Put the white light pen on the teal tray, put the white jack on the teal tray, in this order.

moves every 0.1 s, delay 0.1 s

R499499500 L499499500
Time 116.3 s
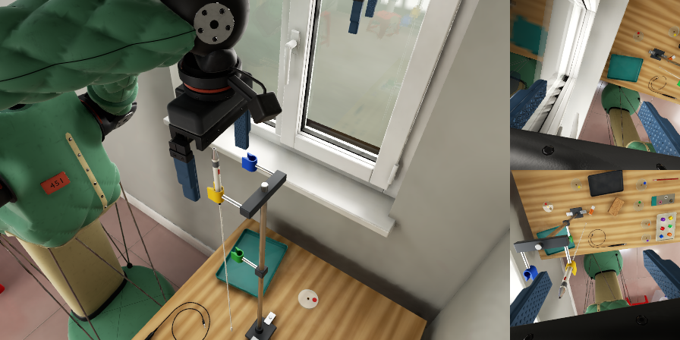C544 R490588339500600500449500414110e368556310 L567587467500600500449500414110e447556429

B495499500
L498499501 B484495500
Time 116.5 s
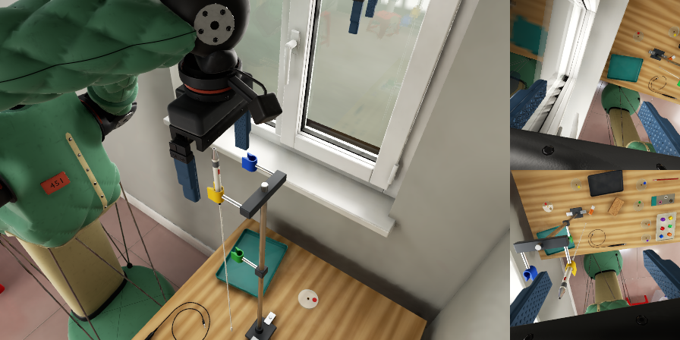C544 R490588339500600500449500414110e368556310 L567587466500600500449500414110e448556429

B470490500
B457486500
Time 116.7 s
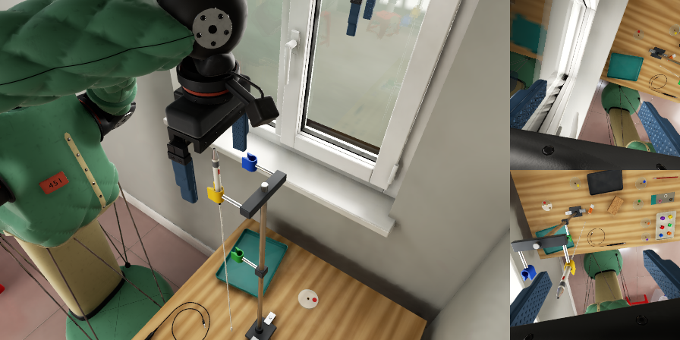C544 R488589339499600500449500414110e365556310 L565588468499600500449500414110e444555430

B451486499
B449487498
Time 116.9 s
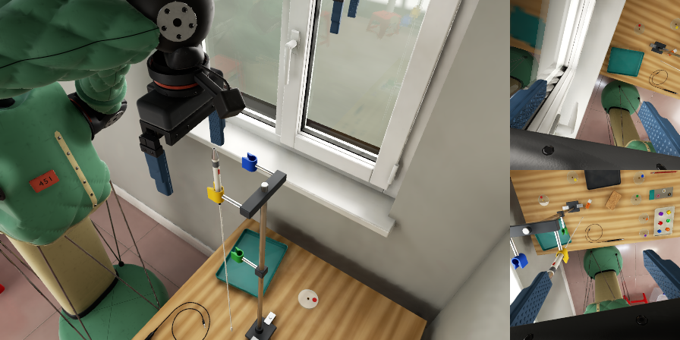C544 R472588343500600500449500414110e348555313 L549587472500600500449500414110e428554433

R501500499 B454487499
B467489501
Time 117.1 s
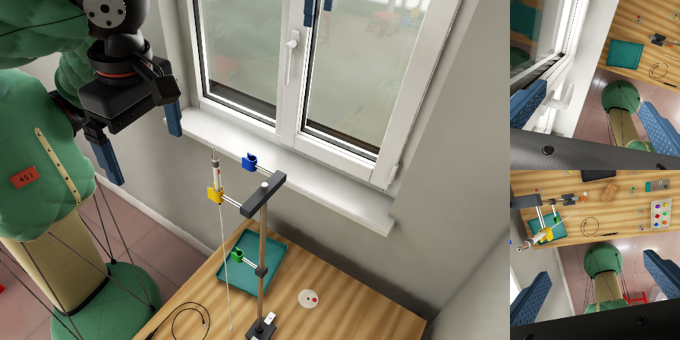C544 R461586345501600500449500414110e342556315 L538585473501600500449500414110e422554434

B482494501
hold
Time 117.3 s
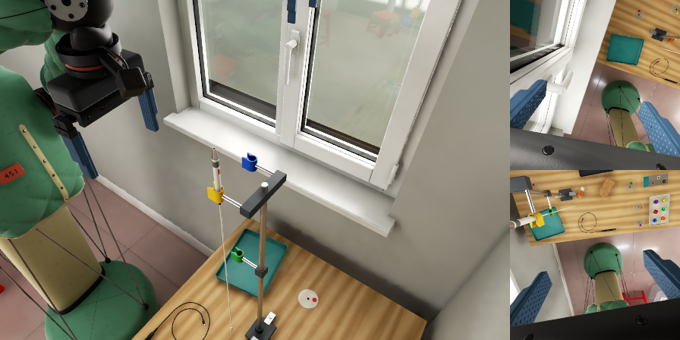C544 R455587347501600500449500414110e338556317 L531585475501600500449501414110e417556437

hold
hold
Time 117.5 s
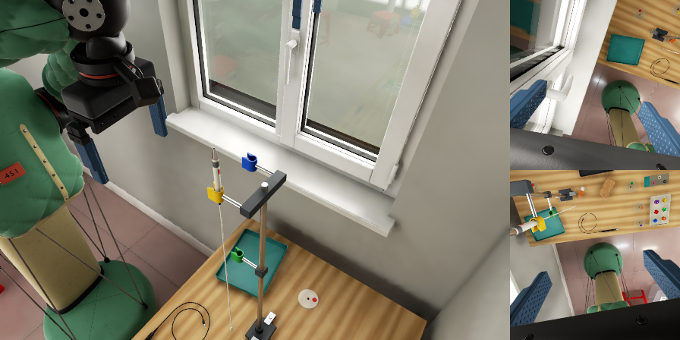C544 R461590346499600500449500414110e338557318 L538589474499600500449500414110e418557437

hold
hold
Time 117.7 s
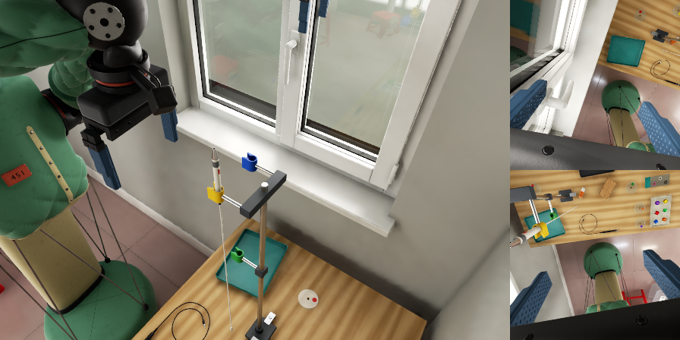C544 R461590346499600500449500414110e336556317 L537588474499600500449500414110e415556437

hold
hold
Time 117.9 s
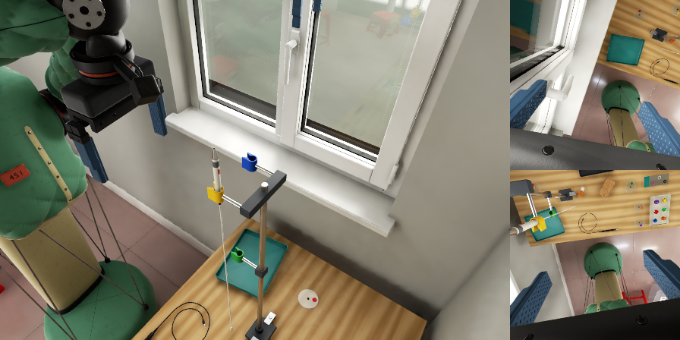C544 R457587347500600500449500414110e334556317 L533586475500600500449500414110e414555437

hold
hold
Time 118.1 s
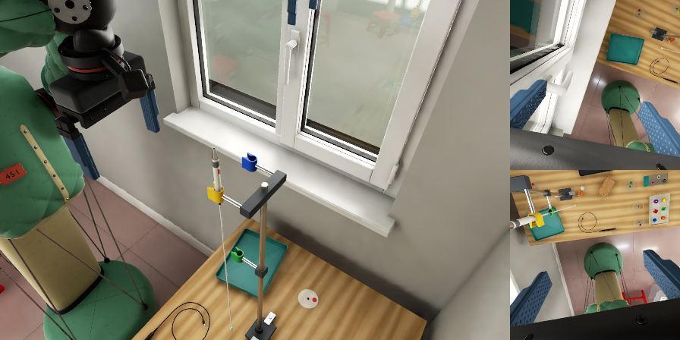C544 R456587347500600500449500414110e335556317 L532585475501600500449500414110e414555437

R504502501500500500492 L503501501
R500505508498500496500
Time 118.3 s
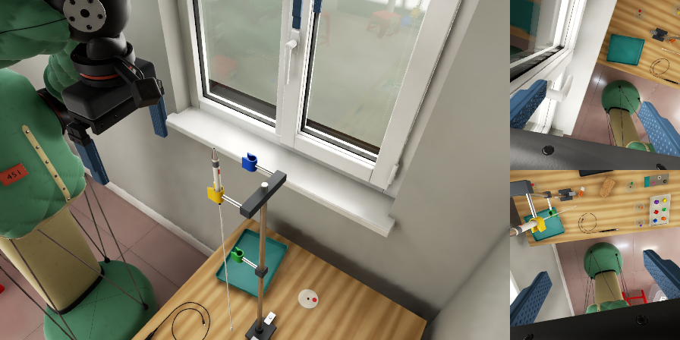C544 R459589346500600500449500414110e336557317 L536588474499600500449500414110e416556437

R500510513496500492486
R502512514493499488500 L492495502
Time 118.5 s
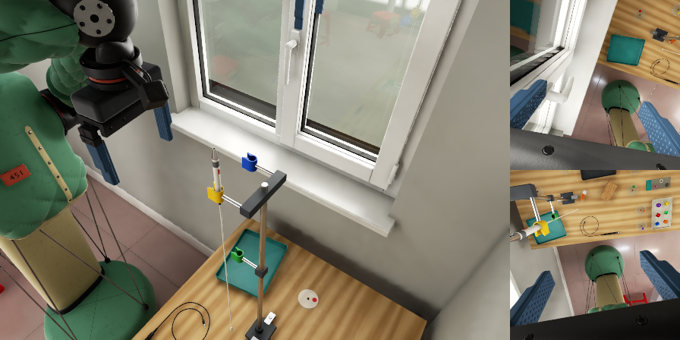C544 R460592349505600497449500414096e334556317 L535587475500600500449500414110e415555437

R507514511491499485493e498498501
R510514508491499483500e495496502 L500500499
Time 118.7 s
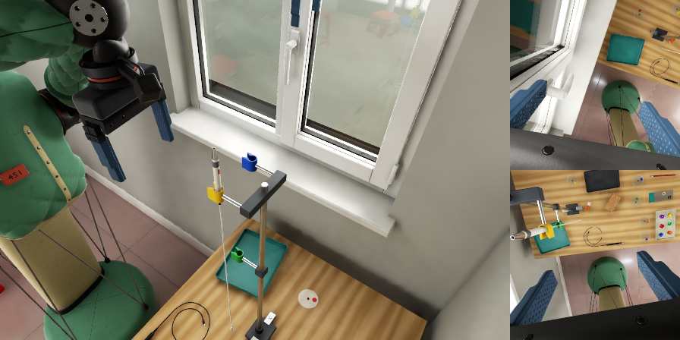C544 R461595351516598491449500414089e332555318 L533586475500600500449500414110e414555437

R513515508491499482494e494496502
R512514509491499483500e495497503
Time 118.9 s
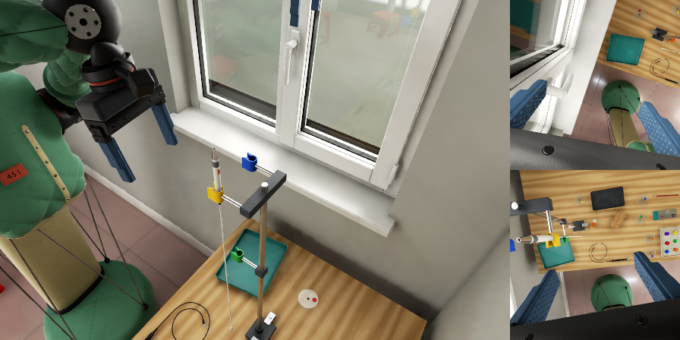C544 R464598353529594484450501413083e329553318 L534586475500600500449500414110e415556437

R510513509491499483494e497497503
R508511510491499483500e501504495
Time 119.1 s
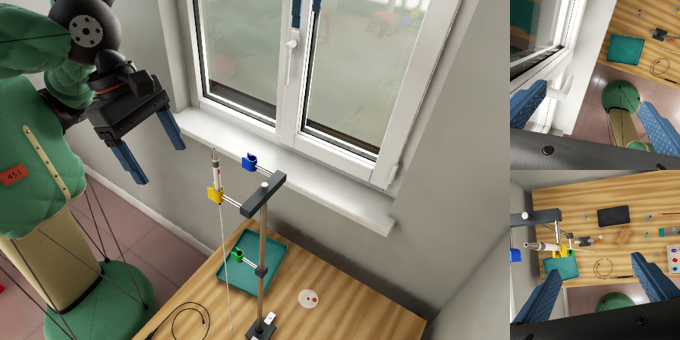C544 R467601355540589478451500413077e326551319 L535587474500600500449500414110e415556437

R507510511491499482493e505506494
R507511510491499482500e507505497
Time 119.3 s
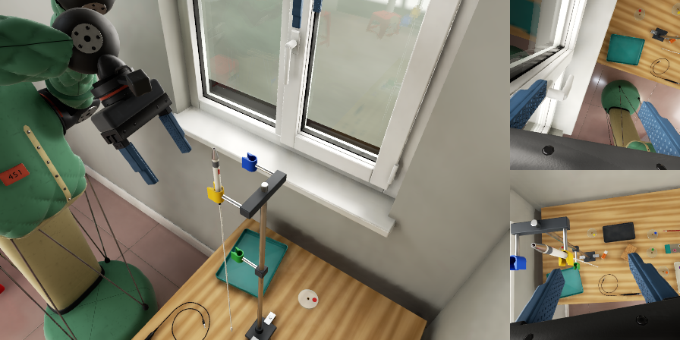C544 R468603356548583474451501413070e326552319 L535587475500600500449500414110e415556437

R508511510490499483494e511507495
R509512510490499483500e513505498
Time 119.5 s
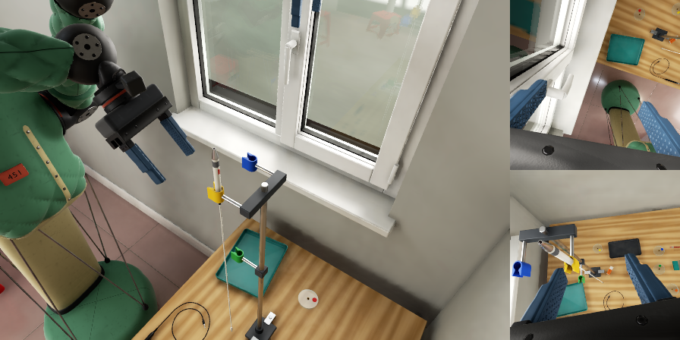C544 R471606359561572467452500412064e326552318 L534586475500600500449500414110e415556437

R509511510491499483494e512501504
R508510511491499483500e517508498
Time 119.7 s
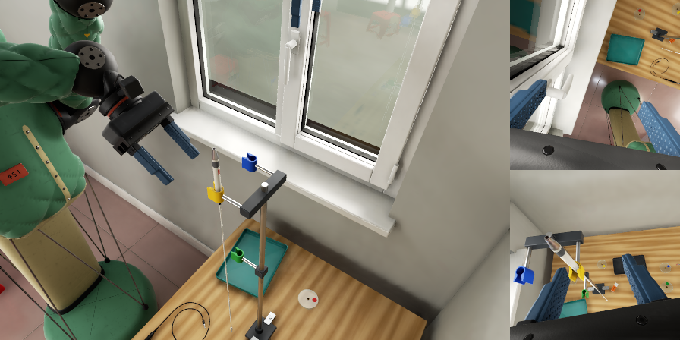C544 R473609361570561463453500412058e327552319 L534587474500600500449500414110e415556437

R507510512491499483493e522513494
R507510510491500483500e524509500
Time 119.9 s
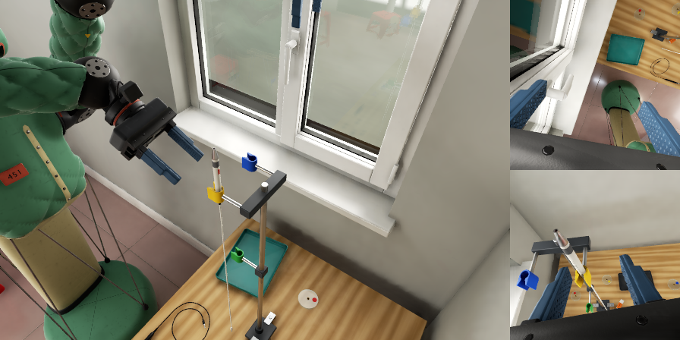C544 R475612364577549459453500412051e330554318 L534587475500600500449500414110e415556437

R507510511491500483493e525505507
R506512513493499487500e526506508
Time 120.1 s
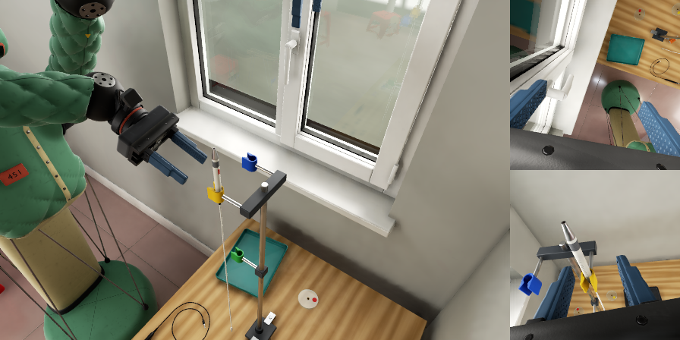C544 R477614366582536456453500412044e334554320 L534587475500600500449500414110e415556437

R505512512495499492500
R503507507497500496500
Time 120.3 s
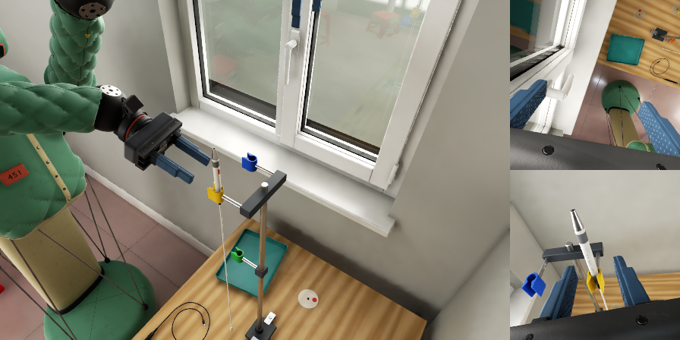C544 R478617368584531456454500411044e336554321 L534587475500600500449500414110e415556437

R500501502499500498500
hold
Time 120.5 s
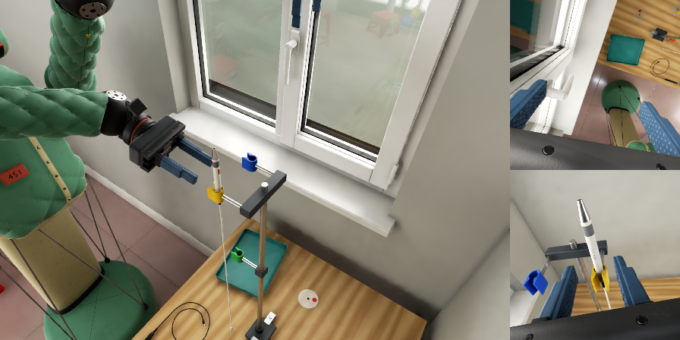C544 R479618369585528455454499411044e339555322 L535587475500600500449500414110e415556437

hold
hold
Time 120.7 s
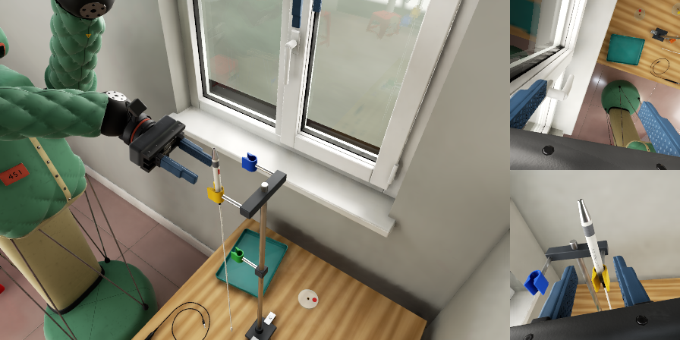C544 R479618369585528456454500411044e339555322 L534587475500600500449500414110e415556437

R498499500
R498499500
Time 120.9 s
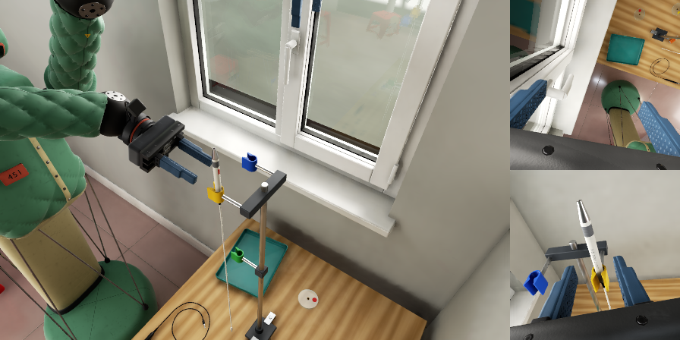C544 R479618369585528456454500411044e339555322 L534587475500600500449500414110e415556437

R497498500
hold
R497498500
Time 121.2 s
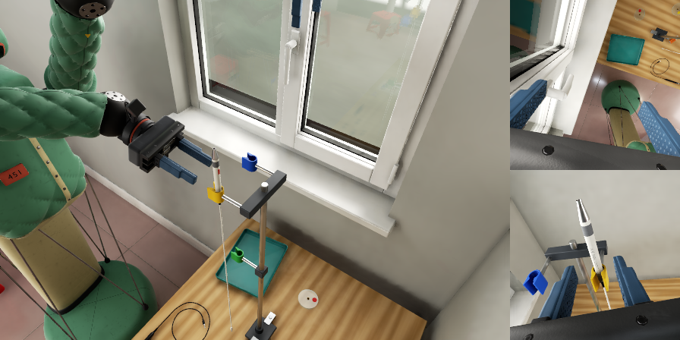C544 R478618369585528456454500411044e338555322 L534587475500600500449500414110e415556437

hold
hold
R504499497498500495495
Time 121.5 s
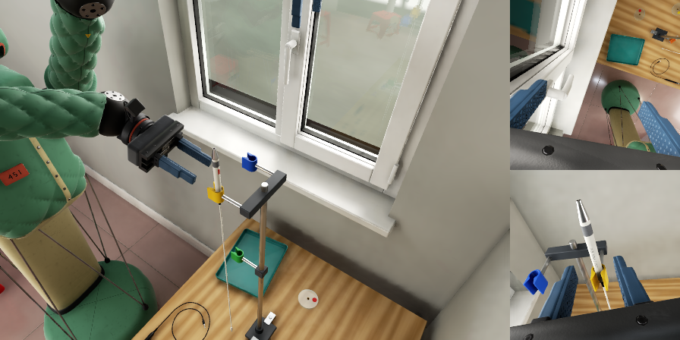C544 R478618369585528456454500411044e338555322 L534587475500600500449500414110e415556437

R509499494495500490489
R512500493493500488500
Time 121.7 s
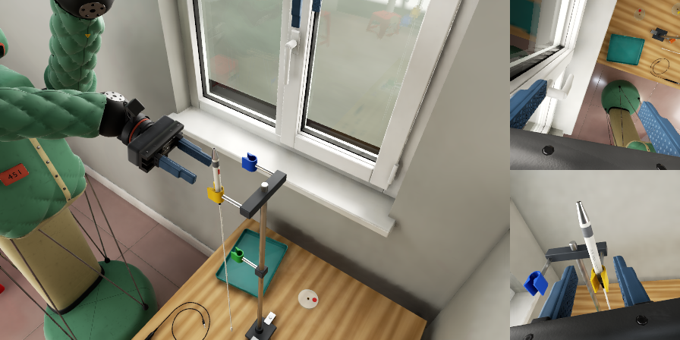C544 R480618368586523455454500411041e341556321 L534586475500600500449500414110e415556437

R512499494493500487495
R511500494494500488500e523512501
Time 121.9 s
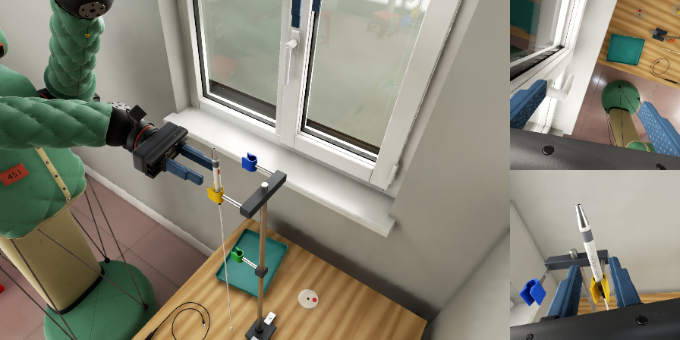C544 R483618366588512454454499411027e345558321 L534587475500600500449500414110e415556437

R509500495496500491500e520510501
R504499497498500495500
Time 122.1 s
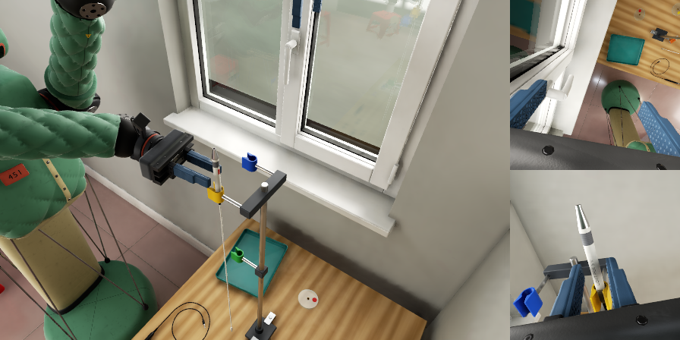C544 R486619365589503454454500411028e347559322 L535587475500600500449500414110e415556437

hold
hold
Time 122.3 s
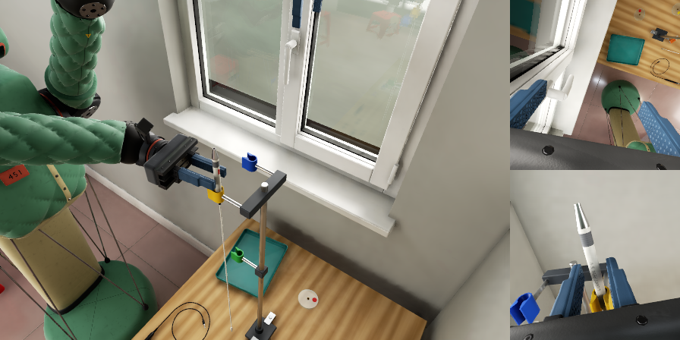C544 R487619365589500454454500411028e348559322 L535587475500600500449500414110e415555437

R498498500500500500472
hold
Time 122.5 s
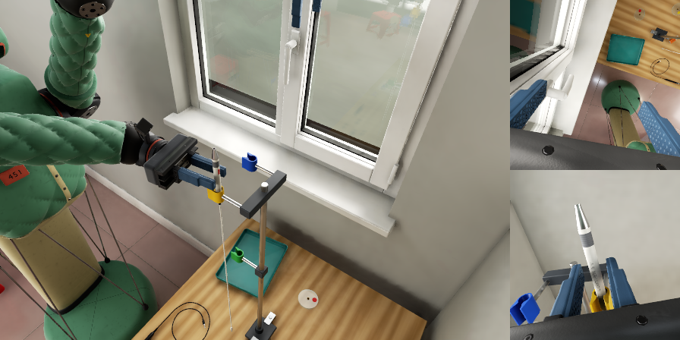C544 R486619365589500454454500411028e348559322 L534587475500600500449500414110e415555437

hold
hold
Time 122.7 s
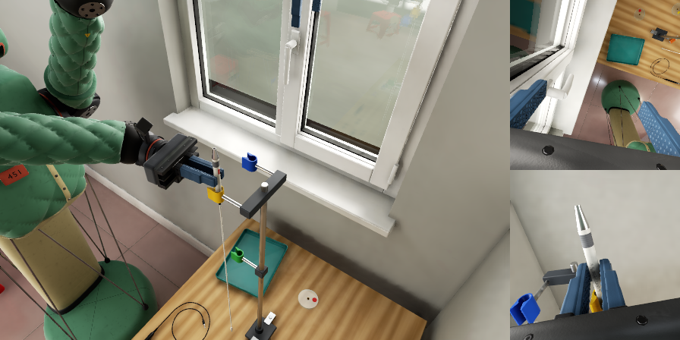C544 R486618365589500454454500411011e348559322 L534587475500600500449500414110e415555437

hold
hold
R498489500
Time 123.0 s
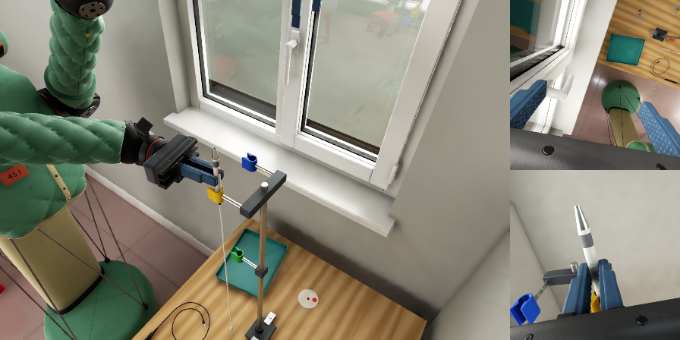C544 R486618365589500454454500411011e348559322 L534587475500600500449500414110e415556437

R498479500
R498471500
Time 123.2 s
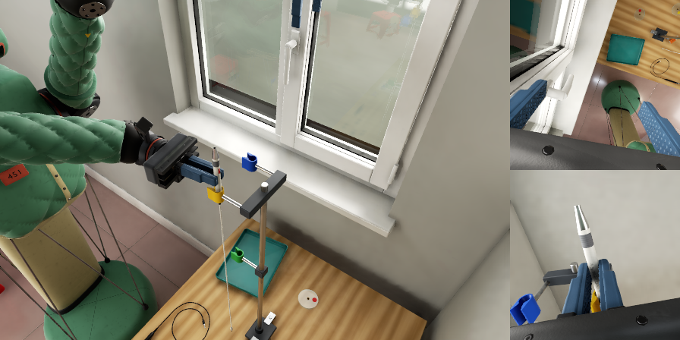C544 R487616365589500454454500411011e346558322 L535587475500600500449500414110e415556437

R496467501
R489470506e490492504
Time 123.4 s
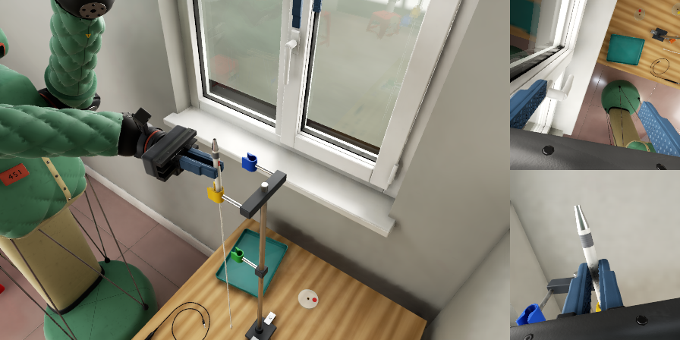C544 R487610365589501454454500411011e343556323 L535587475500600500449500414110e415555437

R481476513e490491507
R473484522501501500500e491491509
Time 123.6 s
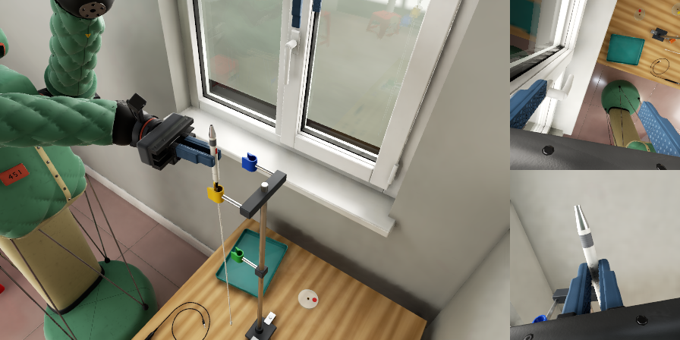C544 R484604367589501454454500411011e339553325 L534587475500600500449500414110e415555437

R470492529502501502500e495491511
R481506533503502503500e510495516
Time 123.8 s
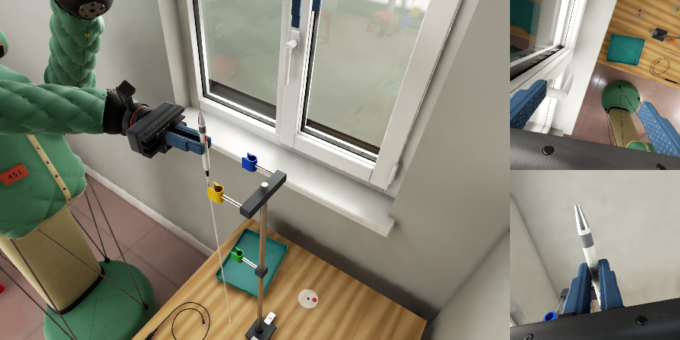C544 R478602372588501453453500412011e336550327 L534587475500600500449500414110e415556437

R497519533505503505500e527501519
R513531532508504508500e541508520
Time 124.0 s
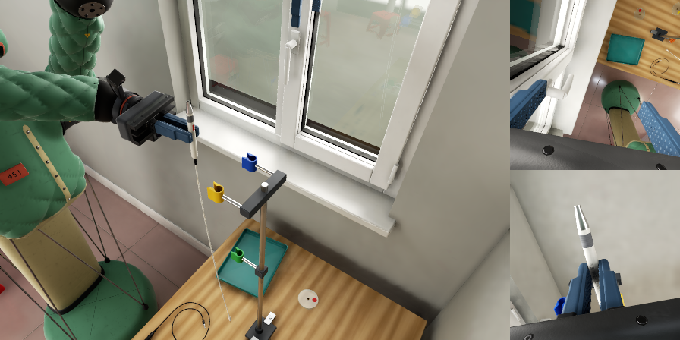C544 R475603377588504453453501412011e337549330 L534586475500600500449500414110e415556437

R521539531511505510500e549514520
R521545530512505511500e550519518
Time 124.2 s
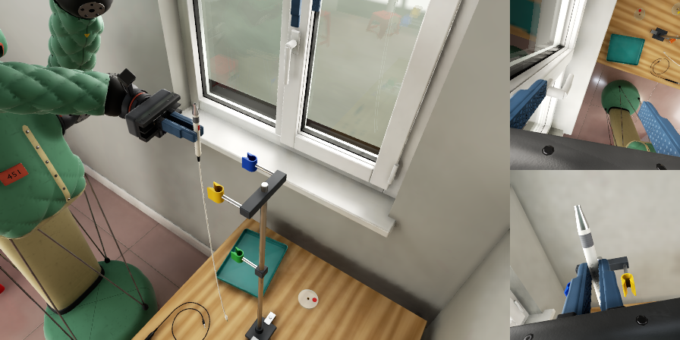C544 R479611386585514450449504414011e350551337 L534587475500600500449500414110e415556437

R517546528513505512500
R513546527513506512500
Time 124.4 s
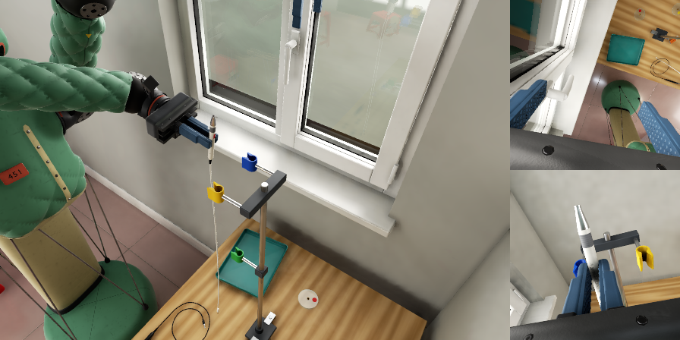C544 R484622392582526448445507417011e359555341 L535587475500600500449500414110e415556437

R511548526513506512500
R511550525513506512500
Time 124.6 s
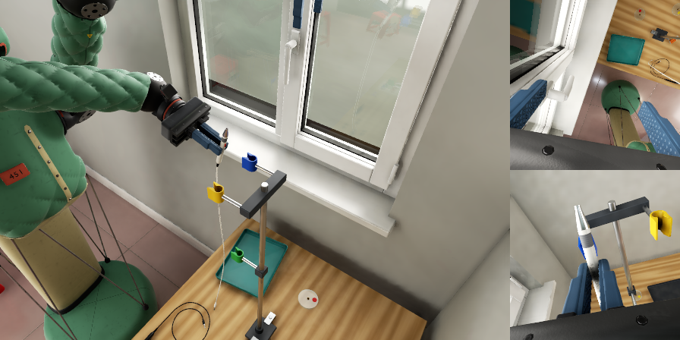C544 R487632398576538448440510420011e368560343 L535587475500600500449500414110e415556437

R512551524513506512500e545535508
R511552523513505512500e542536507
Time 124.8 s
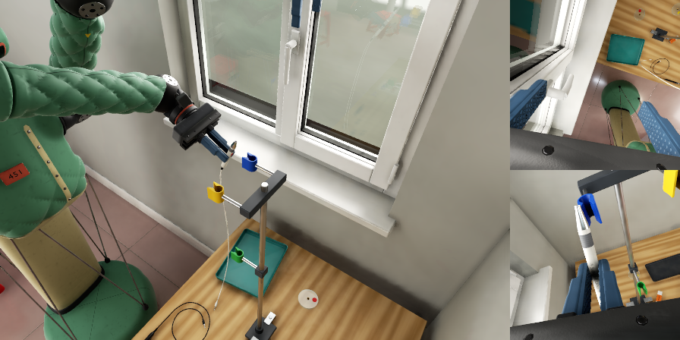C544 R490644404570550449435512425011e377567346 L534586475500600500449500414110e415556437

R509552522513505512500e539539504
R507553521513506512500e539543503
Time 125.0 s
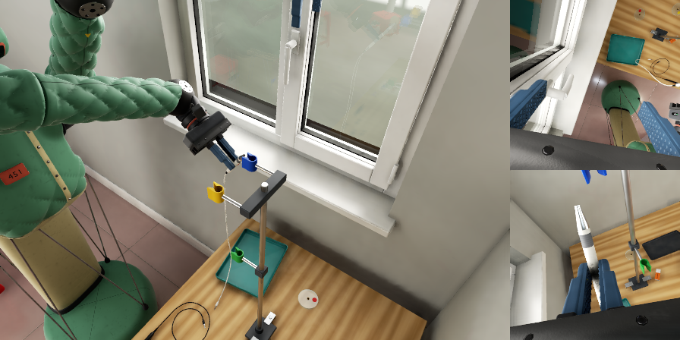C544 R493655409563561451431513428011e385574347 L535587475500600500449500414110e415556437

R506553520513506512500e538545502
R506552519513506511500e535546501
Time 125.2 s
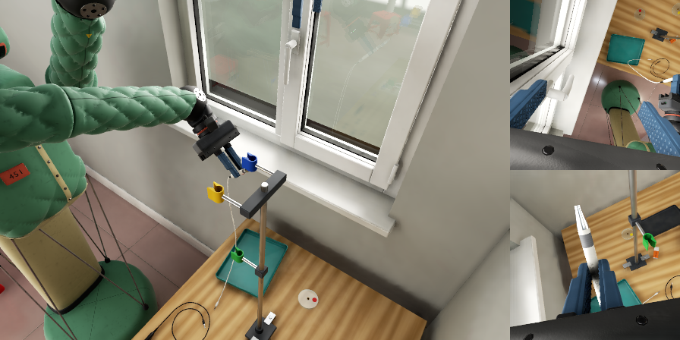C544 R495667413554571455427513433011e392582348 L535587475500600500449500414110e415555436

R506554519514506512500e534551500
R505553518513505512500
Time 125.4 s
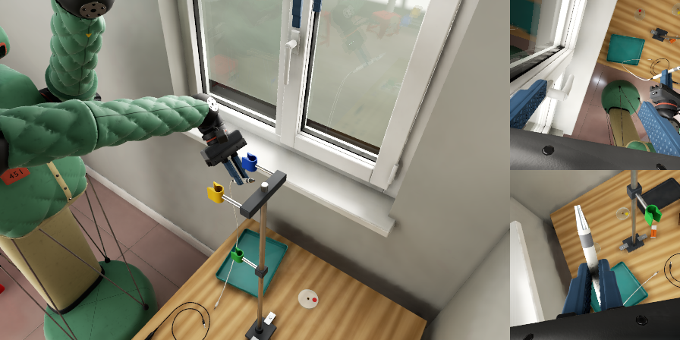C544 R496679418546579460423513438011e399591348 L534587475500600500449500414110e414556436

R505553517513505512500
R505554516513506511500
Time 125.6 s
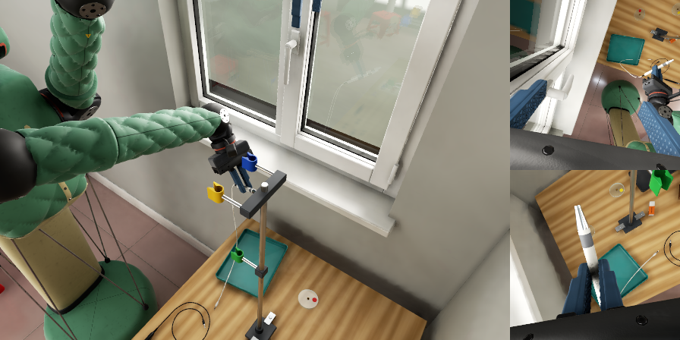C544 R498691421536587466419511442011e404602348 L534587475500600500449500414110e414556436

R505553514513506511500
R504555513513506512500
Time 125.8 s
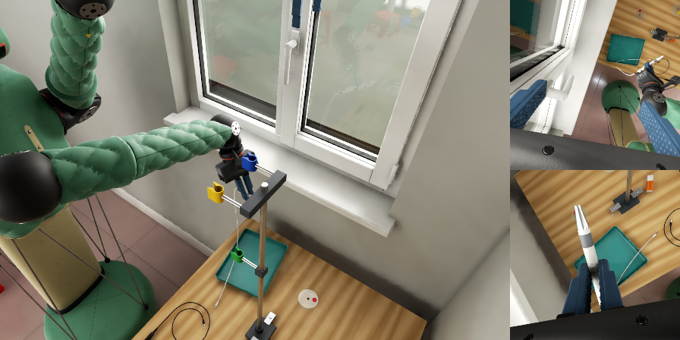C544 R500703425527593473415510447011e409613347 L535587475500600500449500414110e414556436

R503554511513506511500e520560500
R503555509513506511500e517561500
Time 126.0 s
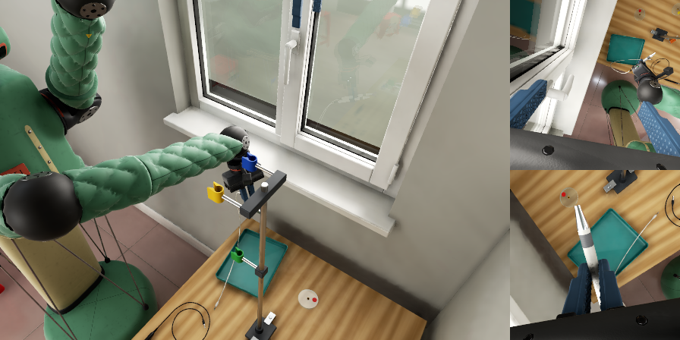C544 R501716428517597482412506452011e413624347 L535587475500600500449500414110e414555436

R503553506512505510500e514561500
R503555505510504509500e512560503
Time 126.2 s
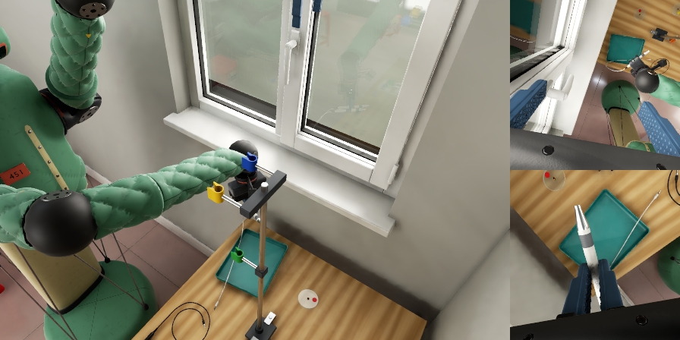C544 R502728429508599490410503456011e416635346 L534587475500600500449500414110e414555436

R503555504508503506500e511557507
R503555504505502503500e508551509
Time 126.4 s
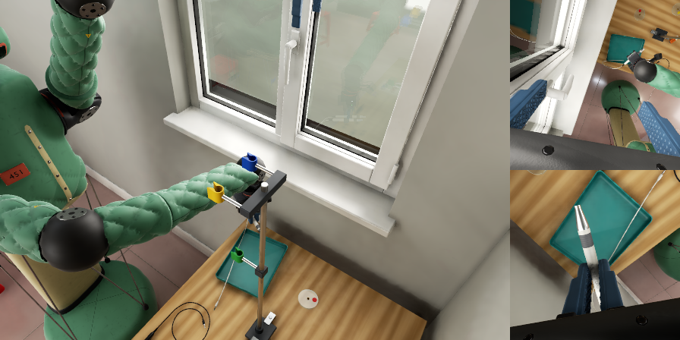C544 R503737430503600495409501458011e417641347 L534587475500600500449500414110e414555436

R502555503502501501500e508547514
R502554502e507544516 Le513508503
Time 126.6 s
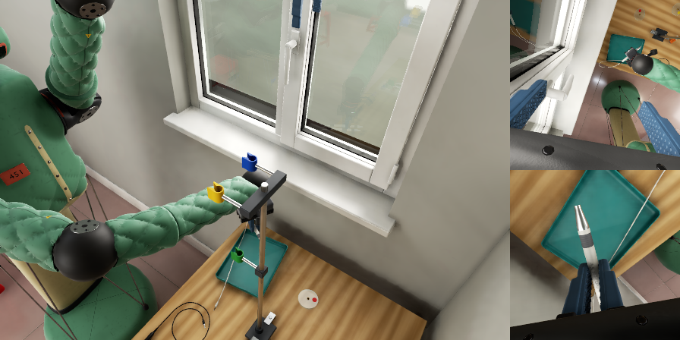C544 R504752431499600500408499460011e419654349 L535587475500600500449500414110e414555436

R502554501e505544516
R501553501e504544517
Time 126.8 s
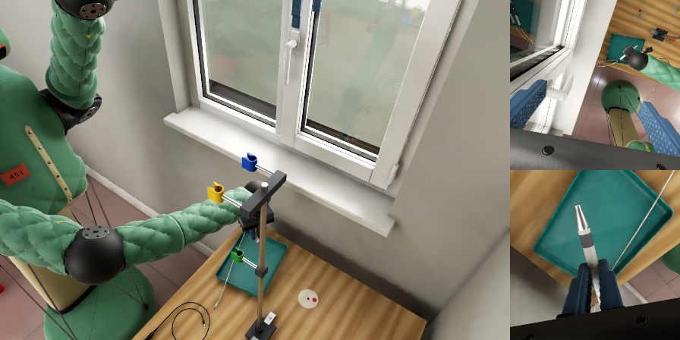C544 R504761432499600500408499460011e419659350 L534587475500600500449500414110e414556437

R500550500e502542516
R499538499e501535513
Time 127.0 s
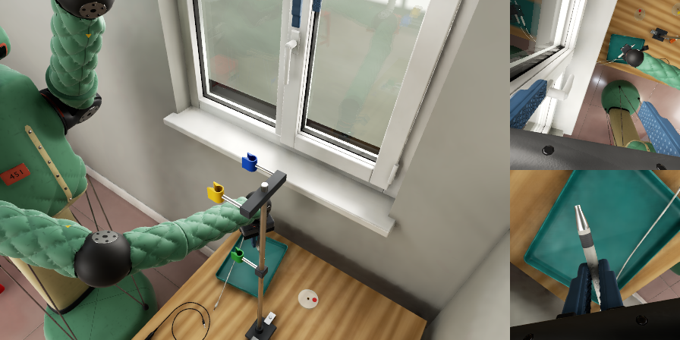C544 R505776432499600500408499460011e420670354 L534587475500600500449500414110e414555436

R499525500e500524511
R498511500
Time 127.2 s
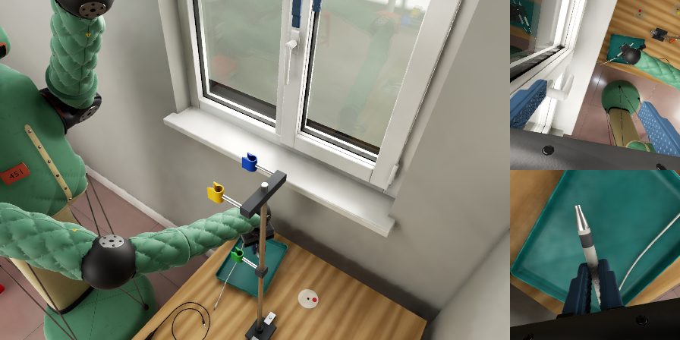C544 R505784432499600500408499460011e420674355 L535587475500600500449500414110e414555436

hold
hold
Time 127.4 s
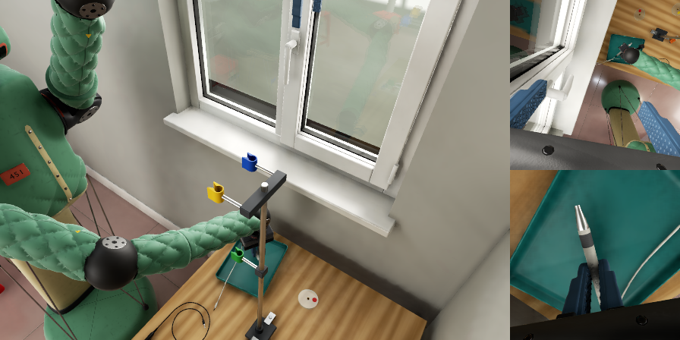C544 R505786432500600500408500460011e420674356 L535587475500600500449500414110e414555436

hold
hold
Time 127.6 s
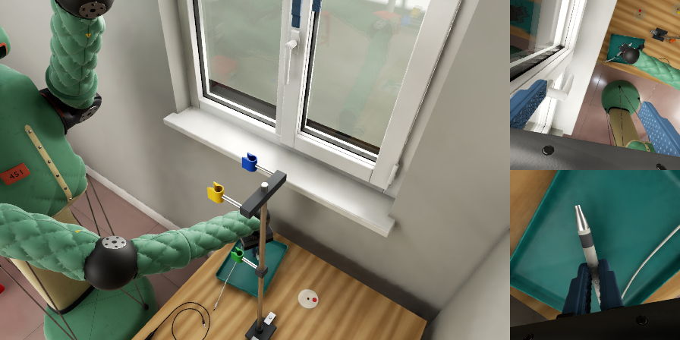C544 R505786432500600500408500460011e420674356 L534587475500600500449500414110e414555436

R499498500
hold
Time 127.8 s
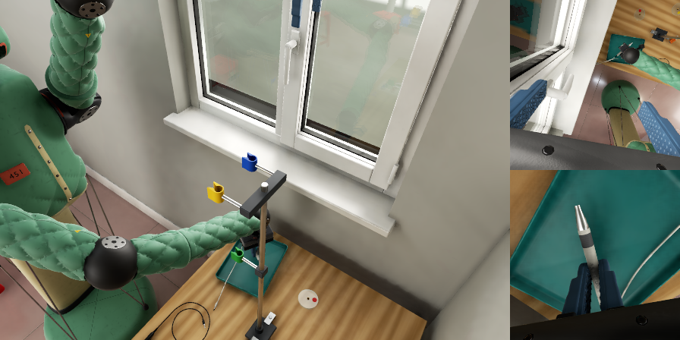C544 R505786432500600500408500460011e420674356 L534587475500600500449500414110e414555436

R500497500
hold
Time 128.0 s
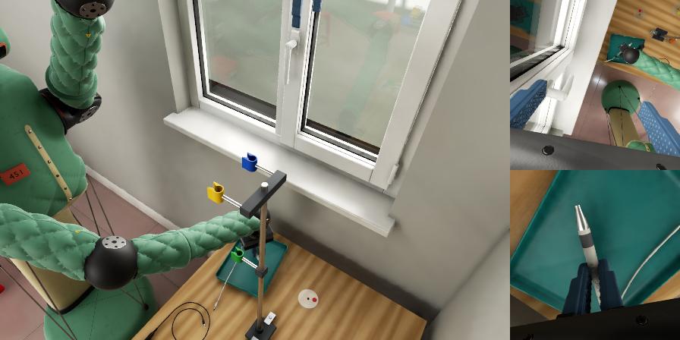C544 R505786432500600500408500460011e420674356 L535587475500600500449500414110e414555436

hold
hold
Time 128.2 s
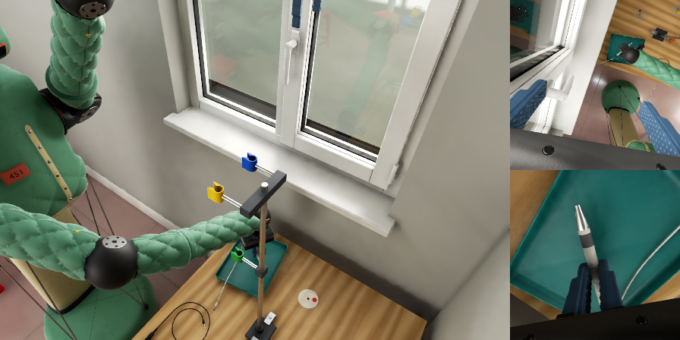C544 R505786432500600500408500460011e420674356 L534587475500600500449500414110e414555436

hold
hold
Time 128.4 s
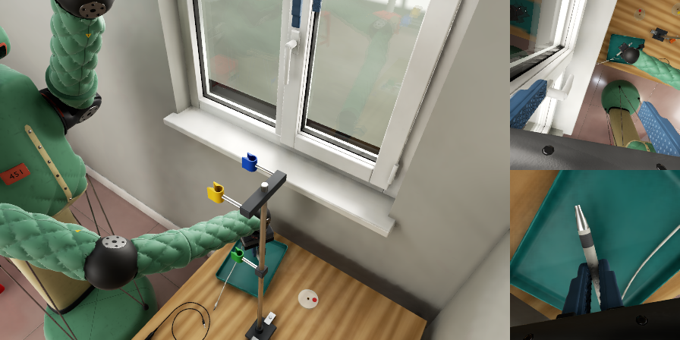C544 R505786432500600500408500460011e420674356 L534587475500600500449500414110e414555436

hold
R498505500
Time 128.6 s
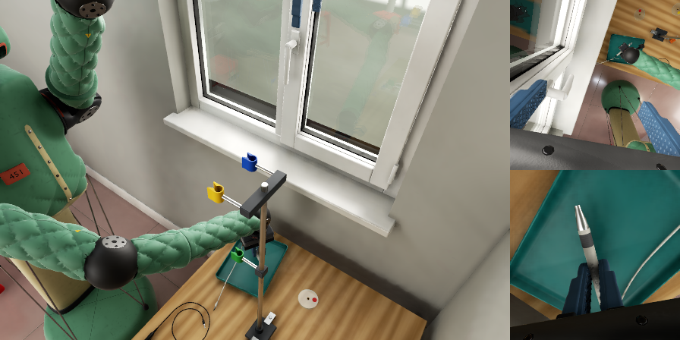C544 R505786432500600500408500460011e420674356 L534587475500600500449500414110e414555436

R498512500
R498516500
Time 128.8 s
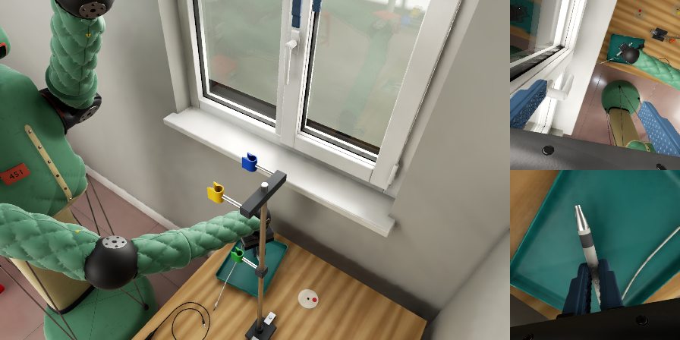C544 R505788432500600500408500460011e420676357 L534587475500600500449500414110e414555436

R499516500
R499512500
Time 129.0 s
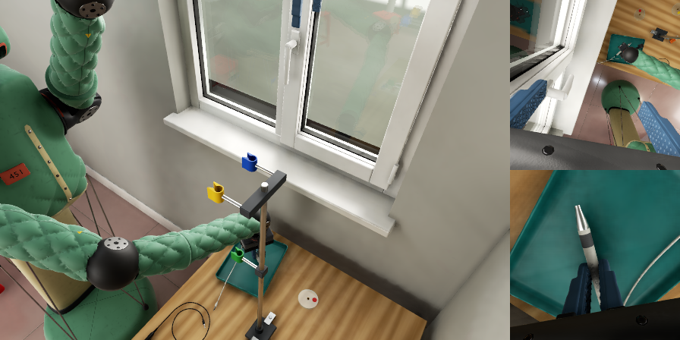C544 R505791432500600500408500460011e420677357 L534587475500600500449500414110e414555436

R498507500500500500517
R498503500
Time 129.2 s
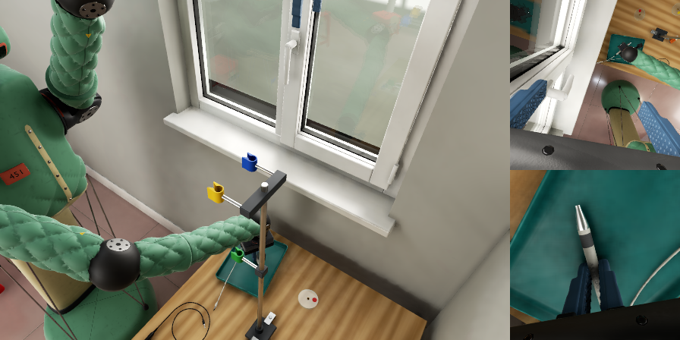C544 R505794432500600500408499460011e420680358 L535587475500600500449500414110e414555436

hold
hold
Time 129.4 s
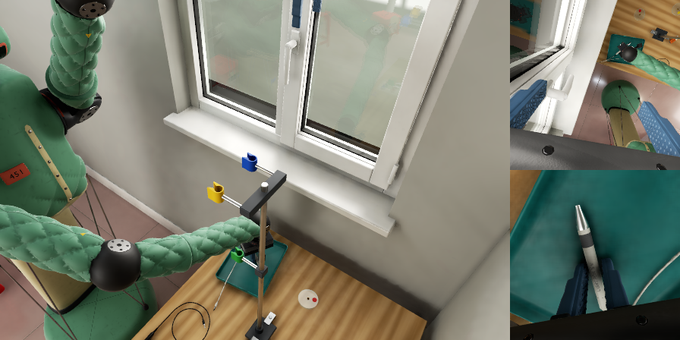C544 R505795432499600500408499460028e420681358 L534587475500600500449500414110e414555436

hold
hold
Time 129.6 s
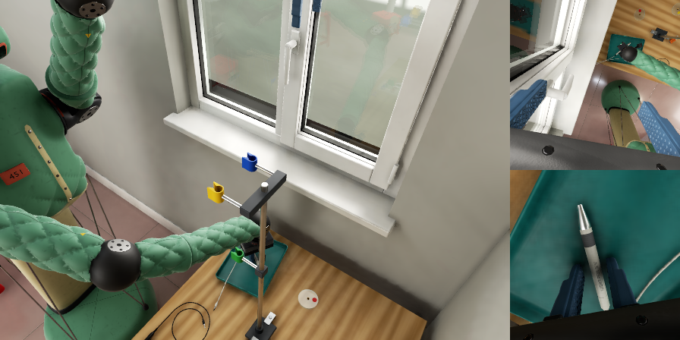C544 R505795432499600500408499460028e420681358 L534587475500600500449500414110e414555436

R499488500
R498476499
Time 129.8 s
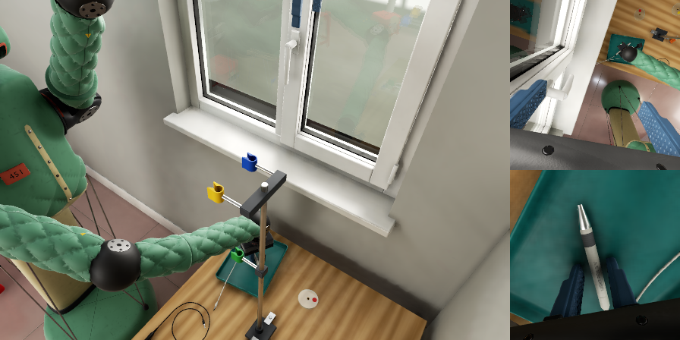C544 R505795432499600500408499460028e420680358 L534587475500600500449500414110e414555436

R493467497500503500500
R487467494500506500503
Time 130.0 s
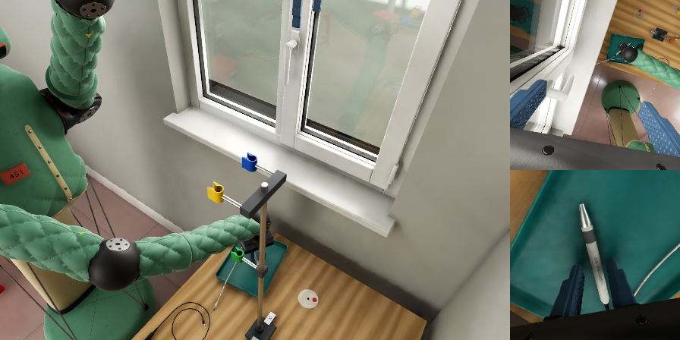C544 R505789432500600500408499461028e420675355 L535587475500600500449500414110e414555436

R478478488500510500500
R470490481500515500500
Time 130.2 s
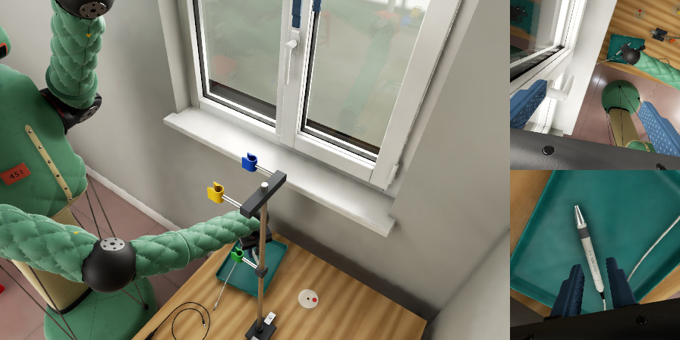C544 R503784431500600500407499464028e420672353 L534587475500600500449500414110e414555436

R469499472500517500500
R471501465500518500500e488496468
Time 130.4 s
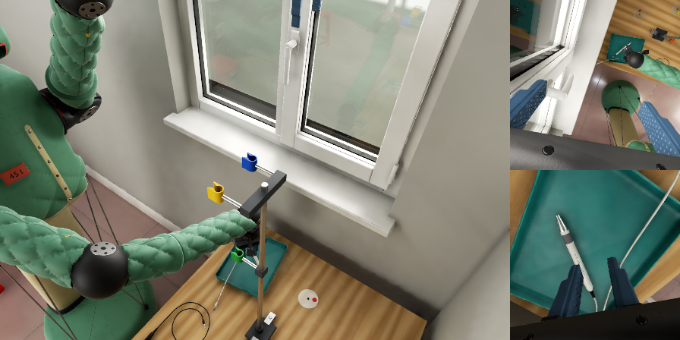C544 R495782426500600500403500478031e416667342 L534587475500600500449500414110e414555436

R473503463501519500500e486497467
R475503462500520500503e485499468
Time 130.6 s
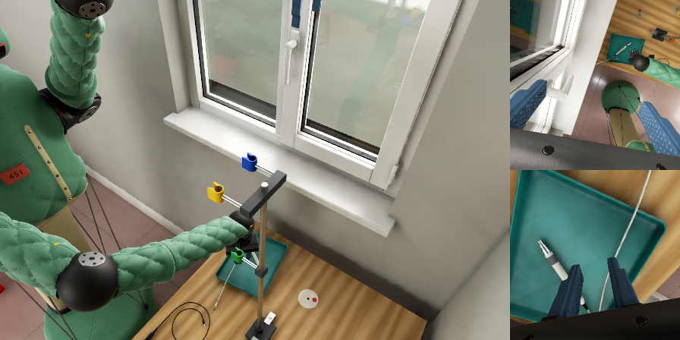C544 R489782418500600500400500491031e413664334 L534587475500600500449500414110e414556436

R476503463500519501500e485499471
R475503461500518501500e483501469
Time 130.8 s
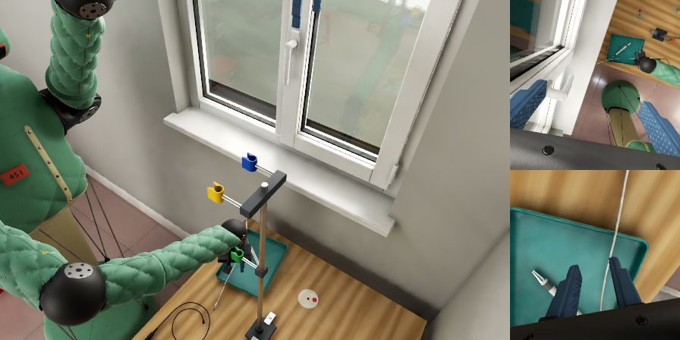C544 R486783412500600500400500502034e411664331 L534587475500600500449500414110e414555437

R475503460500518500500e482500469
R477503462500516500500
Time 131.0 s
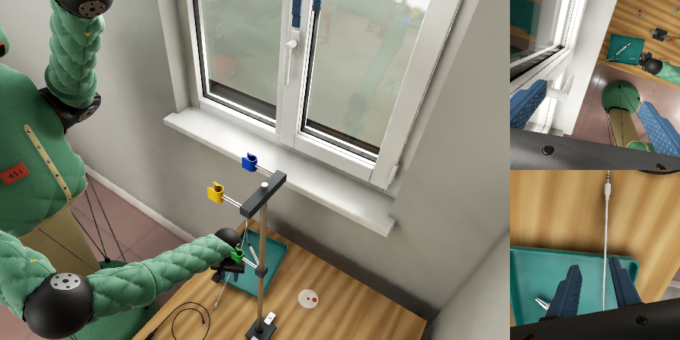C544 R479785401500600500402500519034e405661320 L534587475500600500449500414110e414555436

R482500469500511500500
R486502479500505501503
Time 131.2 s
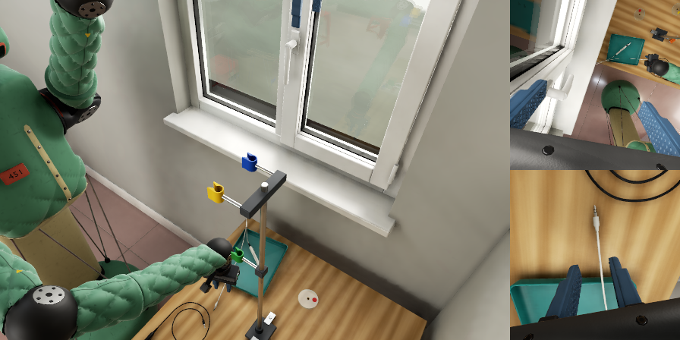C544 R475785393500600500405500530034e402660315 L534587475500600500449500414110e414555437

R492500490
R497499496
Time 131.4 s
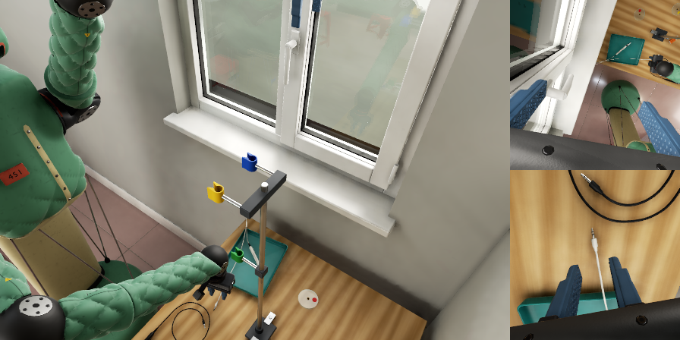C544 R472786390500600500406500533034e400660313 L534587475500600500449500414110e415555437

hold
hold
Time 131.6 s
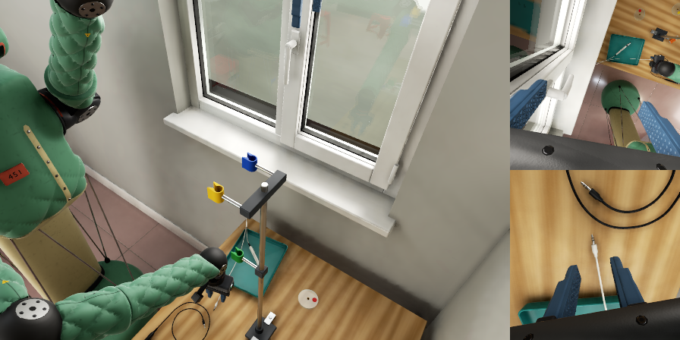C544 R472786389499600500405499533037e400660312 L534587475500600500449500414110e415555437

hold
hold
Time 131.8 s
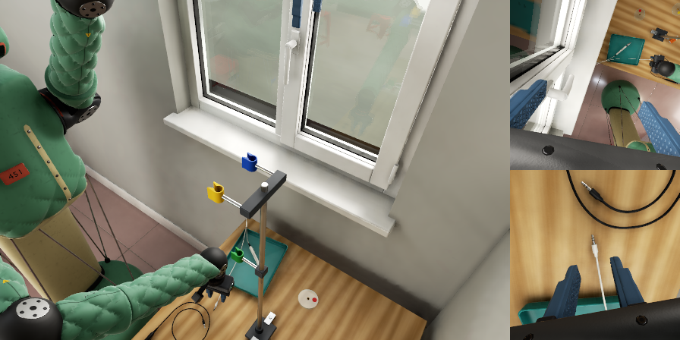C544 R472786389499600500405499533037e400660312 L535587475500600500449500414110e414555437

R497506498500501499492
R496513496500502499487
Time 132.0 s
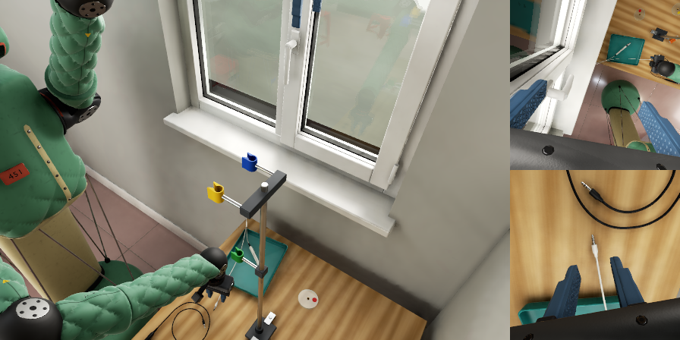C544 R472786389499600500406499533037e400661312 L534587475500600500449500414110e414555436

R496518495500502500500
R497519496500502500500
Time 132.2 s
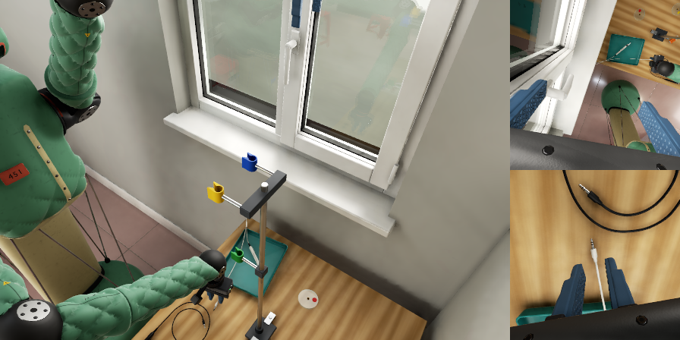C544 R471789388500600500406500534024e400662312 L534587475500600500449500414110e414555437

R498515498
R498509499
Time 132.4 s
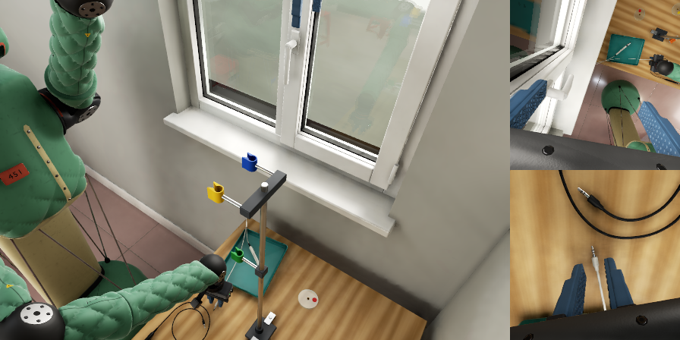C544 R471794388500600500407499536024e400666313 L534587475500600500449500414110e414555437

R499503499
R498500500
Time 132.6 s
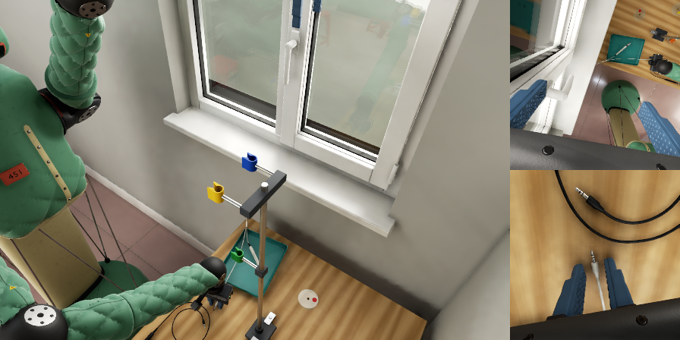C544 R471796387500600500407499536024e400667313 L535587475500600500449500414110e414555437

hold
R499499500500500500476
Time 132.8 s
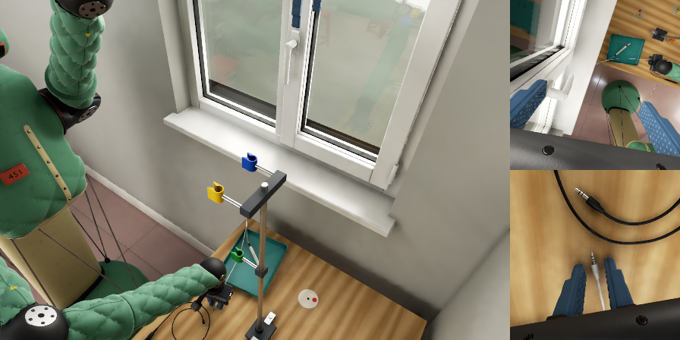C544 R471796387500600500407500535024e400667313 L534587475500600500449500414110e414555437

hold
hold
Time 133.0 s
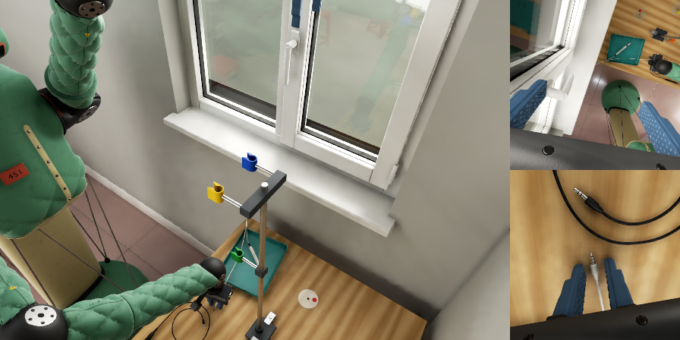C544 R471796387500600500407500535024e400667313 L534587475500600500449500414110e414555437

hold
hold
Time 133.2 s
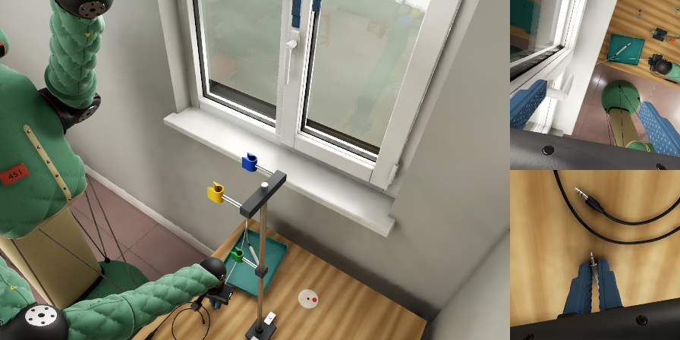C544 R471796387499600500407500536006e400667313 L534587475500600500449500414110e414555437

hold
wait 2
R499489501
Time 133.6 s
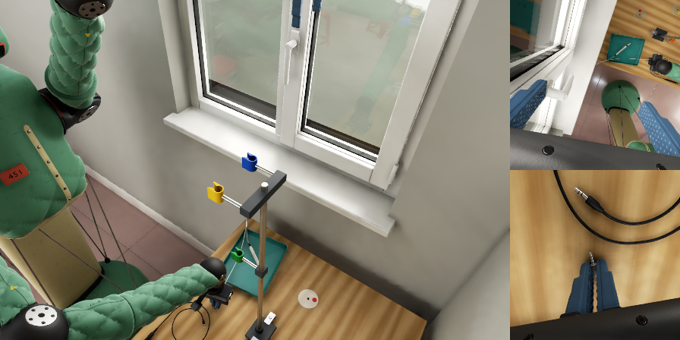C544 R471796387500600500407500535006e400667313 L534587475500600500449500414110e414555437

R501479503e502491502
R505470510500497500500
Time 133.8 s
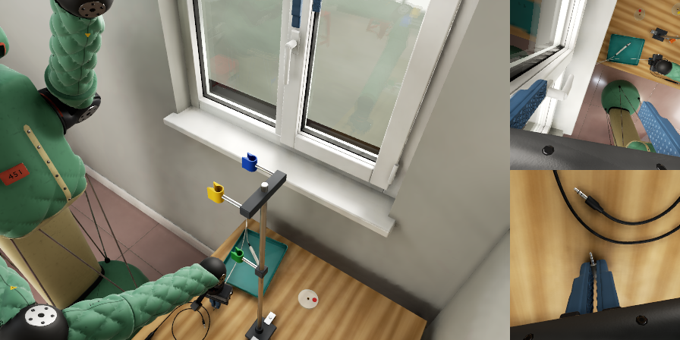C544 R471795388500600500407500536006e400667313 L534587475500600500449500414110e414555437

R509468520500493500500
R516474530500490500500
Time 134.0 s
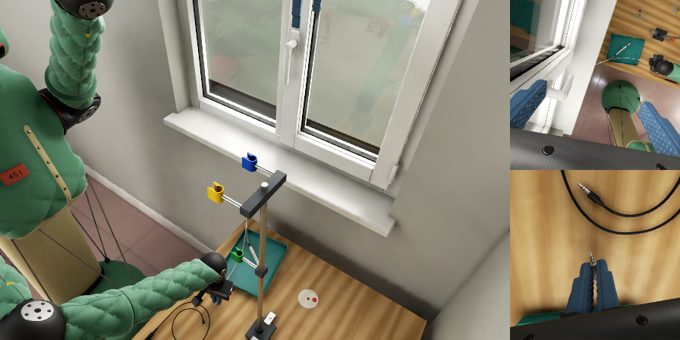C544 R473787391500600500405500532006e402660315 L534587475500600500449500414110e414555437

R521482539500488500500
R523492543500486500500
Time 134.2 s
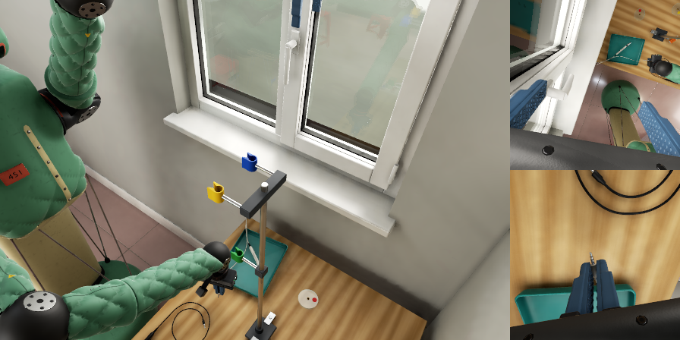C544 R477783398499600500403499525006e406660321 L534587475500600500449500414110e415555437

R523497544500486500500
R522502541500488499500e521517541
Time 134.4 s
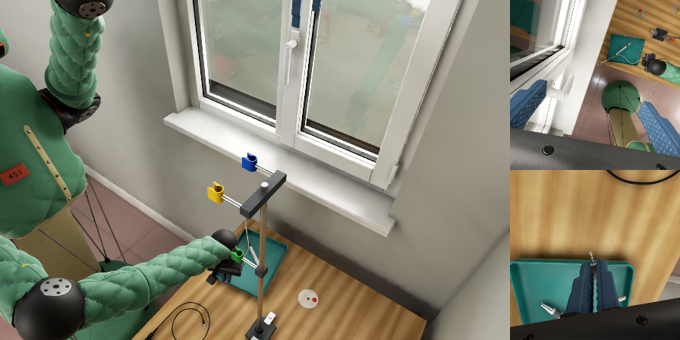C544 R482782407499600500401499514006e410663329 L535587475500600500449500414110e415555437

R519505536500491499500
R513509526500494499500
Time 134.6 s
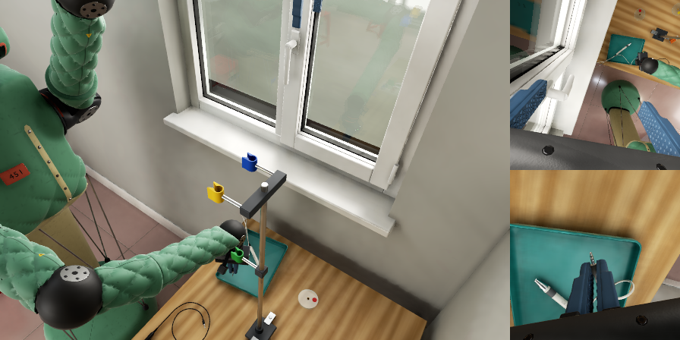C544 R487783416499600500400499506006e414665337 L535587475500600500449500414110e414555436

R506510515
R502505505
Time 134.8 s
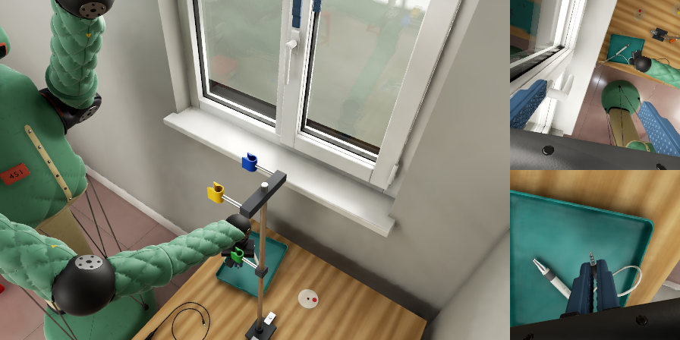C544 R490785421499600499400499502006e415667340 L535587475500600500449500414110e414555436

hold
R499499500
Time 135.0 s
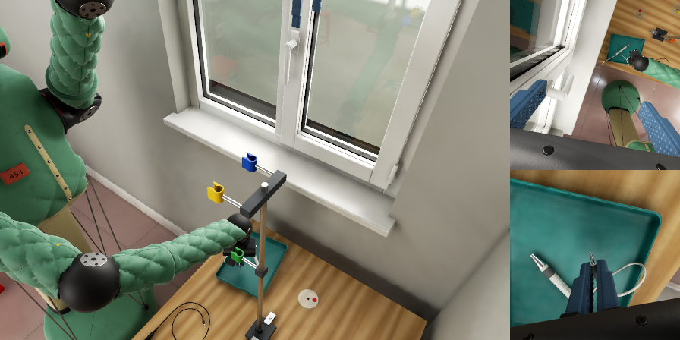C544 R490786421500600499400500502006e415668341 L534587475500600500449500414110e414555436

hold
hold
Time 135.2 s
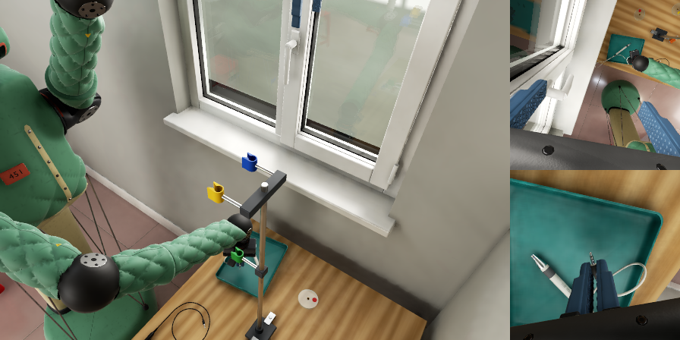C544 R490786422500600500400500503006e416668341 L534587475500600500449500414110e414555436

hold
R501501495500496500500
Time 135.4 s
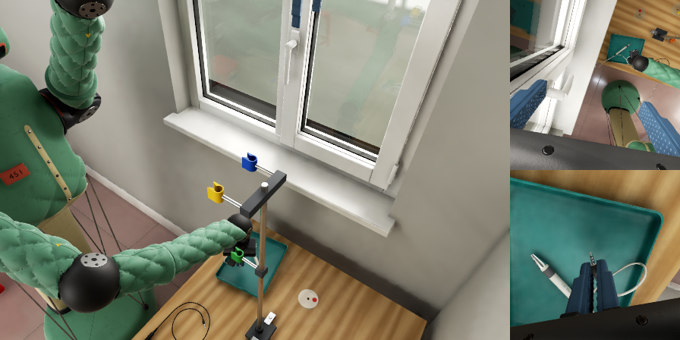C544 R490786422500600500400500503006e416668341 L534587475500600500449500414110e414555436

R503505490500491500500
R504507488501488500500
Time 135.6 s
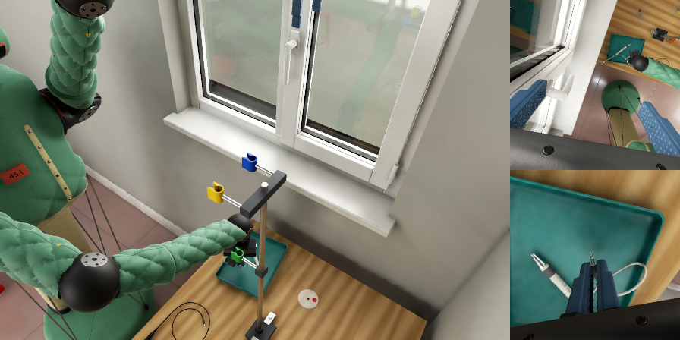C544 R491787421500600499400500500006e416668341 L534587475500600500449500414110e414555436

R505508489501487500500
R505510490500488500500
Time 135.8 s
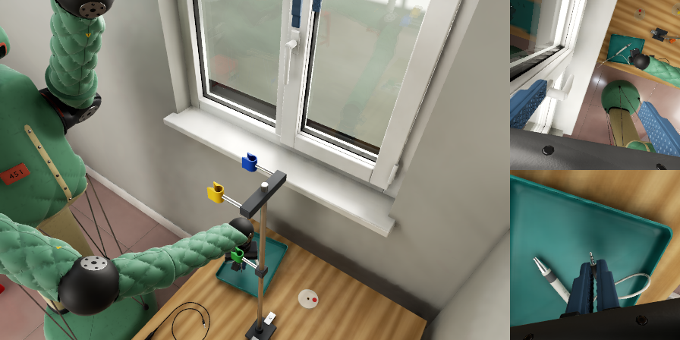C544 R492789418499600500401499489006e415671339 L534587475500600500449500414110e414555436

R503511492500490499500
R501509495500494499500
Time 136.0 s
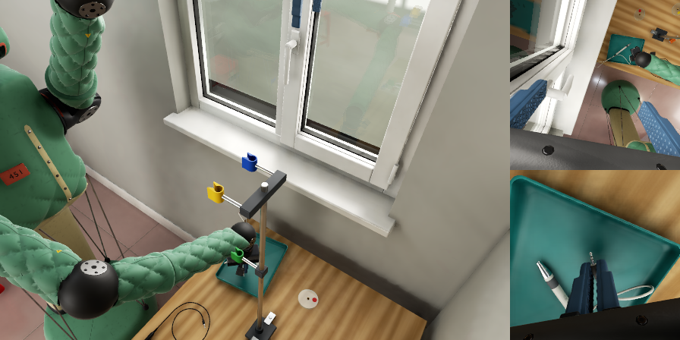C544 R493792416499600500402499480006e414674339 L534587475500600500449500414110e414555436

R500507497500498500518
R499503499
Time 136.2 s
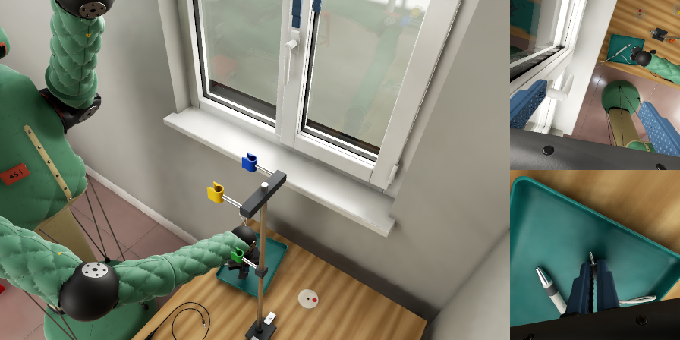C544 R494794415500600500403500477006e414675339 L535587475500600500449500414110e414555436

hold
hold
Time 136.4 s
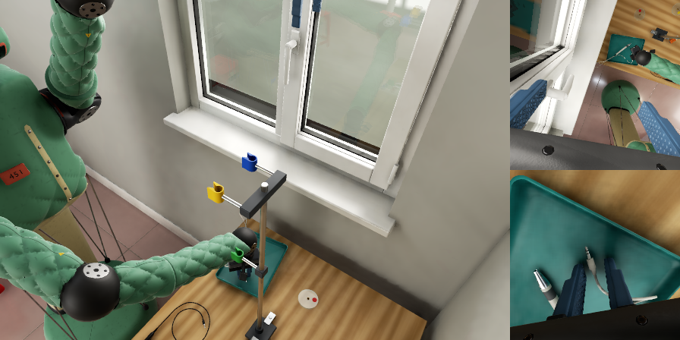C544 R494795415499600500403499477024e414675340 L534587475500600500449500414110e414555436

hold
R499499500
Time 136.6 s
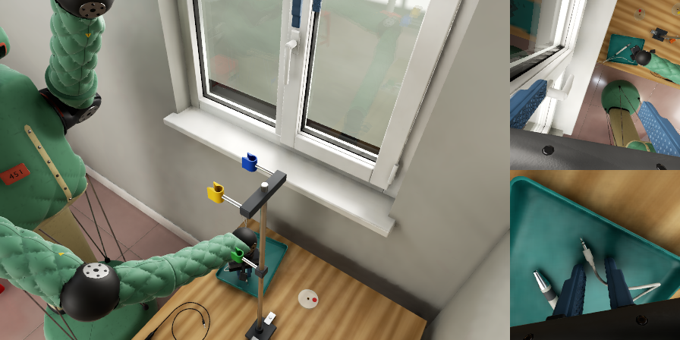C544 R494795415499600500403499477024e414675339 L534587475500600500449500414110e414555436

hold
hold
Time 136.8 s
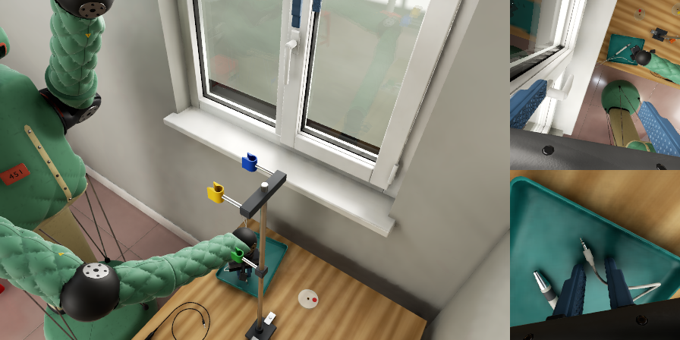C544 R494795415499600500403499477024e414676340 L534587475500600500449500414110e414555436

hold
R498489500
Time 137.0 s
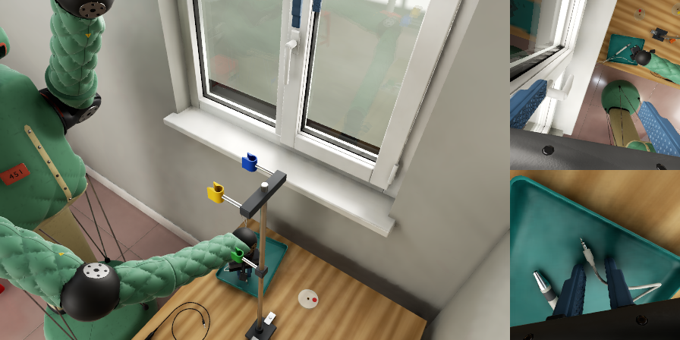C544 R494795415499600500403499477024e414675340 L534587475500600500449500414110e414555436

R498478501500500500505
R495466504
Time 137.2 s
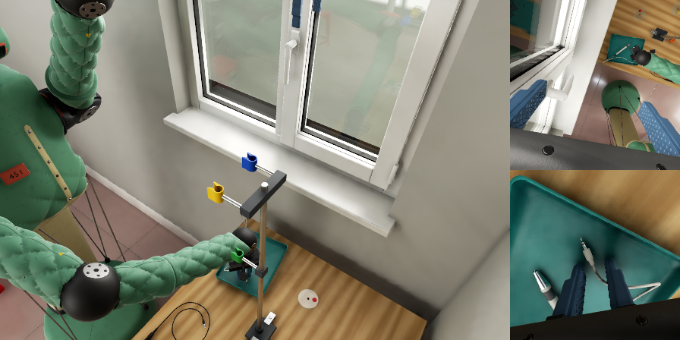C544 R494794415499600500403499477024e414675339 L535587475500600500449500414110e414555436

R489459508500500500514
R482458513e500473497
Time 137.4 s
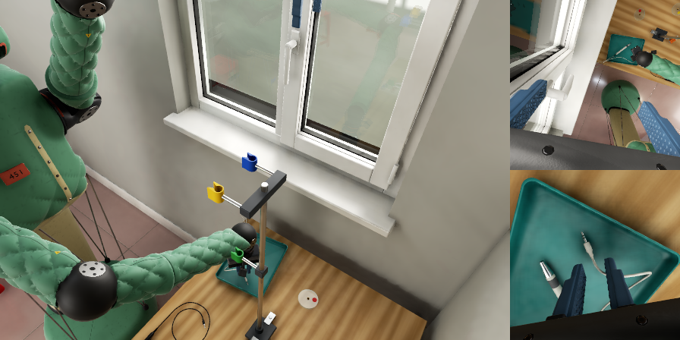C544 R493785416499600500403500477036e414667337 L535587475500600500449500414110e414555436

R476462519500500500509e501476500
R473467523
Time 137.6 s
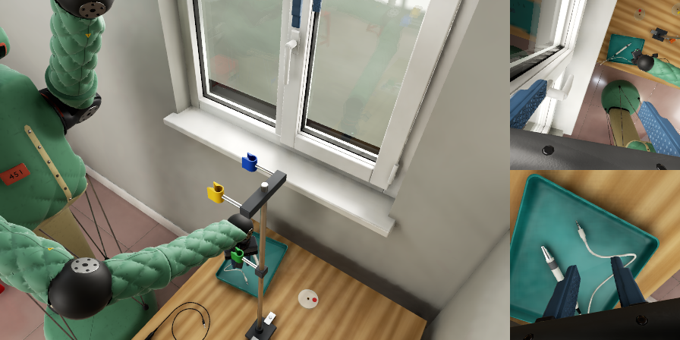C544 R489777419500600500403500477047e414659336 L534587475500600500449500414110e414555437

R472474522500500500503
R478482517
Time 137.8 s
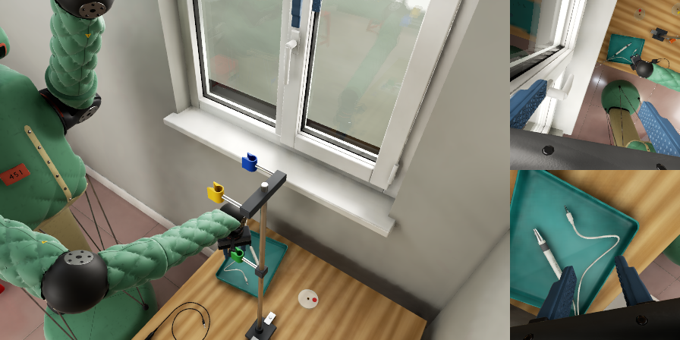C544 R483770424500600500403500477050e414655336 L534587475500600500449500414110e414555437

R484488512
R491494506
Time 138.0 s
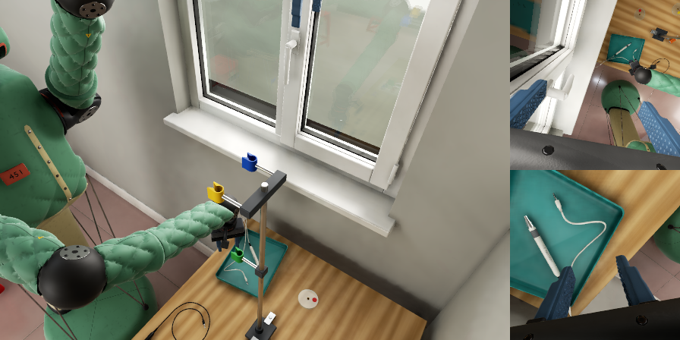C544 R480767427500600500403500477050e414654336 L534587475500600500449500414110e414555437

hold
hold
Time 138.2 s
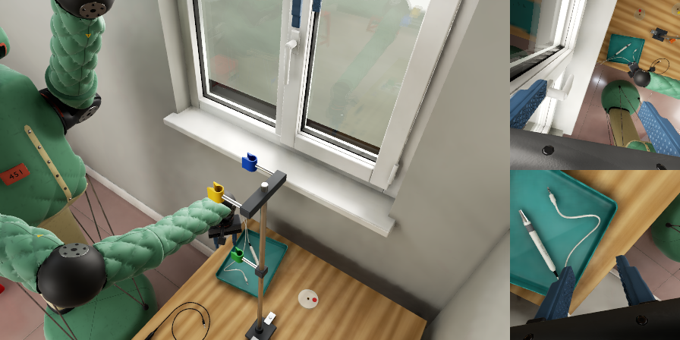C544 R478766429500600500403500477050e414653336 L534587475500600500449500414110e414555436

hold
hold
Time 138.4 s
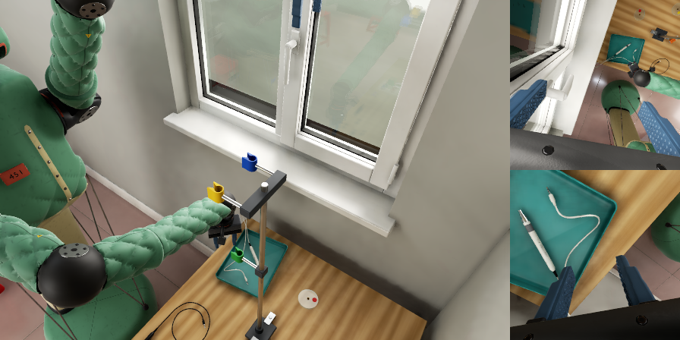C544 R478766429500600500403500477050e414653336 L535587475500600500449500414110e414555436

hold
hold
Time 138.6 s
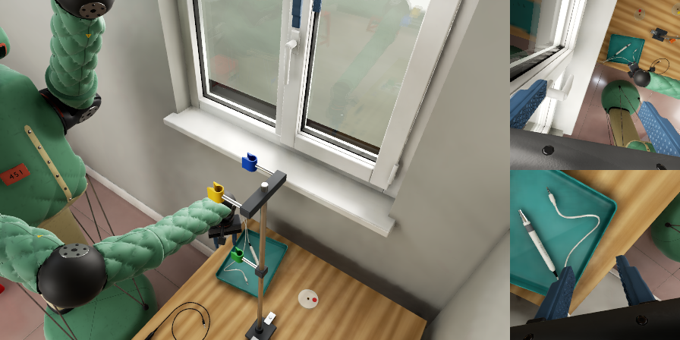C544 R478766429500600500403500477050e414653336 L534587475500600500449500414110e414555436

hold
hold
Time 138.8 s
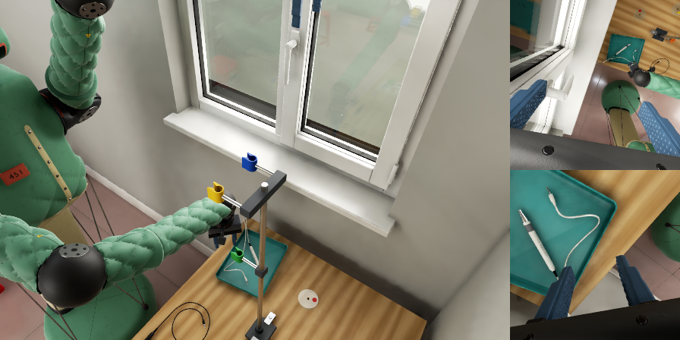C544 R478766429500600500403500477050e414653336 L534587475500600500449500414110e414555437

hold
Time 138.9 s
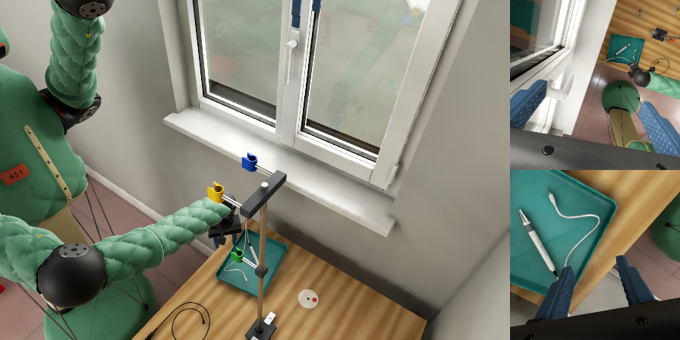C544 R478766429500600500403500477050e414653336 L534587475500600500449500414110e414555436

hold
hold
hold
hold
hold
hold
hold
R499498500
done
